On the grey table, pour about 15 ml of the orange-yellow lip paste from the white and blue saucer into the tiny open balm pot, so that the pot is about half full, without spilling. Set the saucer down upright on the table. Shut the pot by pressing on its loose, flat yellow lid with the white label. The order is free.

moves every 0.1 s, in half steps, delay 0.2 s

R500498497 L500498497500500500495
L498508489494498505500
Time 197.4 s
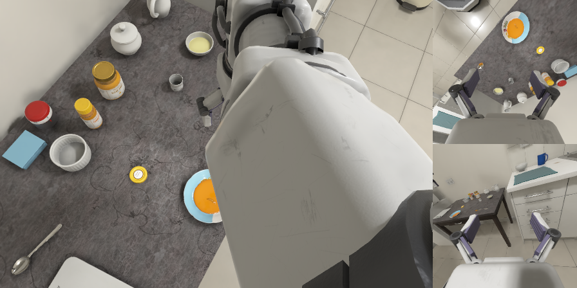C568 R705636412405507532532527591096e757561360 L513617313500600500404500472095e516528242

R501498499 L494524476487496512491
L492538464478492520500
L491546457473492524493
L488546454470492527500
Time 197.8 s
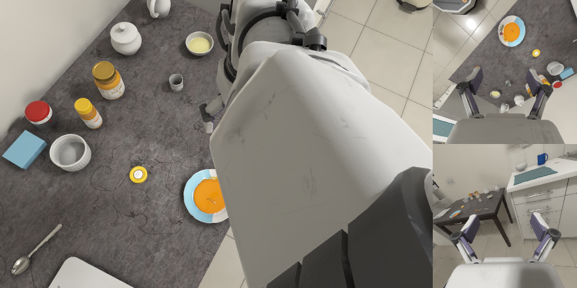C568 R705636412405507532532527591096e757561360 L512621309493599492405491470084e517528246

L487544455472492528492
L487542455473494530500
L488540460474498531491
L489540461478500533500
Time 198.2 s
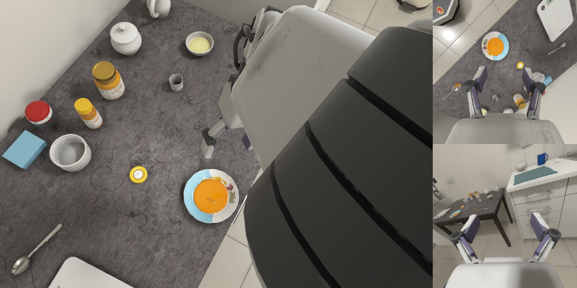C568 R705636412405507532532527591096e757561360 L509632300473591469412464470066e519527258

L489538464480502534491
L490538468480504534500
L492536473481506536490
L496538477484510536500
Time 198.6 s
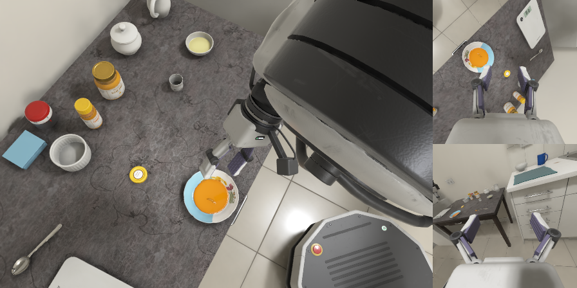C568 R705636412405507532532527591096e757561360 L507640293452577457423440478049e522530275

L498540480487514533489
L501542486490518533500
L502546490491522532488
L510552496496526528500
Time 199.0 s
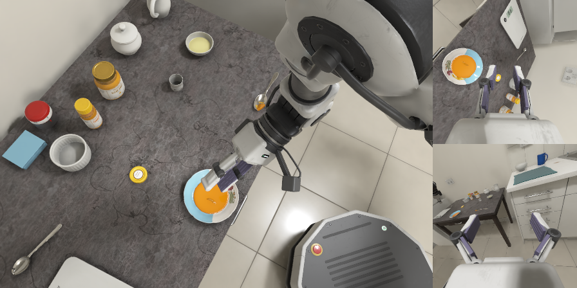C568 R705636412405507532532527591096e757561360 L506649290431558457439421492030e529539294

L515556502500528524491
L525562507505532520500
L534568507508536515500
L545574508510538505500
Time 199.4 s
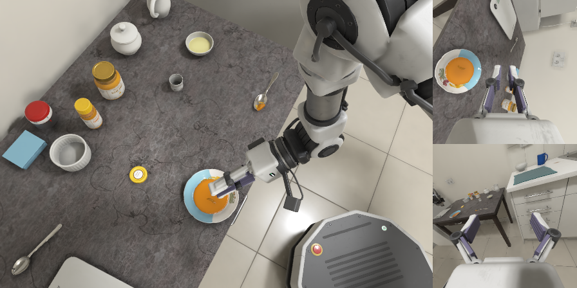C568 R705636412405507532532527591096e757561360 L509659291416546470451413502014e539557312

L552576507511538498500
L561578502513536491500
L568576498515534484500
L563570495512528481500
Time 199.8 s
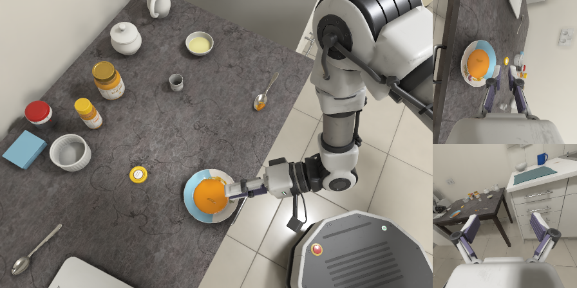C568 R705636412405507532532527591096e757561360 L520674293412547496453412508014e550578322

L550562493511522482500
L529544493506512486500
L512522495
hold
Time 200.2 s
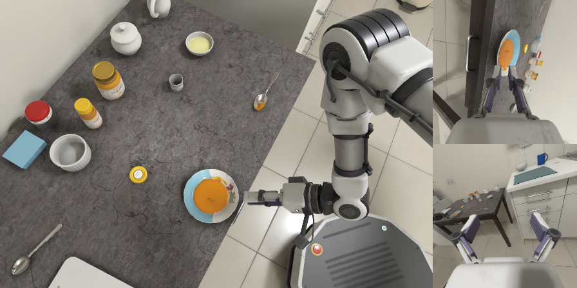C568 R705636412405507532532527591096e757561360 L530687292418556514445417510014e556592324

hold
hold
hold
hold
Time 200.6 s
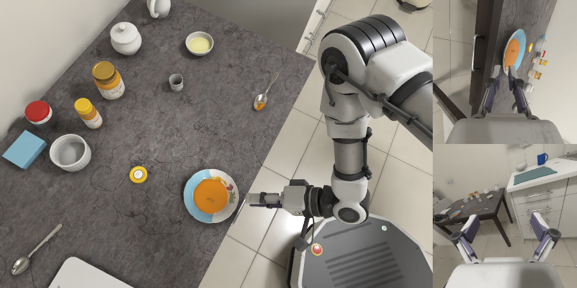C568 R705636412405507532532527591096e757561360 L530688292419557514444418510014e556592324

L497498497
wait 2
L497500497
L492508500
L483516502501502501500
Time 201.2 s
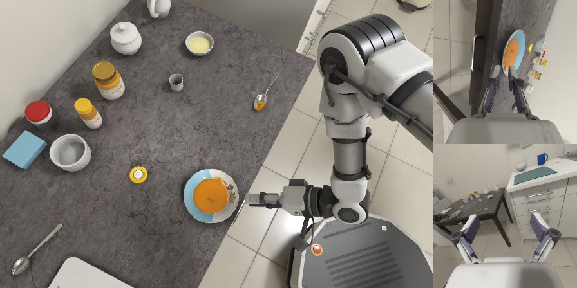C568 R705636412405507532532527591096e757561360 L530687292419557513444418510014e555592324

L476520503
L474518501
L477516502
L482512500
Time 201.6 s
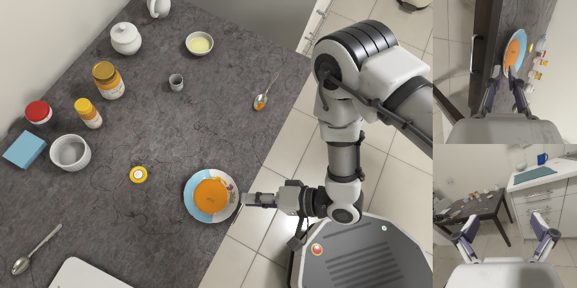C568 R705636412405507532532527591096e757561360 L527691293418556514445417510014e552594321

L484510501
L486510502
L490506501
L496502498
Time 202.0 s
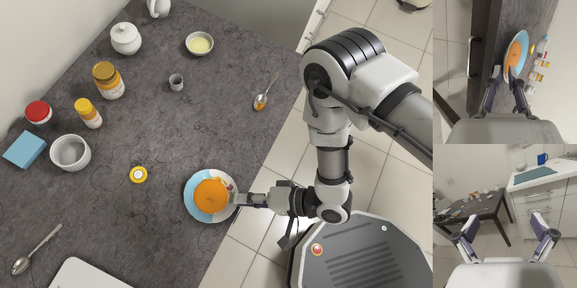C568 R705636412405507532532527591096e757561360 L523693293418556514445417510014e549595319

hold
L500500497500500500486
hold
hold
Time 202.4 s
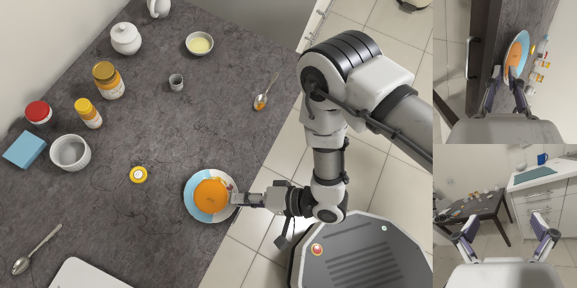C568 R705636412405507532532527591096e757561360 L522694293418556514445417510014e548595319

hold
hold
hold
L497480503500502500500
L494462511500504500500
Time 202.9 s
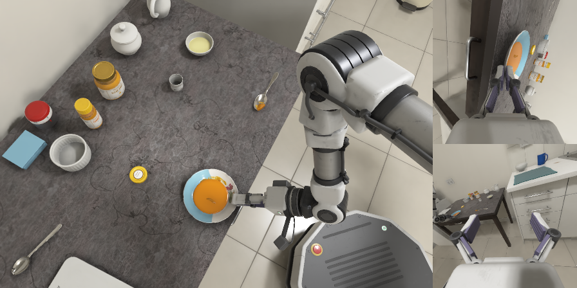C568 R705636412405507532532527591096e757561360 L522694293418556514445417510003e548595319

L484446527490508501500
L475442547480512502500
L467446568473512503500
L463454579472512501500
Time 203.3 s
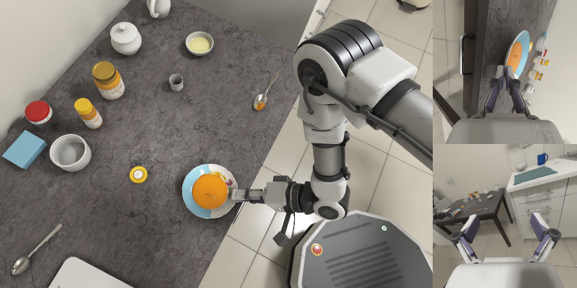C568 R705636412405507532532527591096e757561360 L520686297419557515445418516003e544583318

L461464586473510503500
L461468589473510503500
L461474591476510503500
L461478591477510502500
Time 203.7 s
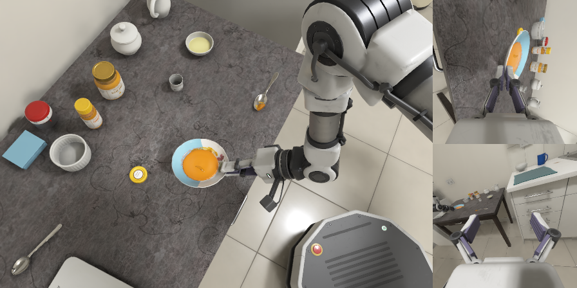C568 R705636412405507532532527591096e757561360 L513678313420559509447423536003e545568319

L461482591479510503500
L461486591479510503500
L461488591477510504500
L460490593477510504500
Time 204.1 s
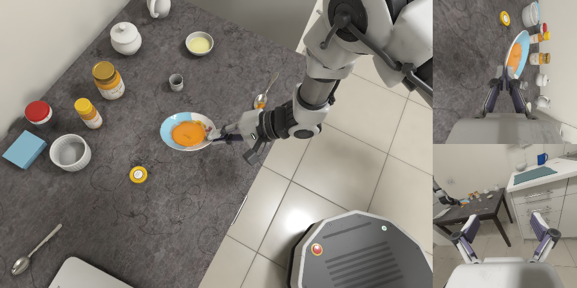C568 R705636412405507532532527591096e757561360 L505675332420560504451430551003e549564321

L461492589479512503500
L463494584480510505500
L471496566483508505500
L479498548487506504500
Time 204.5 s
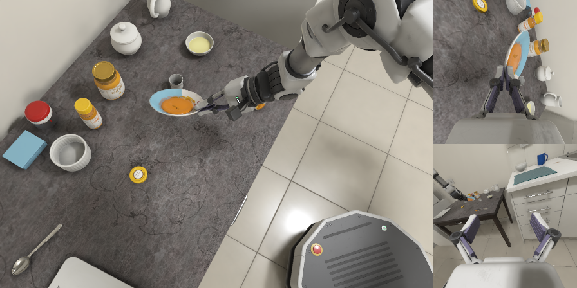C568 R705636412405507532532527591096e757561360 L496673353419558499456440566003e553569324

L489498523
L495498507
hold
hold
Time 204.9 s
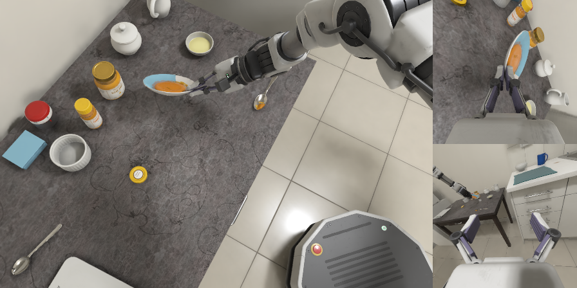C568 R705636412405507532532527591096e758561360 L493673360418557498458443571003e554573325

hold
hold
hold
L500498494
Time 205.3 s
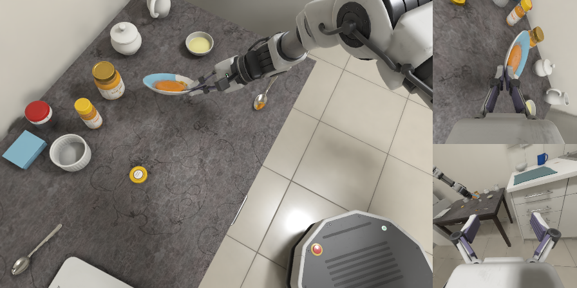C568 R705636412405507532532527591096e758561360 L493673360418557498458443571003e554573325

hold
hold
hold
hold
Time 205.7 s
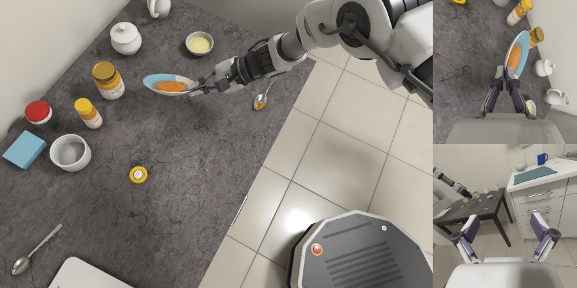C568 R705636412405507532532527591096e757561360 L493673360418557498458443571003e554573325

hold
hold
hold
hold
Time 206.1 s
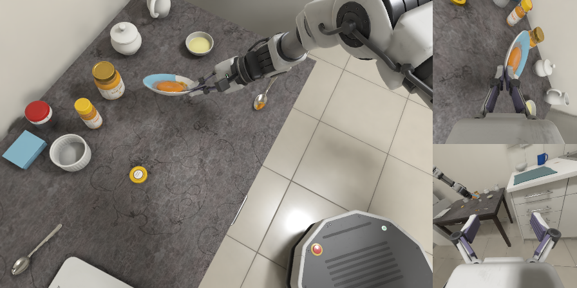C568 R705636412405507532532527591096e757561360 L493673360418557498458443571003e554573325

hold
hold
L499496499494506503500
L497494500488508505500
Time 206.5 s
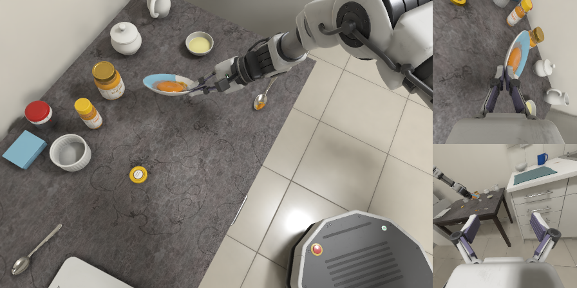C568 R705636412405507532532527591096e757561360 L493673360418557498458443571003e554573325

L496492498486510505500
L496492498486508505500
L494492500487508504500
L496494501488508505500
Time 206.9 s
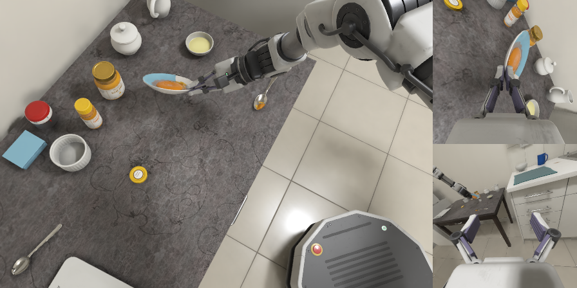C568 R705636412405507532532527591096e757561360 L492672360417555498464448577003e554574325

L497494500488508505500
L497492500488508505500
L497492500488508505500
L497492500488508505500
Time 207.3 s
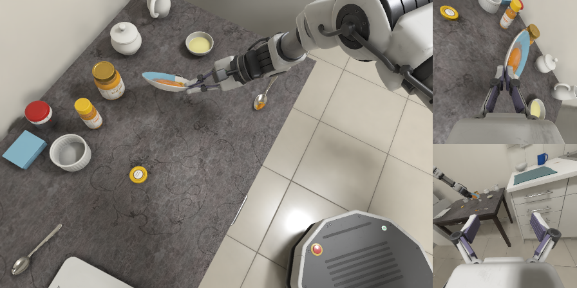C568 R705636412405507532532527591096e757561360 L491672361415553498469455584003e555575325

L499494501487508506500
L497492503487508506500
L499494501488508505500
L497494500490508504500
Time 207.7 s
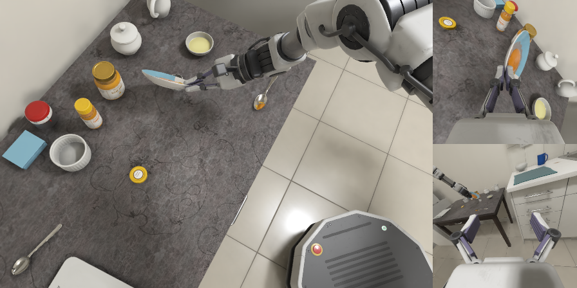C568 R705636412405507532532527591096e758561360 L491671361413550498476461589003e555576325

L499494499491506502500
L499494499494504503500
L499496499496504504500
L499496499496504504500
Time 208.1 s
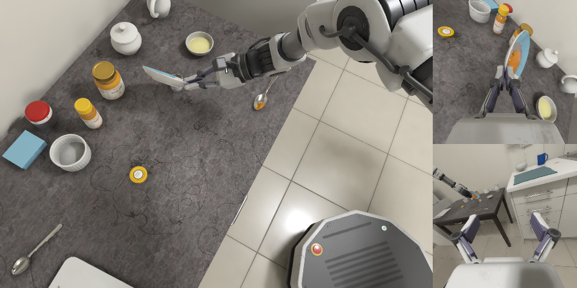C568 R705636412405507532532527591096e758561360 L490670362412548499481468593003e556576325

L499496499494504503500
L500496500494502503500
L500496500496502504500
L500496497496504504500
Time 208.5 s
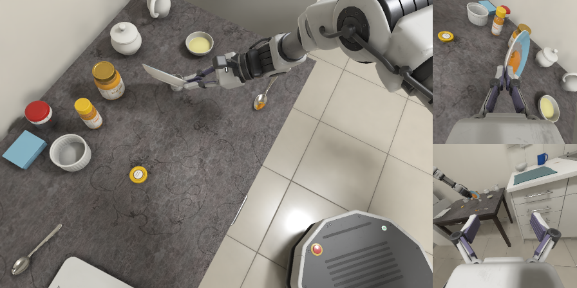C568 R705636412405507532532527591096e757561360 L490669362412547499484471594003e556576326

L500496497497504503500
L499496499497504503500
L499496499
L500496497499500501500
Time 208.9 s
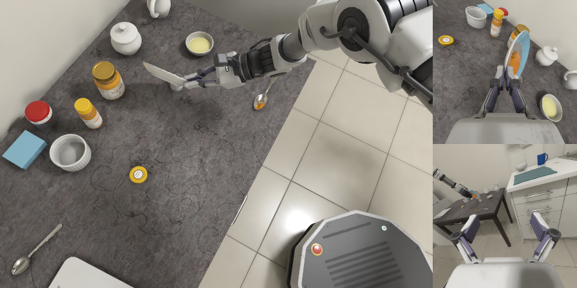C568 R705636412405507532532527591096e757561360 L490669363411545500487474596003e556577326

hold
L500498497
hold
hold
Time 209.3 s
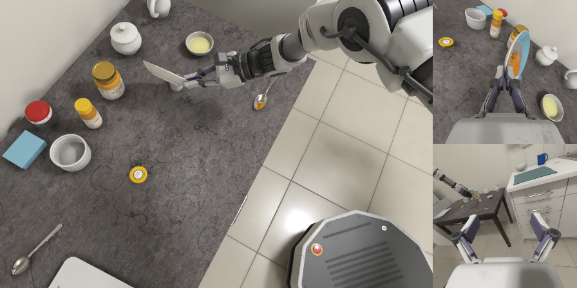C568 R705636412405507532532527591096e757561360 L490669363410545499487475596003e556577326

hold
hold
hold
hold
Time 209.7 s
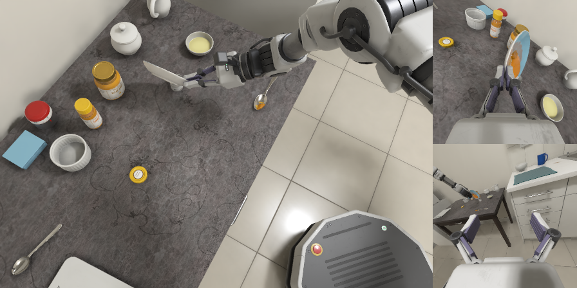C568 R705636412405507532532527591096e757561360 L490669363410545499487475596003e556577326

hold
hold
hold
hold
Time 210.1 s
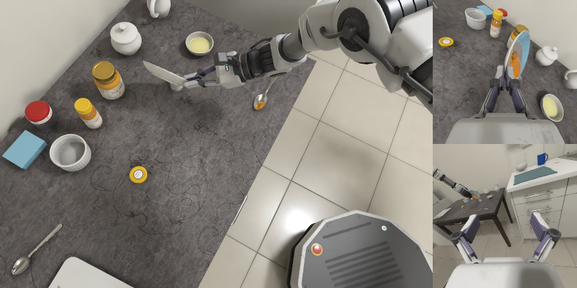C568 R705636412405507532532527591096e757561360 L490669363410545499487475596003e556577326

hold
hold
hold
hold
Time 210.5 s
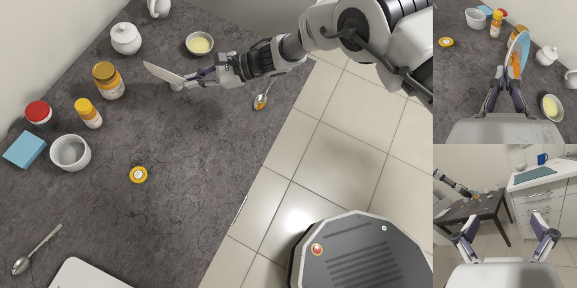C568 R705636412405507532532527591096e757561360 L490669363410545499487475596003e556577326

L499496499499502501500
L499496499497502503500
L499496499497502503500
L500496500497504503500
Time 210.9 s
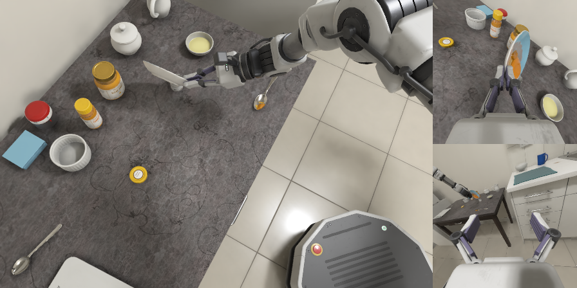C568 R705636412405507532532527591096e757561360 L490669363410544500488475596003e556577326

L500496500496504504500
L499496499496504504500
L499496499497502503500
L499496499497502503500
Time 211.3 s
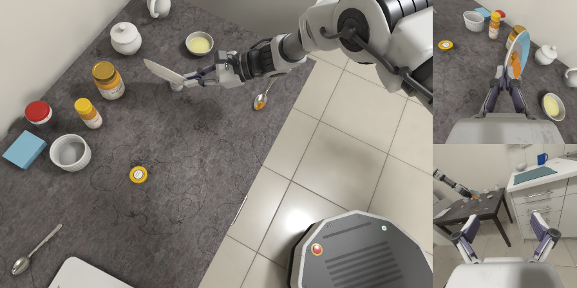C568 R705636412405507532532527591096e757561360 L490668363409542500490479597003e556577326

L500496500496502504500
L500496500496504504500
L500496500497504503500
L501496499496504501500
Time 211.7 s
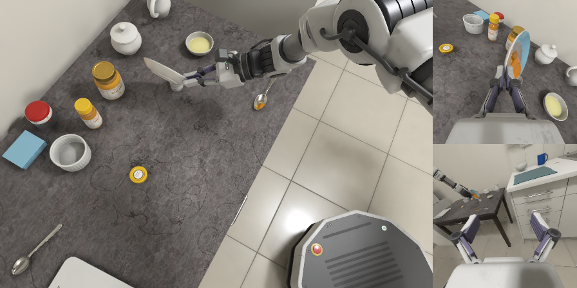C568 R705636412405507532532527591096e758561360 L490668364409541501492481598003e557578326

L500496497496502501500
L500496500497502503500
L500496500496502504500
L500496500496504504500
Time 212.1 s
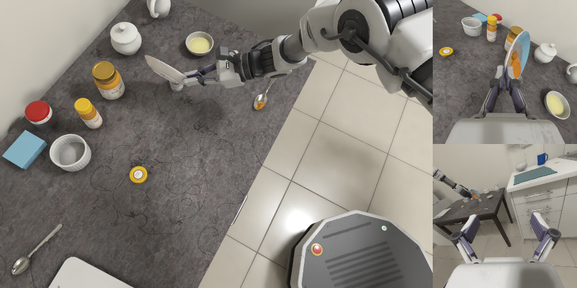C568 R705636412405507532532527591096e758561360 L490668364408540501495484599003e557578326

L500496497496504504500
L500498497
L500498497499502501500
hold
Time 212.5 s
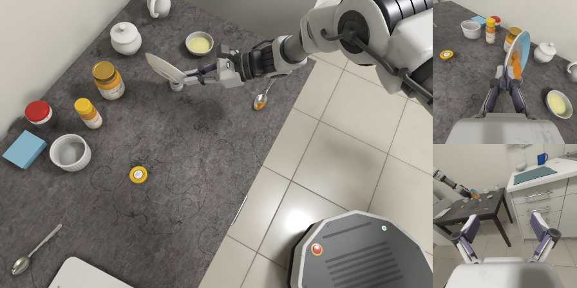C568 R705636412405507532532527591096e757561360 L490667364408538502497487599003e557578326

hold
hold
hold
hold
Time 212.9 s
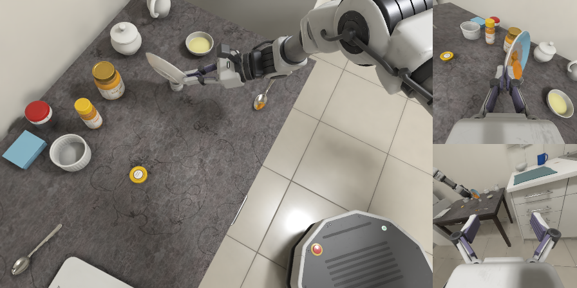C568 R705636412405507532532527591096e758561360 L490667364408538503498488599003e557578326

hold
hold
hold
hold
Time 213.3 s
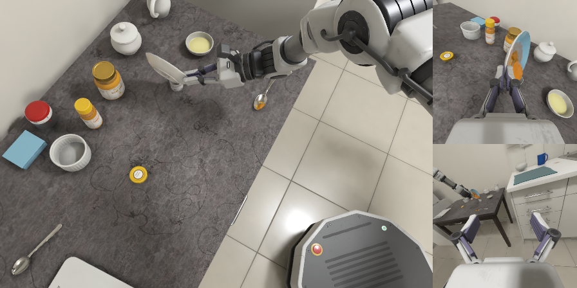C568 R705636412405507532532527591096e758561360 L490667364408538502498488599003e557578326

hold
L500496500500500503500
hold
L501498499499502501500
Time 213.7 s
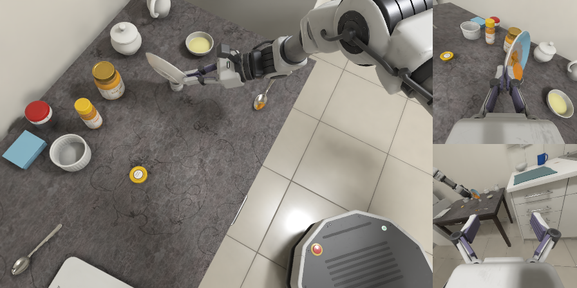C568 R705636412405507532532527591096e758561360 L490667364408538502498488599003e557579326

L500498497499502501500
L500498497499502501500
L500498497499502501500
L500498497499502501500
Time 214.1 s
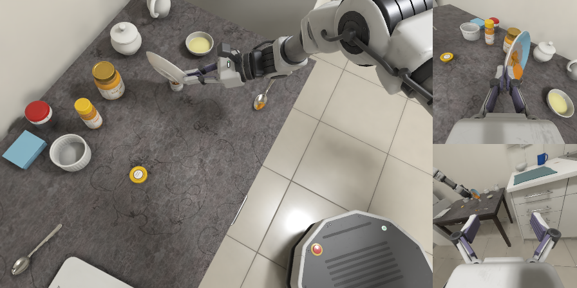C568 R705636412405507532532527591096e758561360 L490667365407537503499489599003e557579326

hold
L499496499499500501500
L500496500497502503500
hold
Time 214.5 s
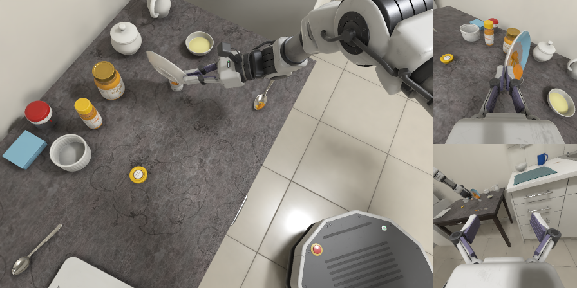C568 R705636412405507532532527591096e758561360 L490667365407537503500490600003e557579326

hold
L500498497500500503500
hold
hold
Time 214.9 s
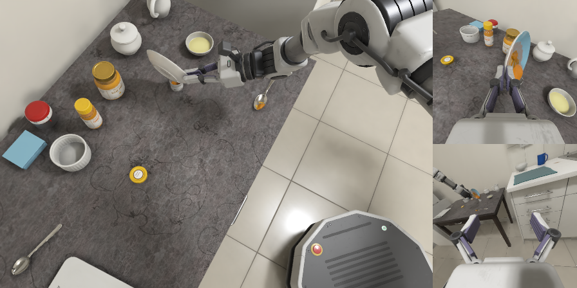C568 R705636412405507532532527591096e757561360 L490667365407536503500492600003e558579326

hold
hold
hold
L500496497
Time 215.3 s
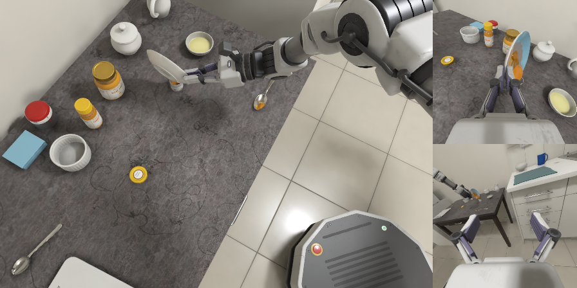C568 R705636412405507532532527591096e757561360 L490667365407535503500492600003e558580326

hold
hold
hold
hold
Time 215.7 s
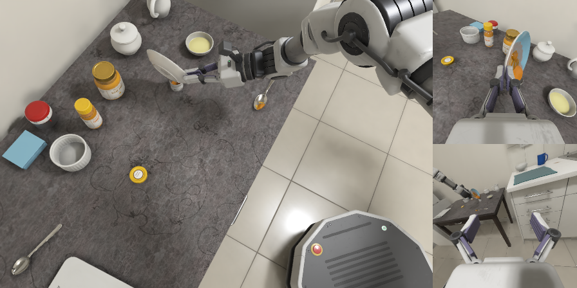C568 R705636412405507532532527591096e757561360 L490667365407535503501492600003e558579326

hold
hold
hold
hold
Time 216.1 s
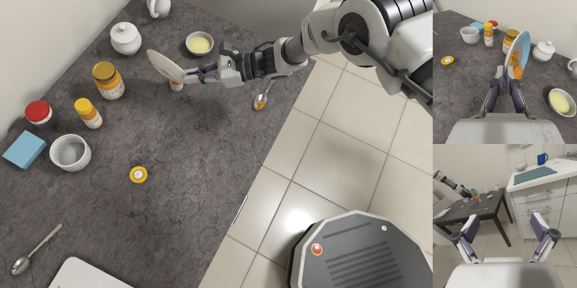C568 R705636412405507532532527591096e757561360 L490667365407535503500492600003e558579326

hold
hold
hold
hold
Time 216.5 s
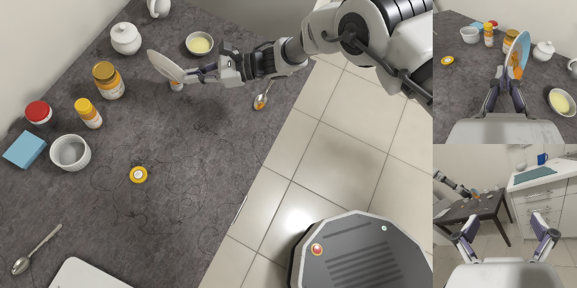C568 R705636412405507532532527591096e757561360 L490667365407535503500492600003e558579326

L500498497500502500500
L500498497499502501500
hold
L501496499499502501500
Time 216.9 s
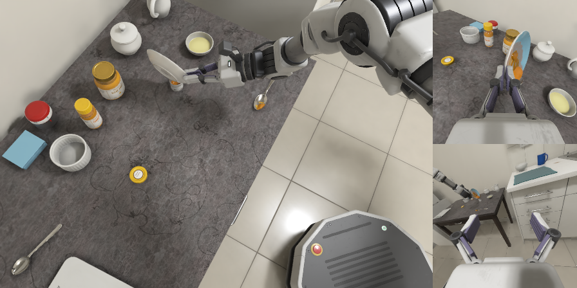C568 R705636412405507532532527591096e757561360 L490667365407536504501492600003e558579326

L500496500499502501500
hold
L500498497500500503500
hold
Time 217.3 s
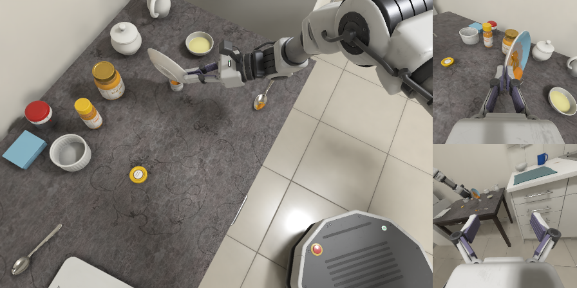C568 R705636412405507532532527591096e757561360 L490667365406535504502494600003e558579326

hold
L500498497500500500500
hold
hold
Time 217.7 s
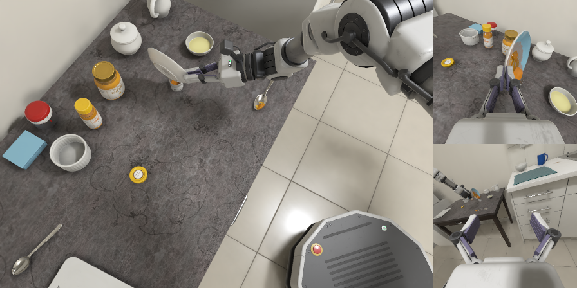C568 R705636412405507532532527591096e757561360 L490667365406534504502494600003e558580326

hold
hold
L499500493512492495500
L499502490522486488500
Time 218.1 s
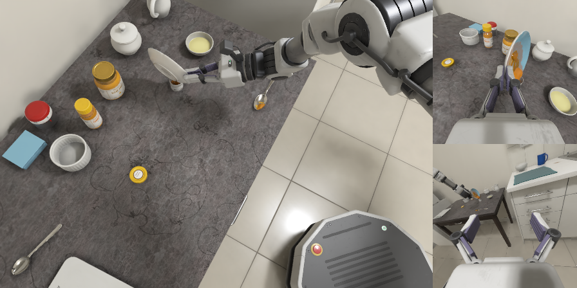C568 R705636412405507532532527591096e757561360 L490667365406535504502494600003e558580326

L501504489528482486500
L501508489529482485500
L501508489529480485500
L502508487529480487500
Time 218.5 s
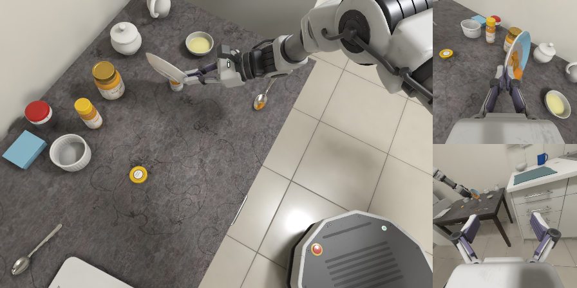C568 R705636412405507532532527591096e757561360 L490668364409541501492480598003e557577326

L504510486530480489500
L505512488530482489500
L506516492530482489500
L509522492532480490500
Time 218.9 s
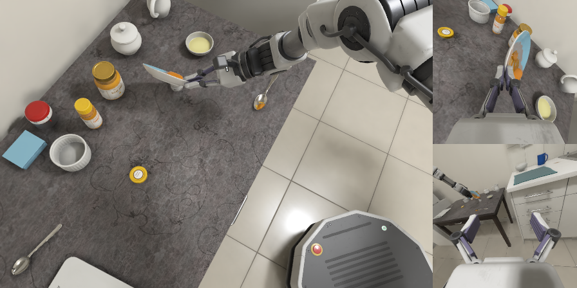C568 R705636412405507532532527591096e757561360 L491671362414551498475460588003e555575325

L508526488532480493500
L507526481530482495500
L504520472524486494500
L502510469519490497500
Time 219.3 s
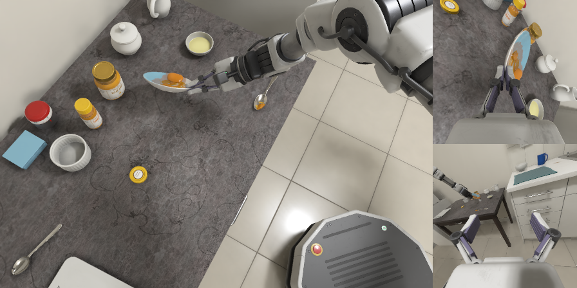C568 R705636412405507532532527591096e757561360 L493676360417556498461445574003e555577325

L503498476516490499500
L505490488516490499500
L507484502520488498500
L511484506523488498500
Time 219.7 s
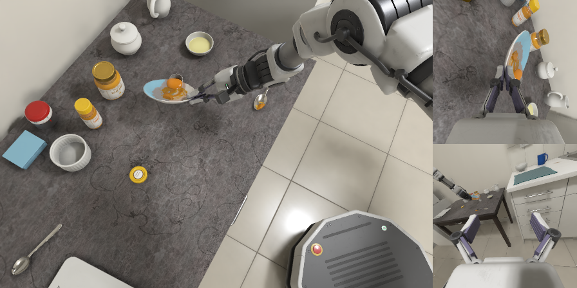C568 R705636412405507532532527591096e757561360 L493677356418558499455437563003e553575324

L515488489530490497500
L516494467536494498500
L515496454540498499500
L517500453540498499500
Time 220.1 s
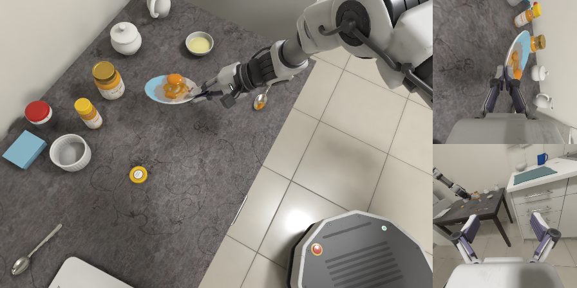C568 R705636413405507532532527591096e757561360 L496675354419559506450427547003e552569323

L517502453541496498500
L518502454540496496500
L518502454540496499500
L518502454540496499500
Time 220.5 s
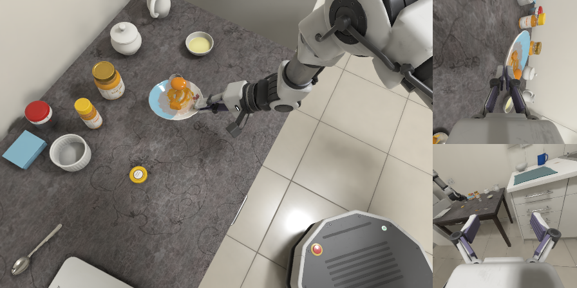C568 R705636412405507532532527591096e757561360 L499675346420557519449418527003e547567320

L518504454540498499500
L518506454541498498500
L518506454540498499500
L518506454541496501500
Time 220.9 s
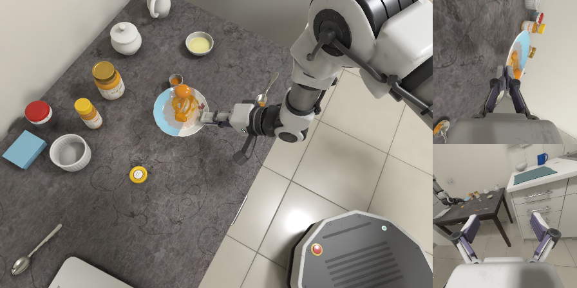C568 R705636412405507532532527591096e757561360 L503676338420550533448415503003e542571317

L519506456541496501500
L519508456540498499500
L518508454535498500500
L520510447530496500500
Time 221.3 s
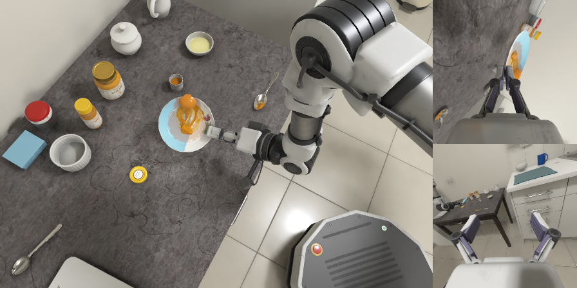C568 R705636412405507532532527591096e757561360 L507677329419540544447418478003e540580315

L529512431520496501500
L537516416507496502500
L536518414499494501500
L530520422493494501500
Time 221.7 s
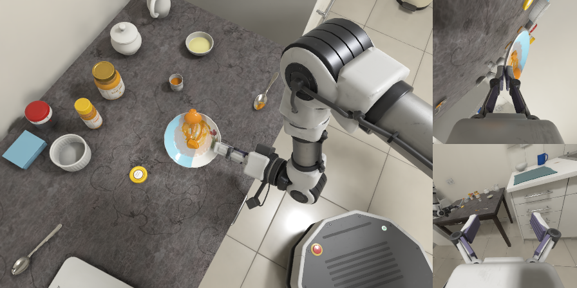C568 R705636412405507532532527591096e757561360 L513680315419532548448423463003e540591314

L523518439482494500500
L518514454470496500500
L515512465462496499500
L512512468460496498500
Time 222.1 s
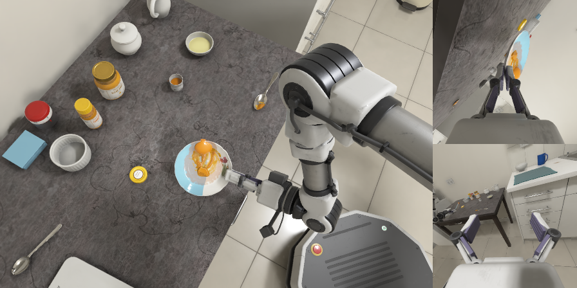C568 R705636412405507532532527591096e757561360 L518683303417536543449420468003e542597314

L511512471460496498500
L511514474460498498500
L510516478460498498500
L507518481463496498500
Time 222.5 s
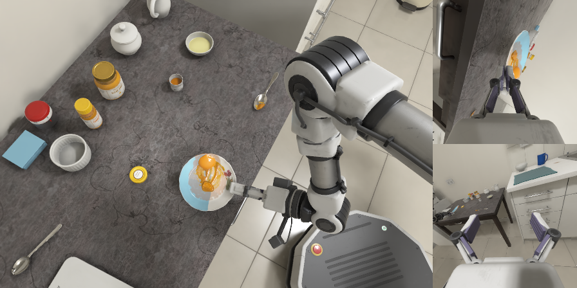C568 R705636412405507532532527591096e757561360 L520686297417547529448415489003e544594316

L505520485470496497500
L506524489480498499500
L503524492489498499500
L502520493
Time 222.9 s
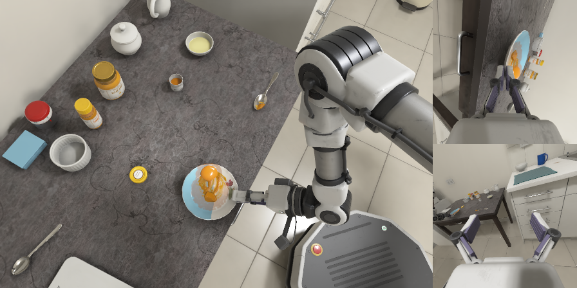C568 R705636412405507532532527591096e757561360 L522690294417554516446416508003e548594319

L500510497500500500500
L500502497501500499510
L499498499501500499507
L497496497501500501500
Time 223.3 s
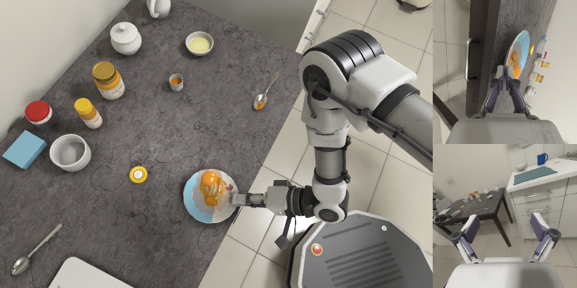C568 R705636412405507532532527591096e757561360 L522694293418555513446416511003e549596319

L499498499
hold
hold
hold
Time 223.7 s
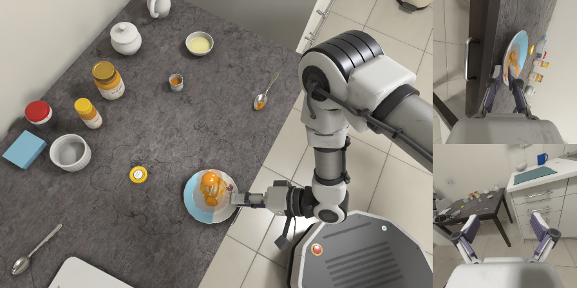C568 R705636412405507532532527591096e757561360 L522694293417555514446416511013e549596319

hold
hold
hold
hold
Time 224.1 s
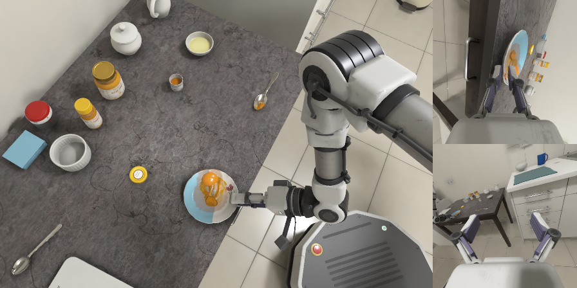C568 R705636412405507532532527591096e757561360 L522694293417554514447416511013e549596319

L499500499
hold
hold
hold
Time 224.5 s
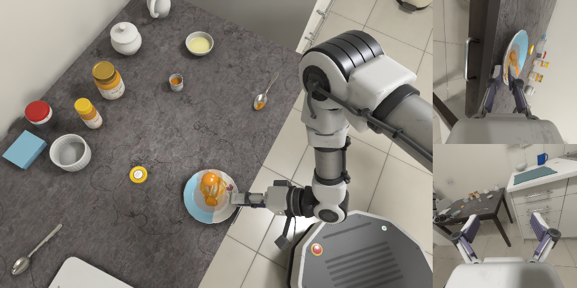C568 R705636412405507532532527591096e757561360 L522694293417554514447416511013e549596319

L514490495
L524478494499502499500
L514460498492506497500
L488452505483510496503
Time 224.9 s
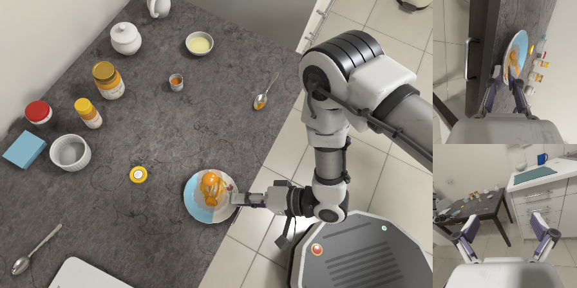C568 R705636412405507532532527591096e757561360 L524692293417555514446416511013e551595321

L464456508475514496503
L448468511468516494508
L435478515465518494500
L427482517465520494509
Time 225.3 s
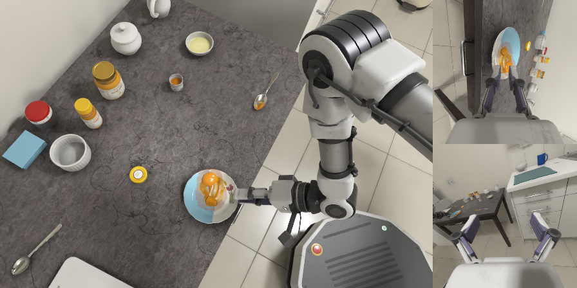C568 R705636412405507532532527591096e757561360 L519683295421560512445422529022e540581316

L420486518466520493500
L414486521466520493510
L410490522465520494500
L405492523465520494510
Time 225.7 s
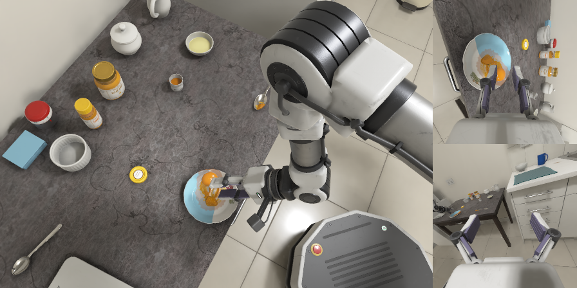C568 R705636412405507532532527591096e757561360 L504681299425566507447434554039e525569301

L405496523465520494500
L405498523465520494510
L408500521465520494500
L414500521466520493507
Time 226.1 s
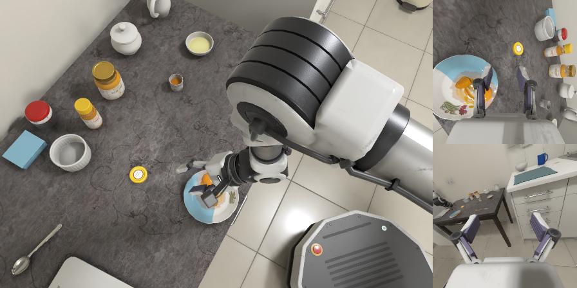C568 R705636412405507532532527591096e757561360 L484680304429570500453453575058e518565290

L423504519466520493500
L428506516465520494500
L438510515465520494500
L448514511465520494500
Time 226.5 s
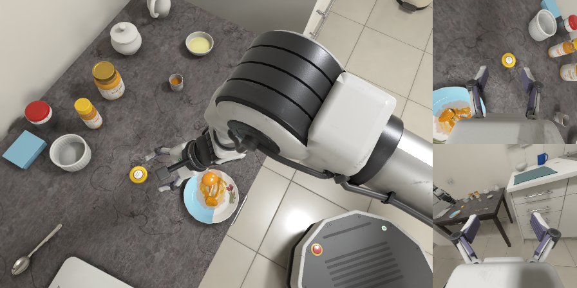C568 R705636412405507532532527591096e757561360 L469681307432573493461472588065e518567290

L463518509468520494500
L476520506472516496503
L489512502483510499500
L497504500
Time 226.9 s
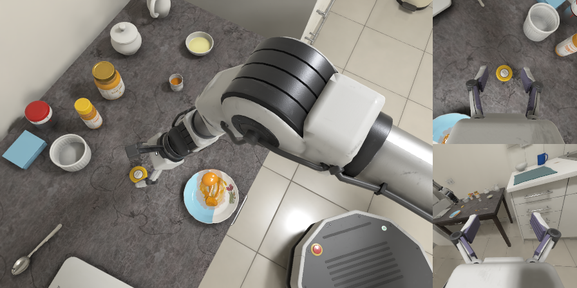C568 R705636412405507532532527591096e757561360 L459684310434573485473495596065e520574294

hold
L502498496500500500500
hold
hold
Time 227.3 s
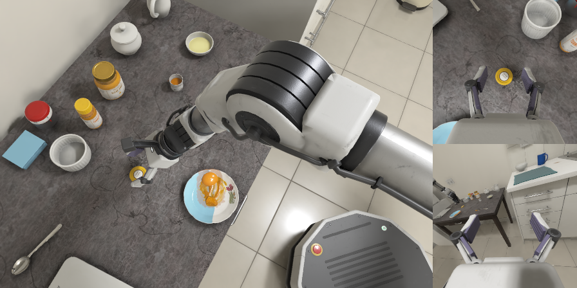C568 R705636412405507532532527591096e757561360 L458686310433573483476500597068e521576295

L501498499
hold
hold
hold
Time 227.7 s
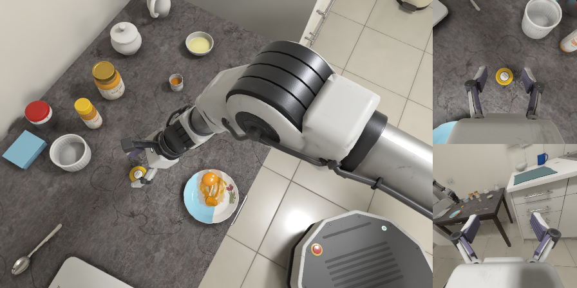C568 R705636412405507532532527591096e757561360 L458686310434573483476500597068e521576295

hold
hold
L503498497
hold
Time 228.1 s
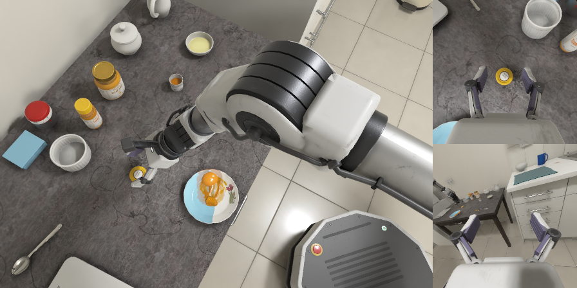C568 R705636412405507532532527591096e757561360 L458686310434573483476500597068e521576295

L503496497
hold
hold
hold
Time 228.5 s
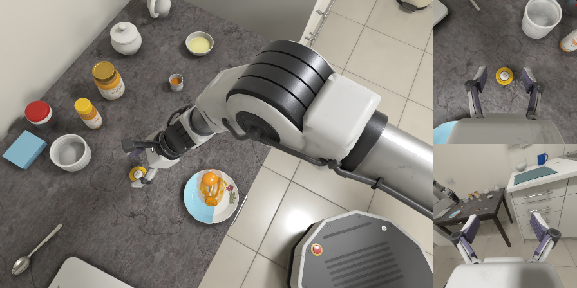C568 R705636412405507532532527591096e757561360 L458685310433573483476500597068e521575295

L501514499500500500496
L501530499500500500493
L501538499
L503534497
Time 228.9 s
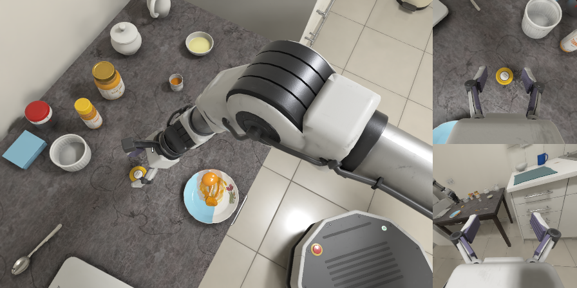C568 R705636412405507532532527591096e757561360 L458687310434573483476500597064e521578296

L503528497
L501520499
L501510499
hold
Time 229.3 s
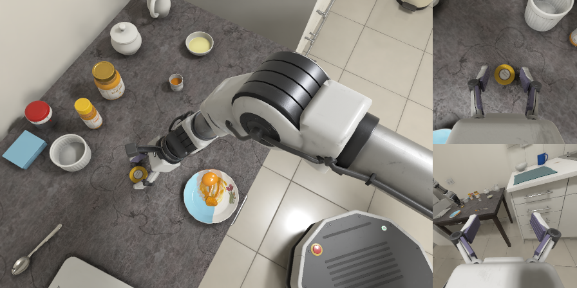C568 R705636412405507532532527591096e757561360 L458694310434573483476501597061e523585298

hold
hold
L502498496501500501460
L502498496501500501460
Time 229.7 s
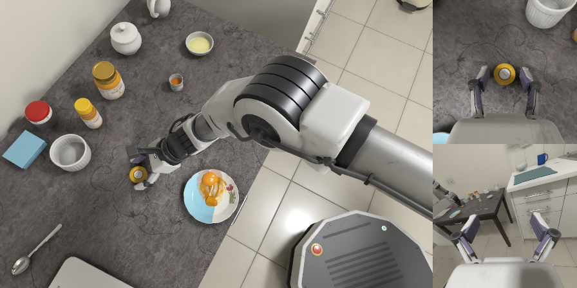C568 R705636412405507532532527591096e757561360 L458695310434573483476500597061e524585298

L501498499500500500460
L501496499500500500460
L501498499500500500490
L502498496500500500490
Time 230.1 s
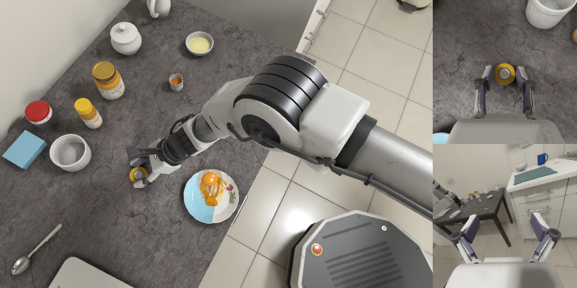C568 R705636412405507532532527591096e757561360 L458695310433573483476500597046e524585298

L501498499500500500490
hold
hold
hold
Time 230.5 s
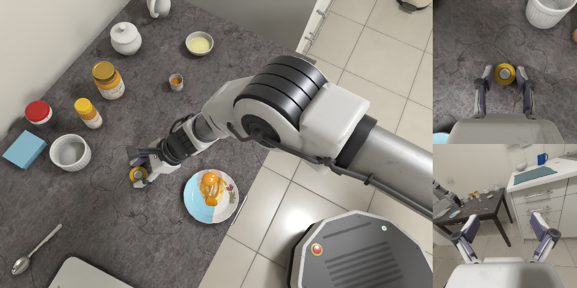C568 R705636412405507532532527591096e757561360 L458695310433573483476500597046e524586298

hold
L502498496
hold
hold
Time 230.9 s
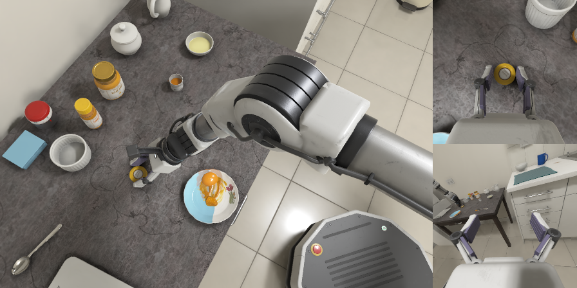C568 R705636412405507532532527591096e757561360 L458695310433573483476500597046e524586298

hold
L508474509500502500500
L514452525500506500500
L530440551500516500500
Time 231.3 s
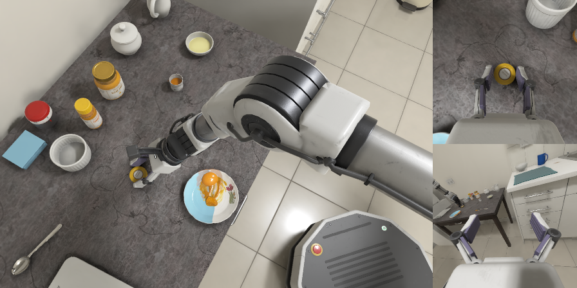C568 R705636412405507532532527591096e757561360 L458695310433573483476500597046e523584298

L543446574500524500500
L552456593500526500500
L554470599500524500500
L555480603500524500500
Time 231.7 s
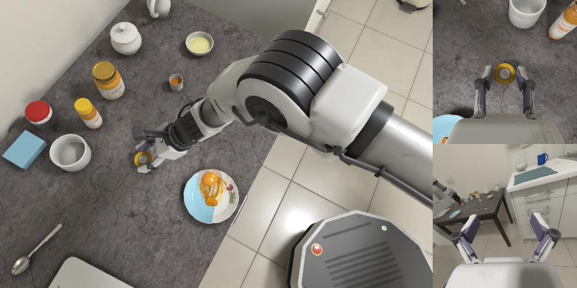C568 R705636412405507532532527591096e757561360 L465684322432573492488500599046e526573302

L555486603500524500500
L557490602500524500500
L557494602503524500500
L558496604503526500500
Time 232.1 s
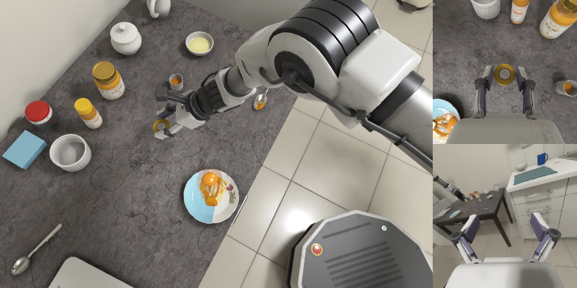C568 R705636412405507532532527591096e757561360 L476681343431572502504501600045e536572313

L554498602501530499500
L545502583501530499500
L534504558501528499500
L518502529500518500500
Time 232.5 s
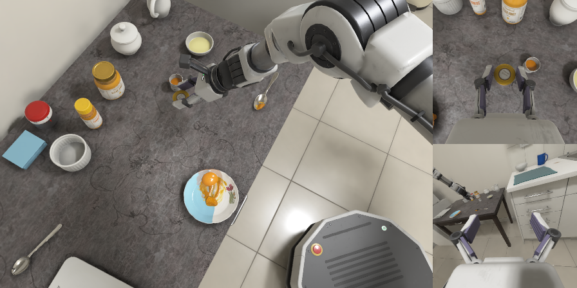C568 R705636412405507532532527591096e757561360 L487680364433572515522501597045e546575320

hold
hold
L499498496
hold
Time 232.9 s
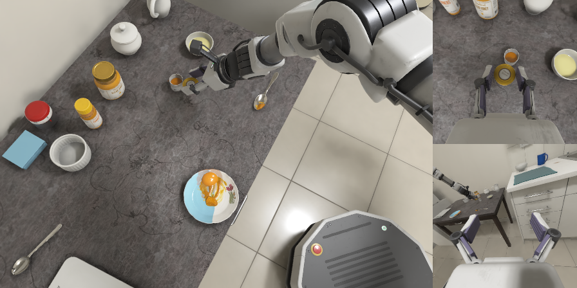C568 R705636412405507532532527591096e758561360 L490681370435572522533501595045e547575321

L502504487501500501500
L504512472504500504500
L509520457505500506500
L513526445505500509500
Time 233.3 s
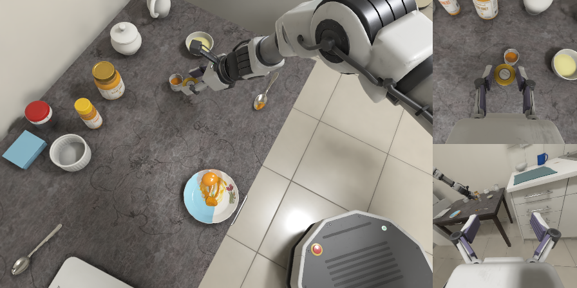C568 R705636412405507532532527591096e757561360 L491682369434572522533501595045e547575321

L516530440505500509500
L514532441507500510500
L511532452505500509500
L507532469
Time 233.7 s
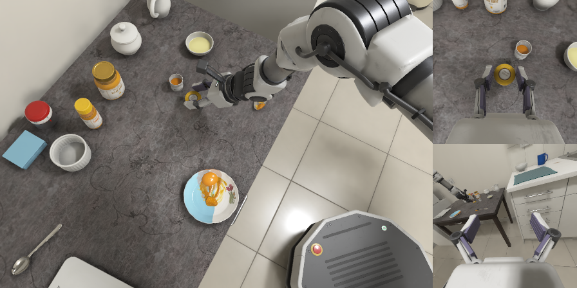C568 R705636412405507532532527591096e757561360 L494688358430566526533498594045e546578320

L504528483
L502522493
L500516497
hold
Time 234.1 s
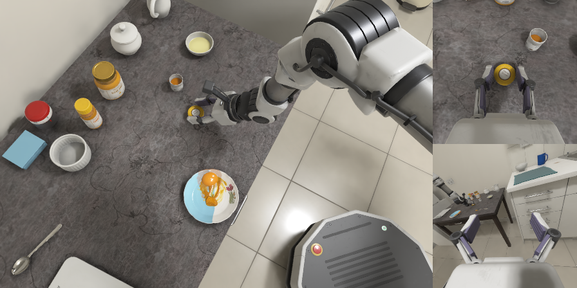C568 R705636412405507532532527591096e757561360 L494693354428564526533498594045e546584320

L500500497500500500514
hold
hold
hold
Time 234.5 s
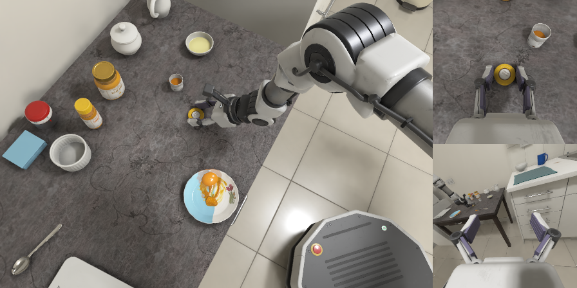C568 R705636412405507532532527591096e757561360 L494695354428564526533498594057e547585320

L500488497
L500468497
L503454492507494499500
L510450481516484497500
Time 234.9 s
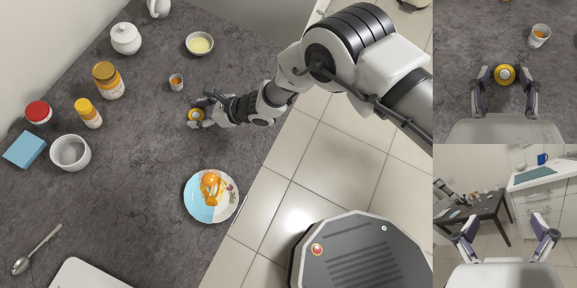C568 R705636412405507532532527591096e757561360 L495694354428564526533498594059e546582320

L516458470526478496500
L520468466530474495500
L525478459530474495494
L528482453530472495500
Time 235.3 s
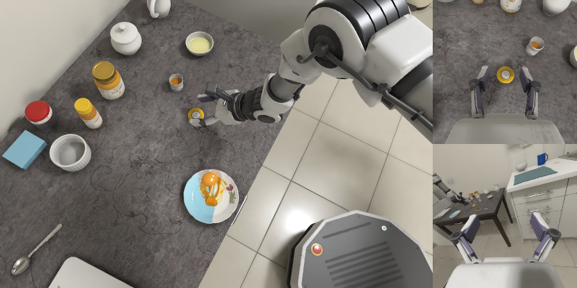C568 R705636412405507532532527591096e757561360 L497685350427563526522486596059e545573319

L531482445530472495488
L534484440530472495500
L537488437529474493494
L540490434530474495500
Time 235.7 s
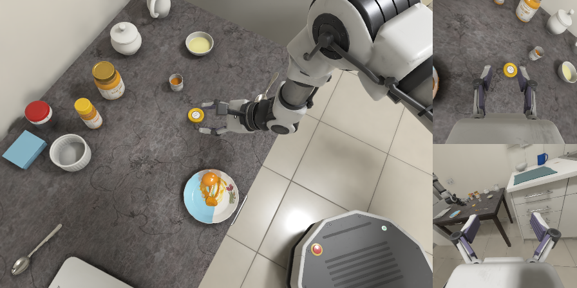C568 R705636412405507532532527591096e757561360 L503681341425561525503465594047e545569319

L540492431530474495494
L541494429530472495500
L541496429529472493494
L541498429529472493500
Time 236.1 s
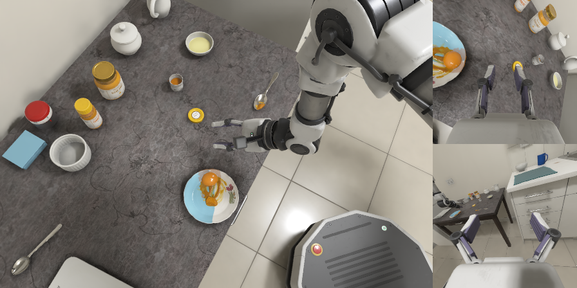C568 R705636412405507532532527591096e757561360 L511679327423559524485446583035e545569319

L541500429530474495494
L539502430530474495500
L536504433530472495494
L535506434530472495500
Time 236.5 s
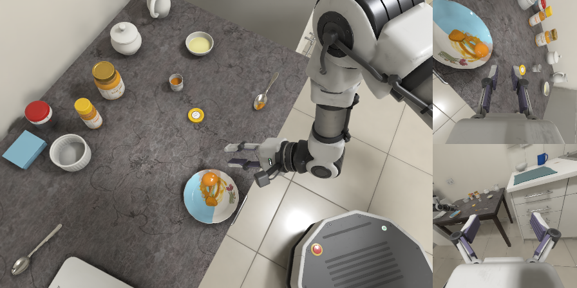C568 R705636412405507532532527591096e757561360 L520678313421557522468432566024e547574321

L532508439530472495496
L528512445529474493500
L524516452529474493500
L518520457530472495500
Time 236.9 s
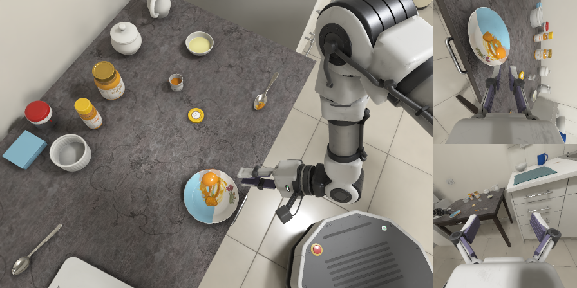C568 R705636412405507532532527591096e757561360 L527680301420557519455422543014e551582323

L512526465529474496500
L506534473526476496500
L501532480520482495500
L499518490
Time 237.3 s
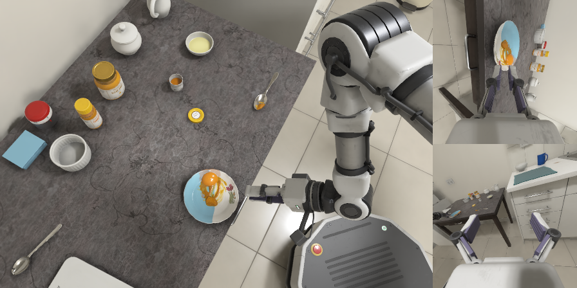C568 R705636412405507532532527591096e757561360 L530684293419556516447417518014e555591324

hold
hold
hold
hold
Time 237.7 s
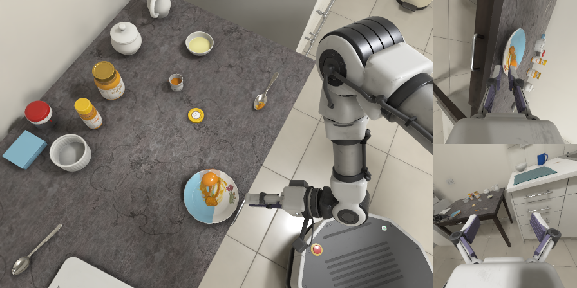C568 R705636412405507532532527591096e757561360 L530688292419556515445417509014e555593323

L497500497
L496502498
hold
L499500499
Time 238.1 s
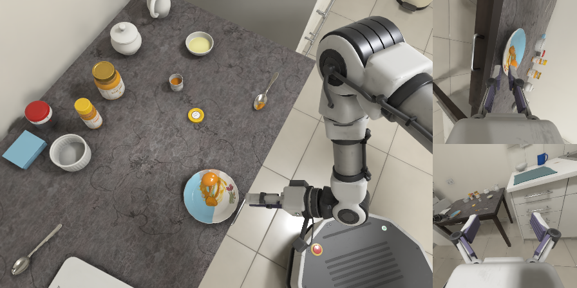C568 R705636412405507532532527591096e757561360 L530688292419556515444417509014e555593323

hold
hold
L486510499
L474520501499498499500
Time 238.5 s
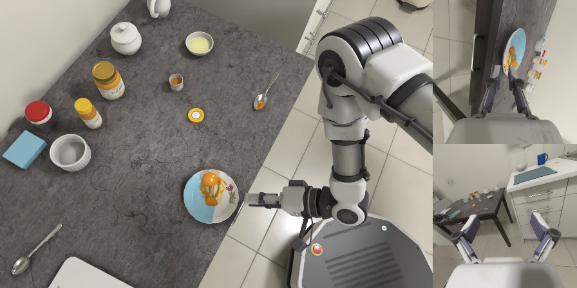C568 R705636412405507532532527591096e757561360 L530688292419556515444417509014e555593323

L469522501
L474518501
L477516502
L480512502
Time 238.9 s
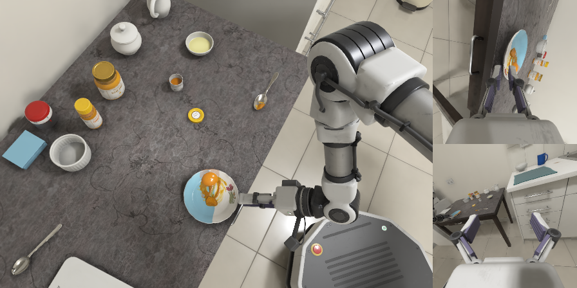C568 R705636412405507532532527591096e757561360 L525692293419557513444418509014e550594320

L489508499
L496502498
hold
L499498499500500500486
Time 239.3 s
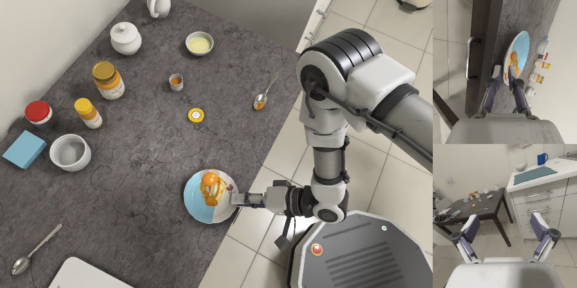C568 R705636412405507532532527591096e757561360 L522694293419557513444418509014e548595319

hold
hold
hold
L500496500
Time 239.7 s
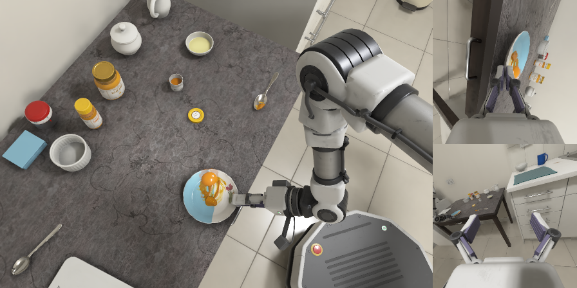C568 R705636412405507532532527591096e757561360 L522694293419557513444418509003e548595319

L498484504500502503500
L495470512
L486458532500504503500
L477454553500504503500
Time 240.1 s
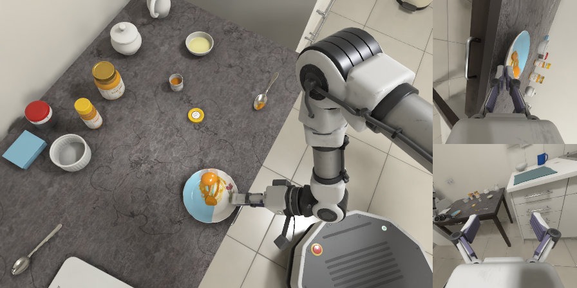C568 R705636412405507532532527591096e757561360 L522692294419557514444418510003e547592319

L469456573501506504500
L464462586
L463470593501506501500
L464476594
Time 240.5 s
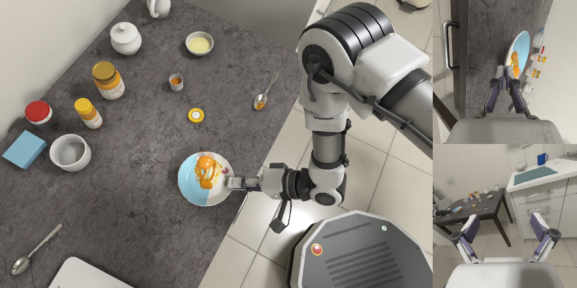C568 R705636412405507532532527591096e757561360 L516683308418555516446417512003e545579319

L464480594496506501500
L463480593490504501500
L464482592482504500500
L465484593476504500500
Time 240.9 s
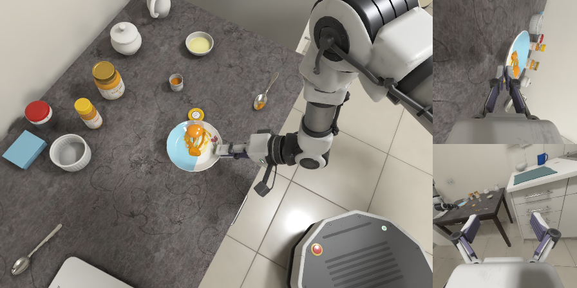C568 R705636412405507532532527591096e757561360 L508679327419556517447417517003e547570321

L464486594473506500500
L465488593473506500500
L466490587473504500500
L469492579474504501500
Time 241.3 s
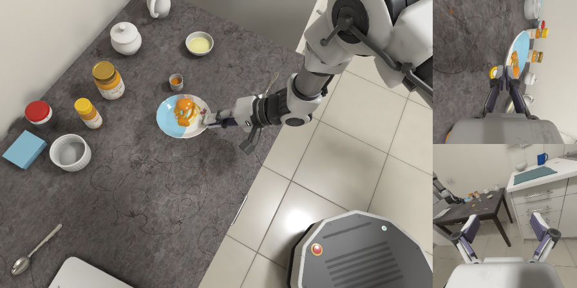C568 R705636412405507532532527591096e757561360 L502677344419558509447421531003e552568323

L475494562480504502500
L485498543487504501500
L492498521493502501500
L497498505
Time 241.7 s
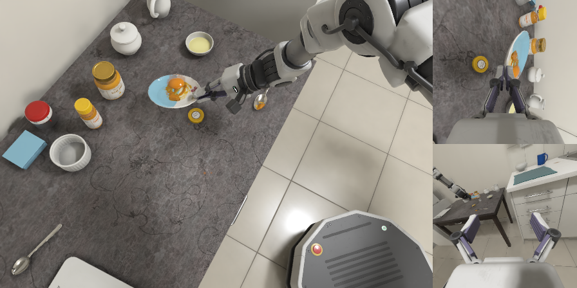C568 R705636413405507532532527591096e758561360 L496676360420559501447427544003e555574325

hold
hold
hold
hold
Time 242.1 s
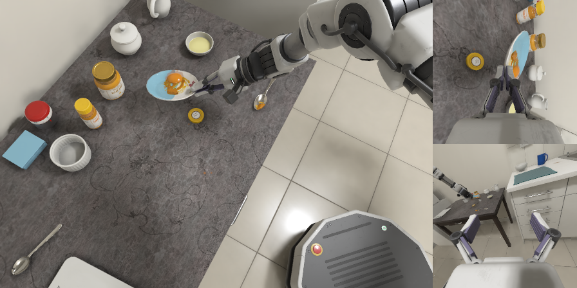C568 R705636412405507532532527591096e758561360 L495676362420559500447428546003e556575326

hold
L499498493
hold
hold
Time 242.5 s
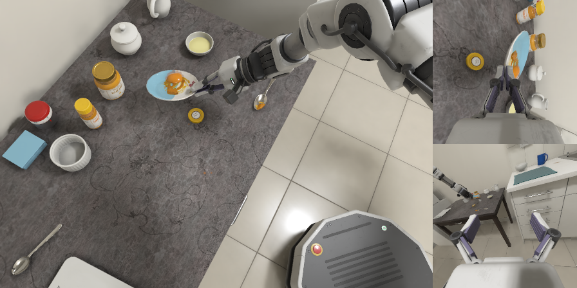C568 R705636412405507532532527591096e758561360 L495676362419559500448428546003e556575326

hold
hold
hold
hold
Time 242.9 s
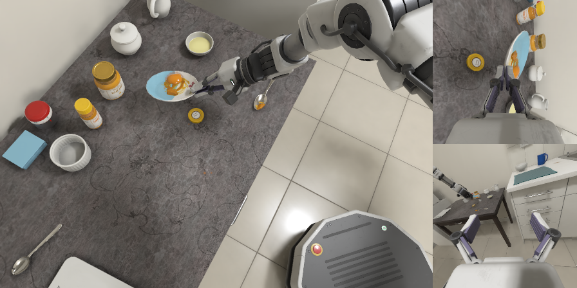C568 R705636412405507532532527591096e757561360 L495676361419559500448428546003e555575325

hold
hold
hold
hold
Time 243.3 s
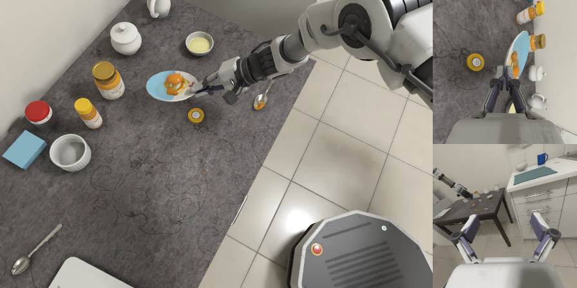C568 R705636412405507532532527591096e757561360 L495676361419559500448428546003e555575325

hold
hold
hold
hold
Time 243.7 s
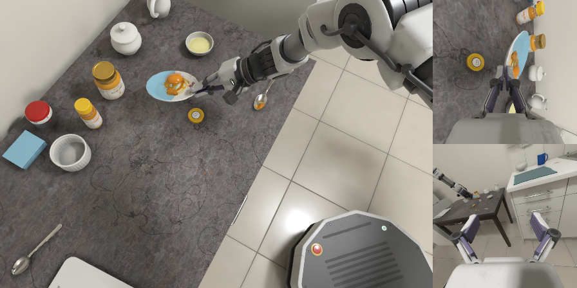C568 R705636412405507532532527591096e757561360 L495676361419559500448428546003e555575325

hold
hold
hold
hold
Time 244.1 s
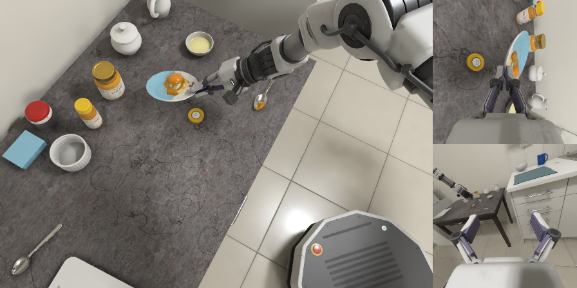C568 R705636412405507532532527591096e757561360 L495676361419559500448428546003e555575325

hold
hold
hold
hold
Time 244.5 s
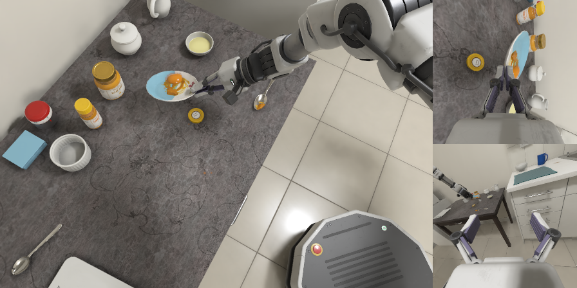C568 R705636412405507532532527591096e757561360 L495676361419559500448428546003e555575325

hold
hold
hold
hold
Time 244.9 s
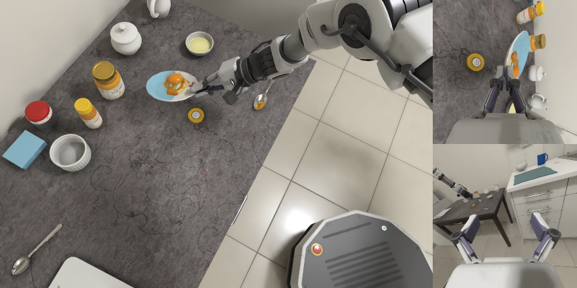C568 R705636412405507532532527591096e757561360 L495676361419559500448428546003e555575325

hold
hold
hold
L508496474508500500500
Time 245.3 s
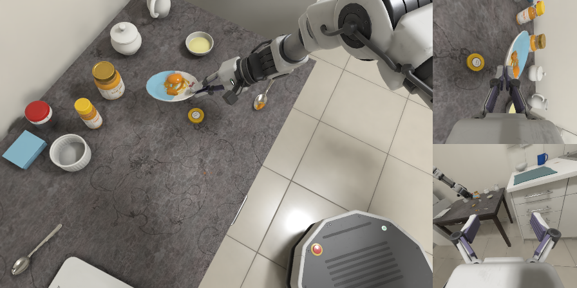C568 R705636412405507532532527591096e757561360 L495676361419559500448428546003e555575325

L520494447517498501500
L530494422523498501500
L533496411525496501500
L533500403527496500500
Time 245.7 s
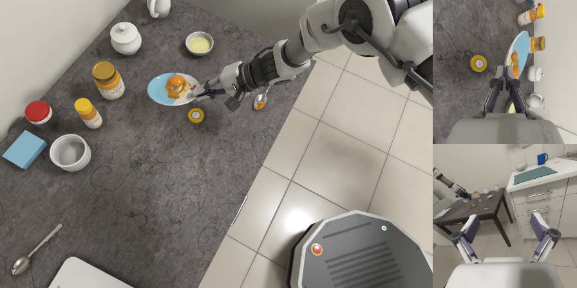C568 R705636413405507532532527591096e757561360 L498675355419559505448425540003e553569324

L535502404530496500500
L535506401530494500500
L536508403528494501500
L535510401520494501500
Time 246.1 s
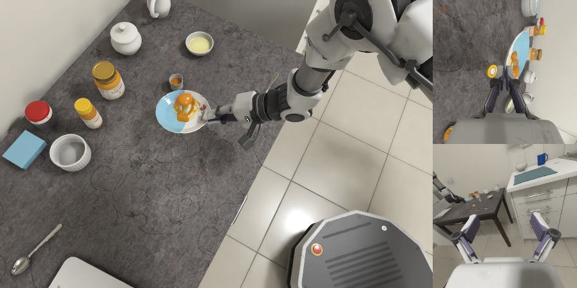C568 R705636412405507532532527591096e757561360 L505675337419557515447419524003e548566321

L535512401511496501500
L535516404504496502500
L536522406500496503500
L535530407499494501500
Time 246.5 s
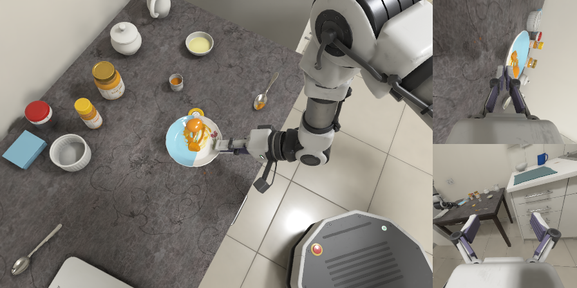C568 R705636412405507532532527591096e757561360 L513678317419555520446416512003e544573319

L535538410497494500500
L529544425497494500500
L521546443497494500500
L512540465
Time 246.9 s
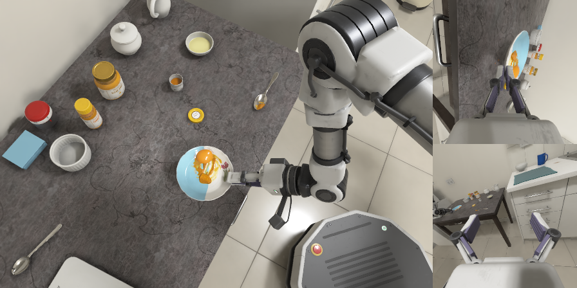C568 R705636412405507532532527591096e757561360 L521685298418555516446416511003e546586319

L507532481
L503524492
L503516495
L500508497
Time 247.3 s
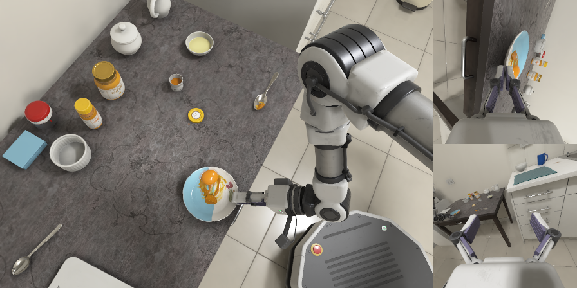C568 R705636412405507532532527591096e757561360 L522693293418555514446417511003e549595319

L500502497500500500510
L499498499500500500507
hold
hold
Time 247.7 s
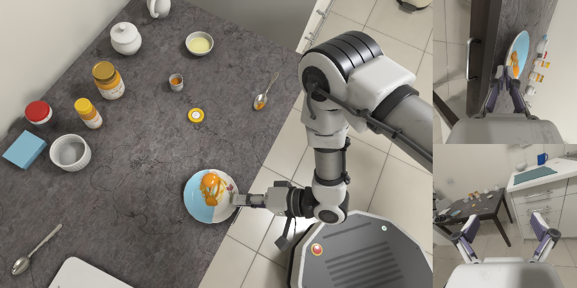C568 R705636412405507532532527591096e757561360 L522694293418555514446417511015e549596319

hold
hold
hold
hold
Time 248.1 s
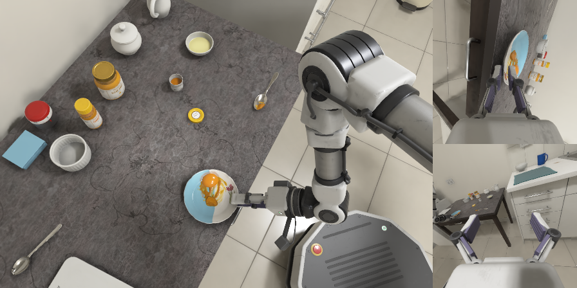C568 R705636412405507532532527591096e757561360 L522694293418555514446417511013e549596319

hold
hold
hold
L513490496
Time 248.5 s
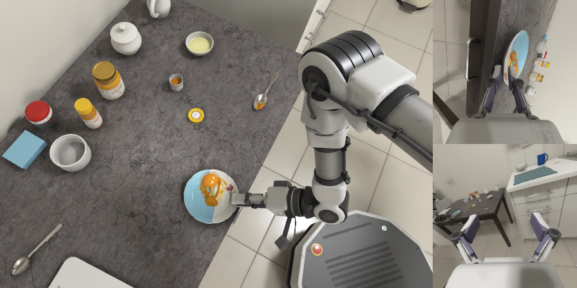C568 R705636412405507532532527591096e757561360 L522694293418555514446417511013e549596319

L527478497
L524462508492504500500
L510452523485510498500
L494456538476516497500
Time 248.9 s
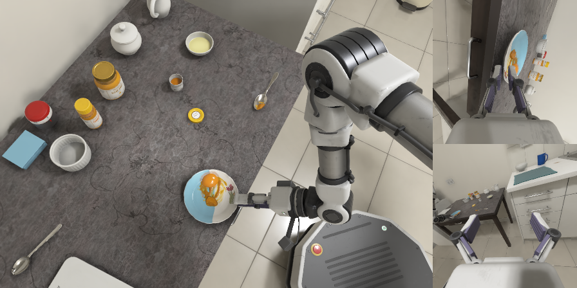C568 R705636412405507532532527591096e757561360 L526690293418556514446417513013e552593322

L483468544472520499506
L476478551469522498500
L470482556468522497515
L465484563468522497500
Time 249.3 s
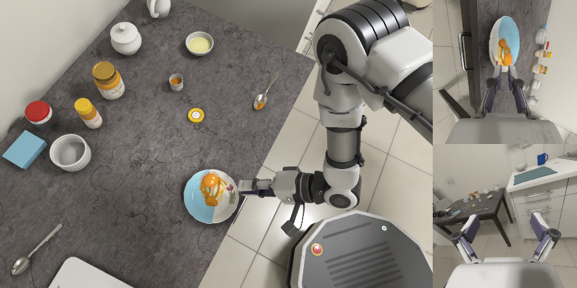C568 R705636412405507532532527591096e757561360 L524683301420559513447421532016e550579322

L463486566468522497509
L461490570468524497500
L458492573468524497508
L458494576469522496500
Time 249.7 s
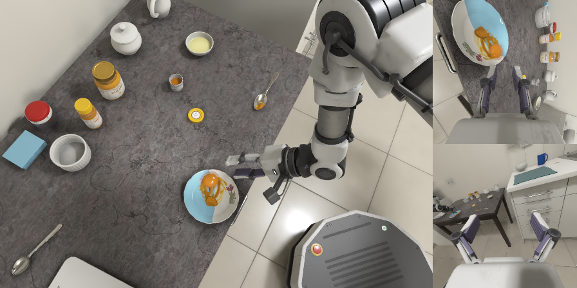C568 R705636412405507532532527591096e757561360 L518680314423563511452432556036e547569320

L456494574469522496509
L456496574468524497500
L457500571468524497509
L460502569468522497500
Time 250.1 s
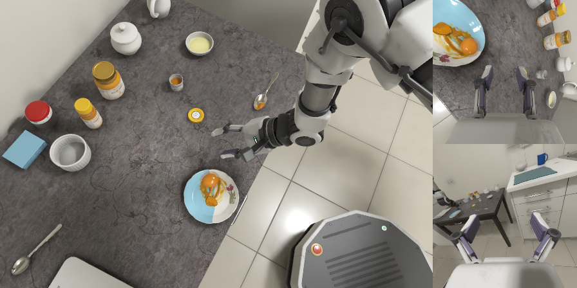C568 R705636412405507532532527591096e757561360 L509680330427567508461449577052e546564320

L461504565468522497506
L466506558468524497500
L468508551470524497500
L472510544469524498500
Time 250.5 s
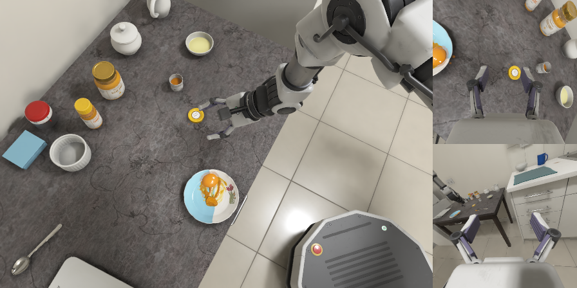C568 R705636412405507532532527591096e757561360 L500681344429570503473469591066e548567321

L475512536468524497500
L483516526470522497500
L489518518476518497500
L494514508486512499500
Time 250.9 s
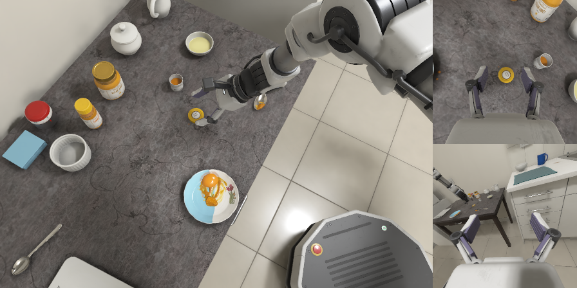C568 R705636412405507532532527591096e757561360 L495683353431572498489493599066e549574322

L499504501494506500500
hold
hold
hold
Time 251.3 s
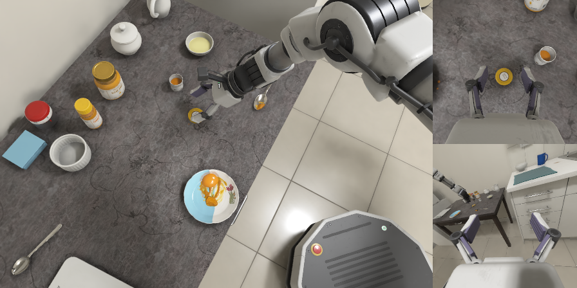C568 R705636412405507532532527591096e757561360 L494685355431572496495500600066e550577322

hold
L500516497500500500497
L500530497
L500538497501500501495
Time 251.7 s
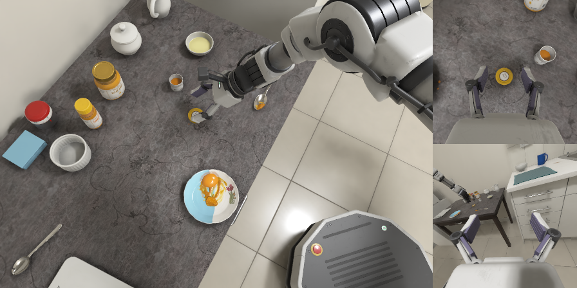C568 R705636412405507532532527591096e757561360 L494686355431572496495500600066e550578322

L500536497501500501496
L500530497
L500520497
L500510497
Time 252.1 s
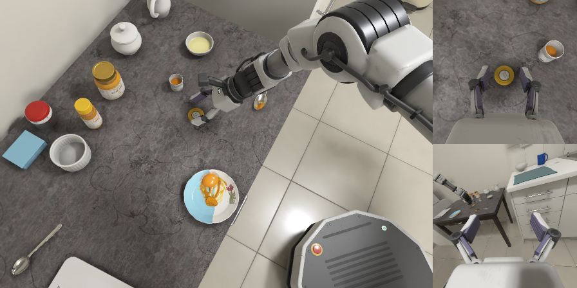C568 R705636412405507532532527591096e757561360 L494693355431572496495500600059e551586323

L500504497
hold
hold
L500498497500500500460
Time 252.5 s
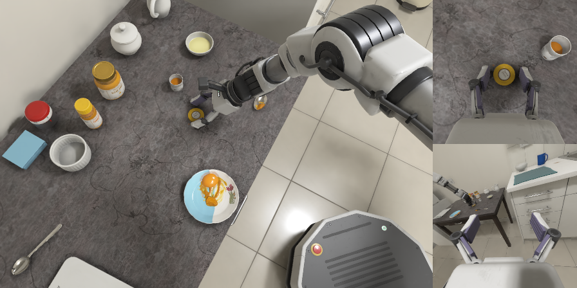C568 R705636412405507532532527591096e757561360 L494695355431572496495500600059e552588322

L499498496500500500460
L500498497500500500460
L500498497500500500460
L500498497500500500490
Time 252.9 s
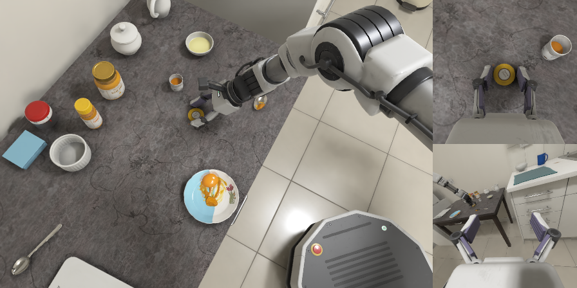C568 R705636412405507532532527591096e757561360 L494695355431572496495500600045e552588322

L499498496501500499490
L500498497501500499490
L500498497500500500500
hold
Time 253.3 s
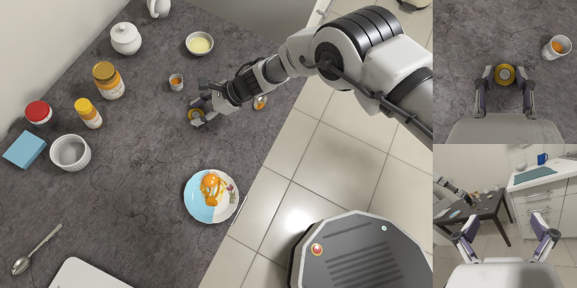C568 R705636412405507532532527591096e757561360 L494695355431572496495500600045e551587322

hold
hold
hold
L499474499500502500500
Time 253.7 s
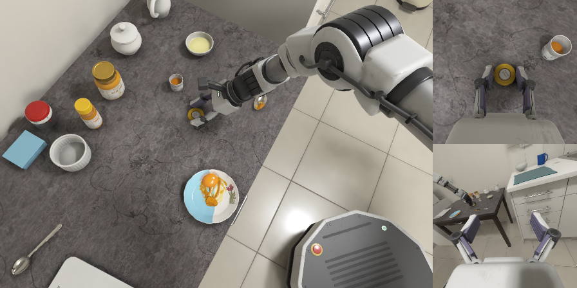C568 R705636412405507532532527591096e757561360 L494695355431572496495500600045e552588322

L498448504500506500500
L493432522500516500500
L489432539500528500500
L484450554500536500500
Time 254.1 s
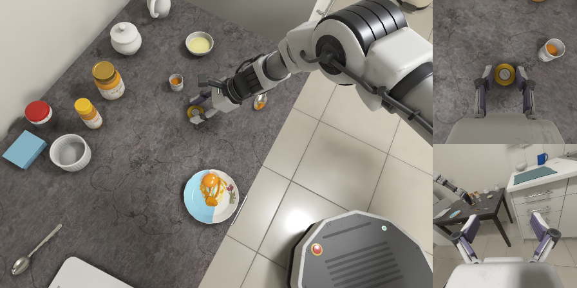C568 R705636412405507532532527591096e757561360 L494689356431572499498500600045e550579322

L484472557501538499500
L486492547501536499500
L490500533501530499500
L495502515501520501500
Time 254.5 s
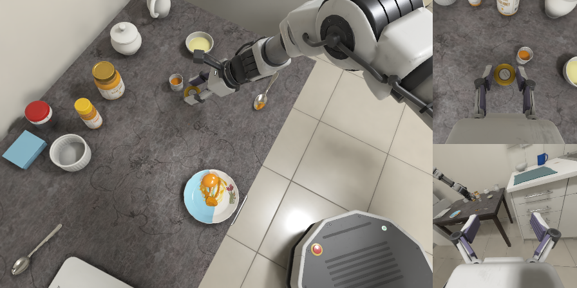C568 R705636412405507532532527591096e757561360 L491681367433572515522500598045e548575321

L498500504501508501500
hold
hold
hold
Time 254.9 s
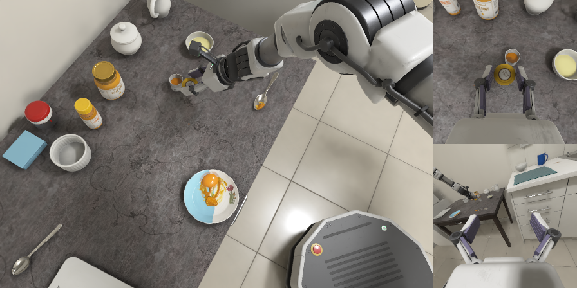C568 R705636412405507532532527591096e757561360 L490681370435572522533500595045e547575321

L484502509
L468504524
L453508534
L451510536
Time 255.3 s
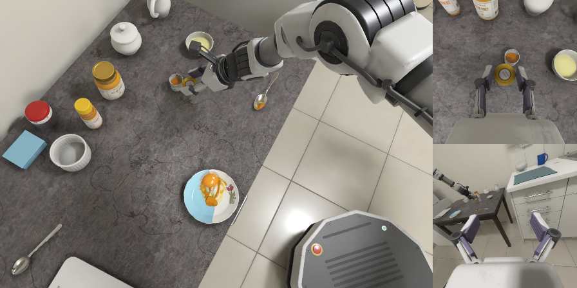C568 R705636412405507532532527591096e757561360 L488681372434572522532500595045e547579320

L463514525
L481518515
L494518503
L500516497
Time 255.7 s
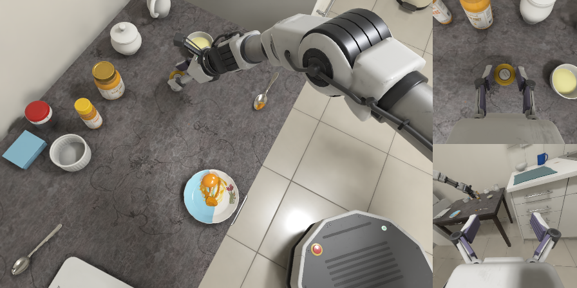C568 R705636412405507532532527591096e758561360 L480684378435573522532500595045e547591319

L502516496
L503518495
L503520495
L503526495
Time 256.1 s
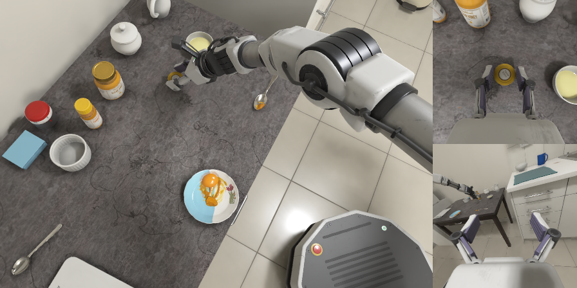C568 R705636412405507532532527591096e757561360 L479688379434572522532500595045e548596318

L502528493
L502524493
L502510493
L502498493
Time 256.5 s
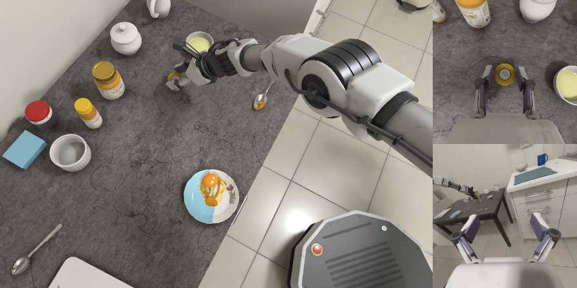C568 R706636412405507532532527591096e757561360 L479689379433571523532500595046e548599318

L502486493
L503478495
L502478493
L503486492
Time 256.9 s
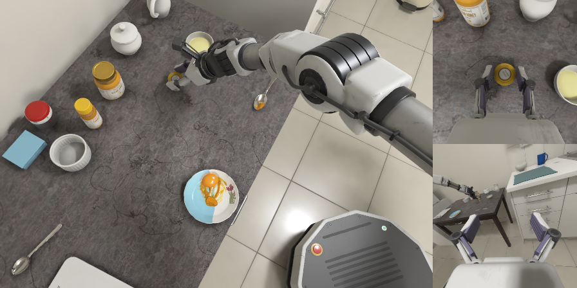C568 R705636413405507532532527591096e757561360 L479687379435572522533500595045e547594319

hold
hold
L502498496
hold
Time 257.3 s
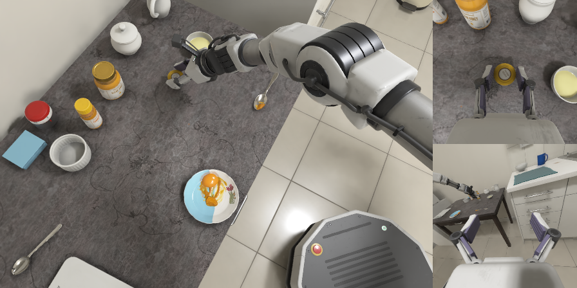C568 R705636412405507532532527591096e758561360 L479686379435572522532500595045e547592319

hold
L505494493
hold
hold
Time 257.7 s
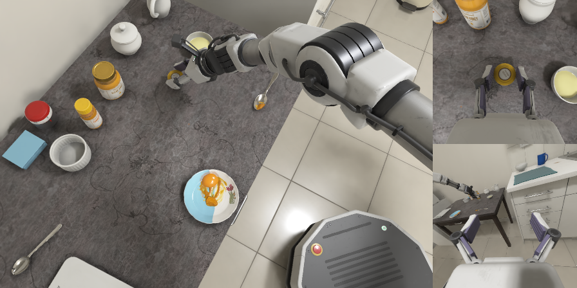C568 R705636412405507532532527591096e757561360 L479686379435572522532500595045e547592319

hold
hold
hold
hold
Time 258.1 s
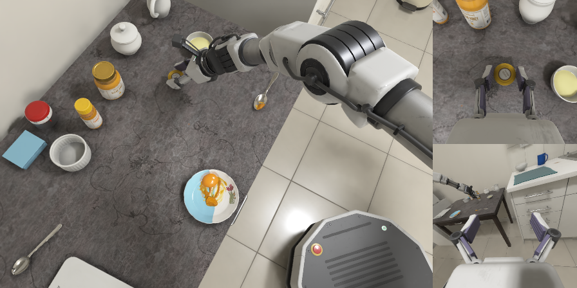C568 R705636412405507532532527591096e757561360 L479686379435572522532500595045e547591319

hold
hold
L500502494
L500508494
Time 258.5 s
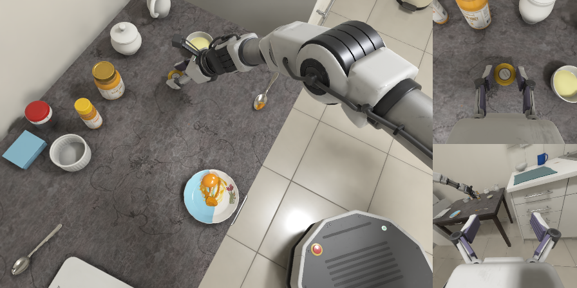C568 R705636412405507532532527591096e757561360 L479686379435572522532500595045e547591319

L500512494
L502510496
L502506496
L503500495500500500514
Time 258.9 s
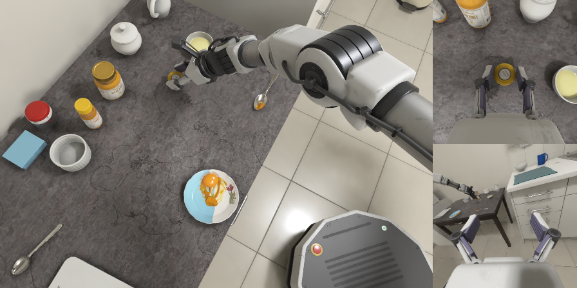C568 R705636412405507532532527591096e758561360 L479688379435572522532500595045e548595318

hold
hold
hold
L502494496501500499512
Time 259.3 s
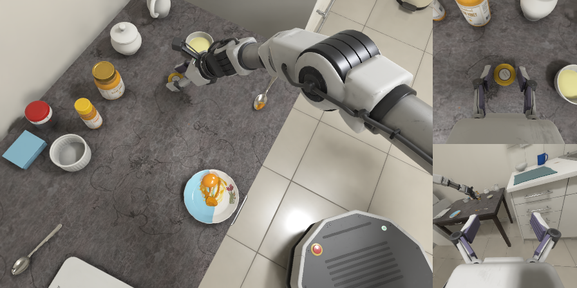C568 R705636412405507532532527591096e758561360 L479688379435572522532500595059e548595318

L502476496
L505456493500500500513
L521438487
L541428479500500500510
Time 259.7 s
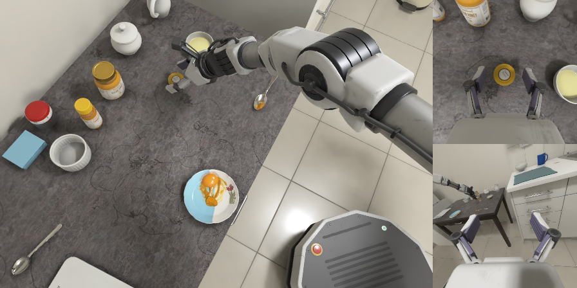C568 R705636412405507532532527591096e757561360 L479686379435572523532500595074e547590319

L558422475
L567424472500500500506
L562434474
L548448478
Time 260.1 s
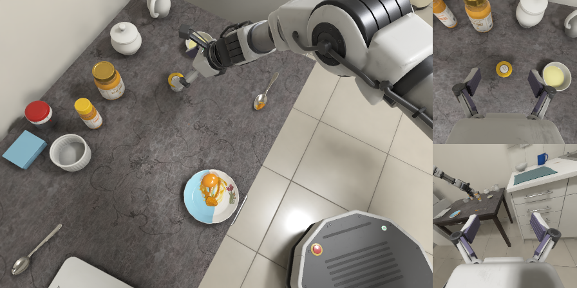C568 R705636412405507532532527591096e757561360 L488672376435572523533499594093e547567320

L526472484
L509490492
hold
hold
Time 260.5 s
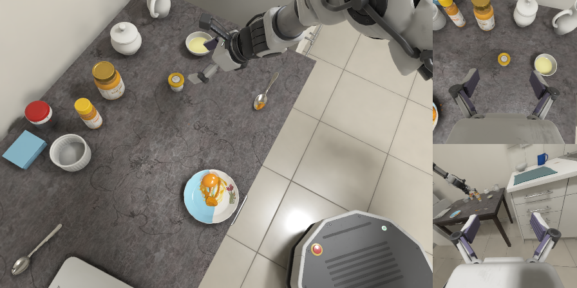C568 R705636412405507532532527591096e757561360 L496663373435572523533500594096e549558320

hold
hold
hold
L500500497
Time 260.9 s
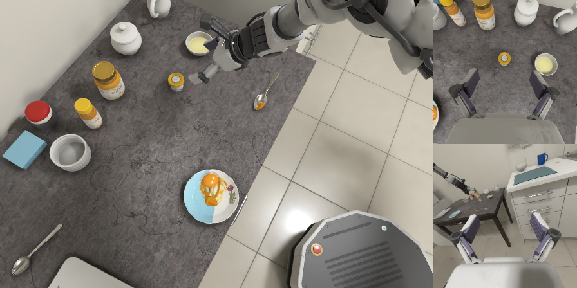C568 R705636412405507532532527591096e757561360 L496663373435572523533500594096e549558320

L499500499
hold
hold
hold
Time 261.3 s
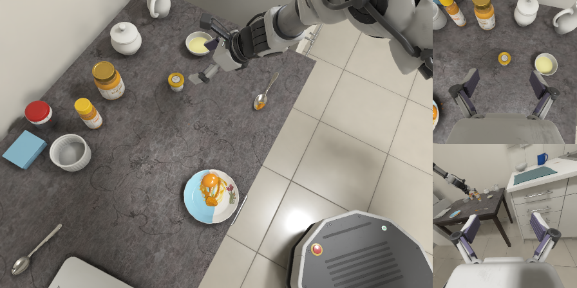C568 R705636412405507532532527591096e757561360 L496663373435572523533500594096e549558320

hold
hold
hold
hold
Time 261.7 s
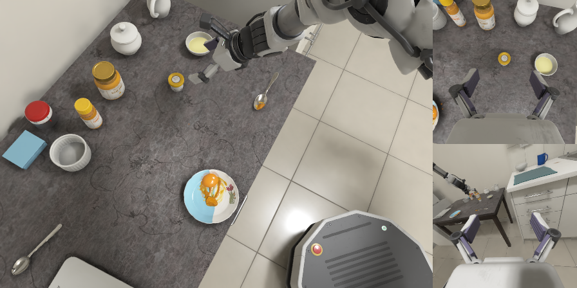C568 R705636412405507532532527591096e757561360 L496663373435572523533500594096e549558320

hold
hold
hold
hold
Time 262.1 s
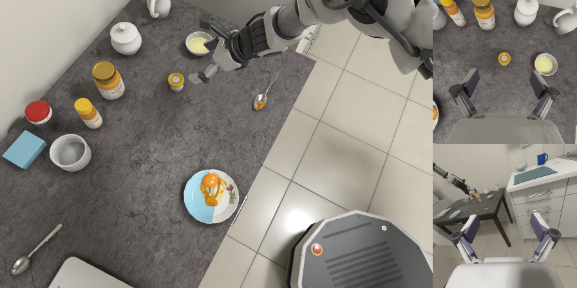C568 R705636412405507532532527591096e757561360 L496663373435572523533500594096e549558320

hold
hold
hold
hold
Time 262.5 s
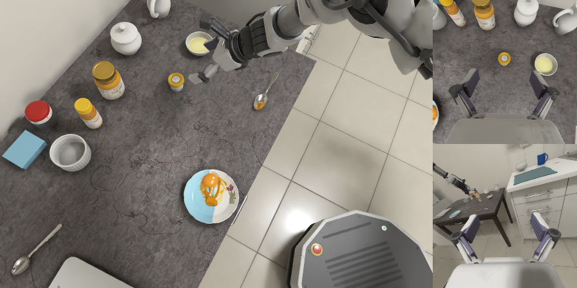C568 R705636412405507532532527591096e757561360 L496663373435572523533500594096e549558320

hold
hold
hold
hold
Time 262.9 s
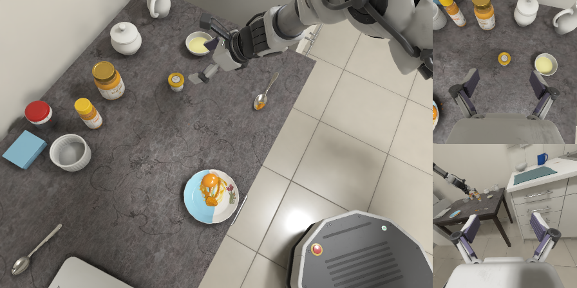C568 R705636412405507532532527591096e757561360 L496663373435572523533500594096e549558320

done
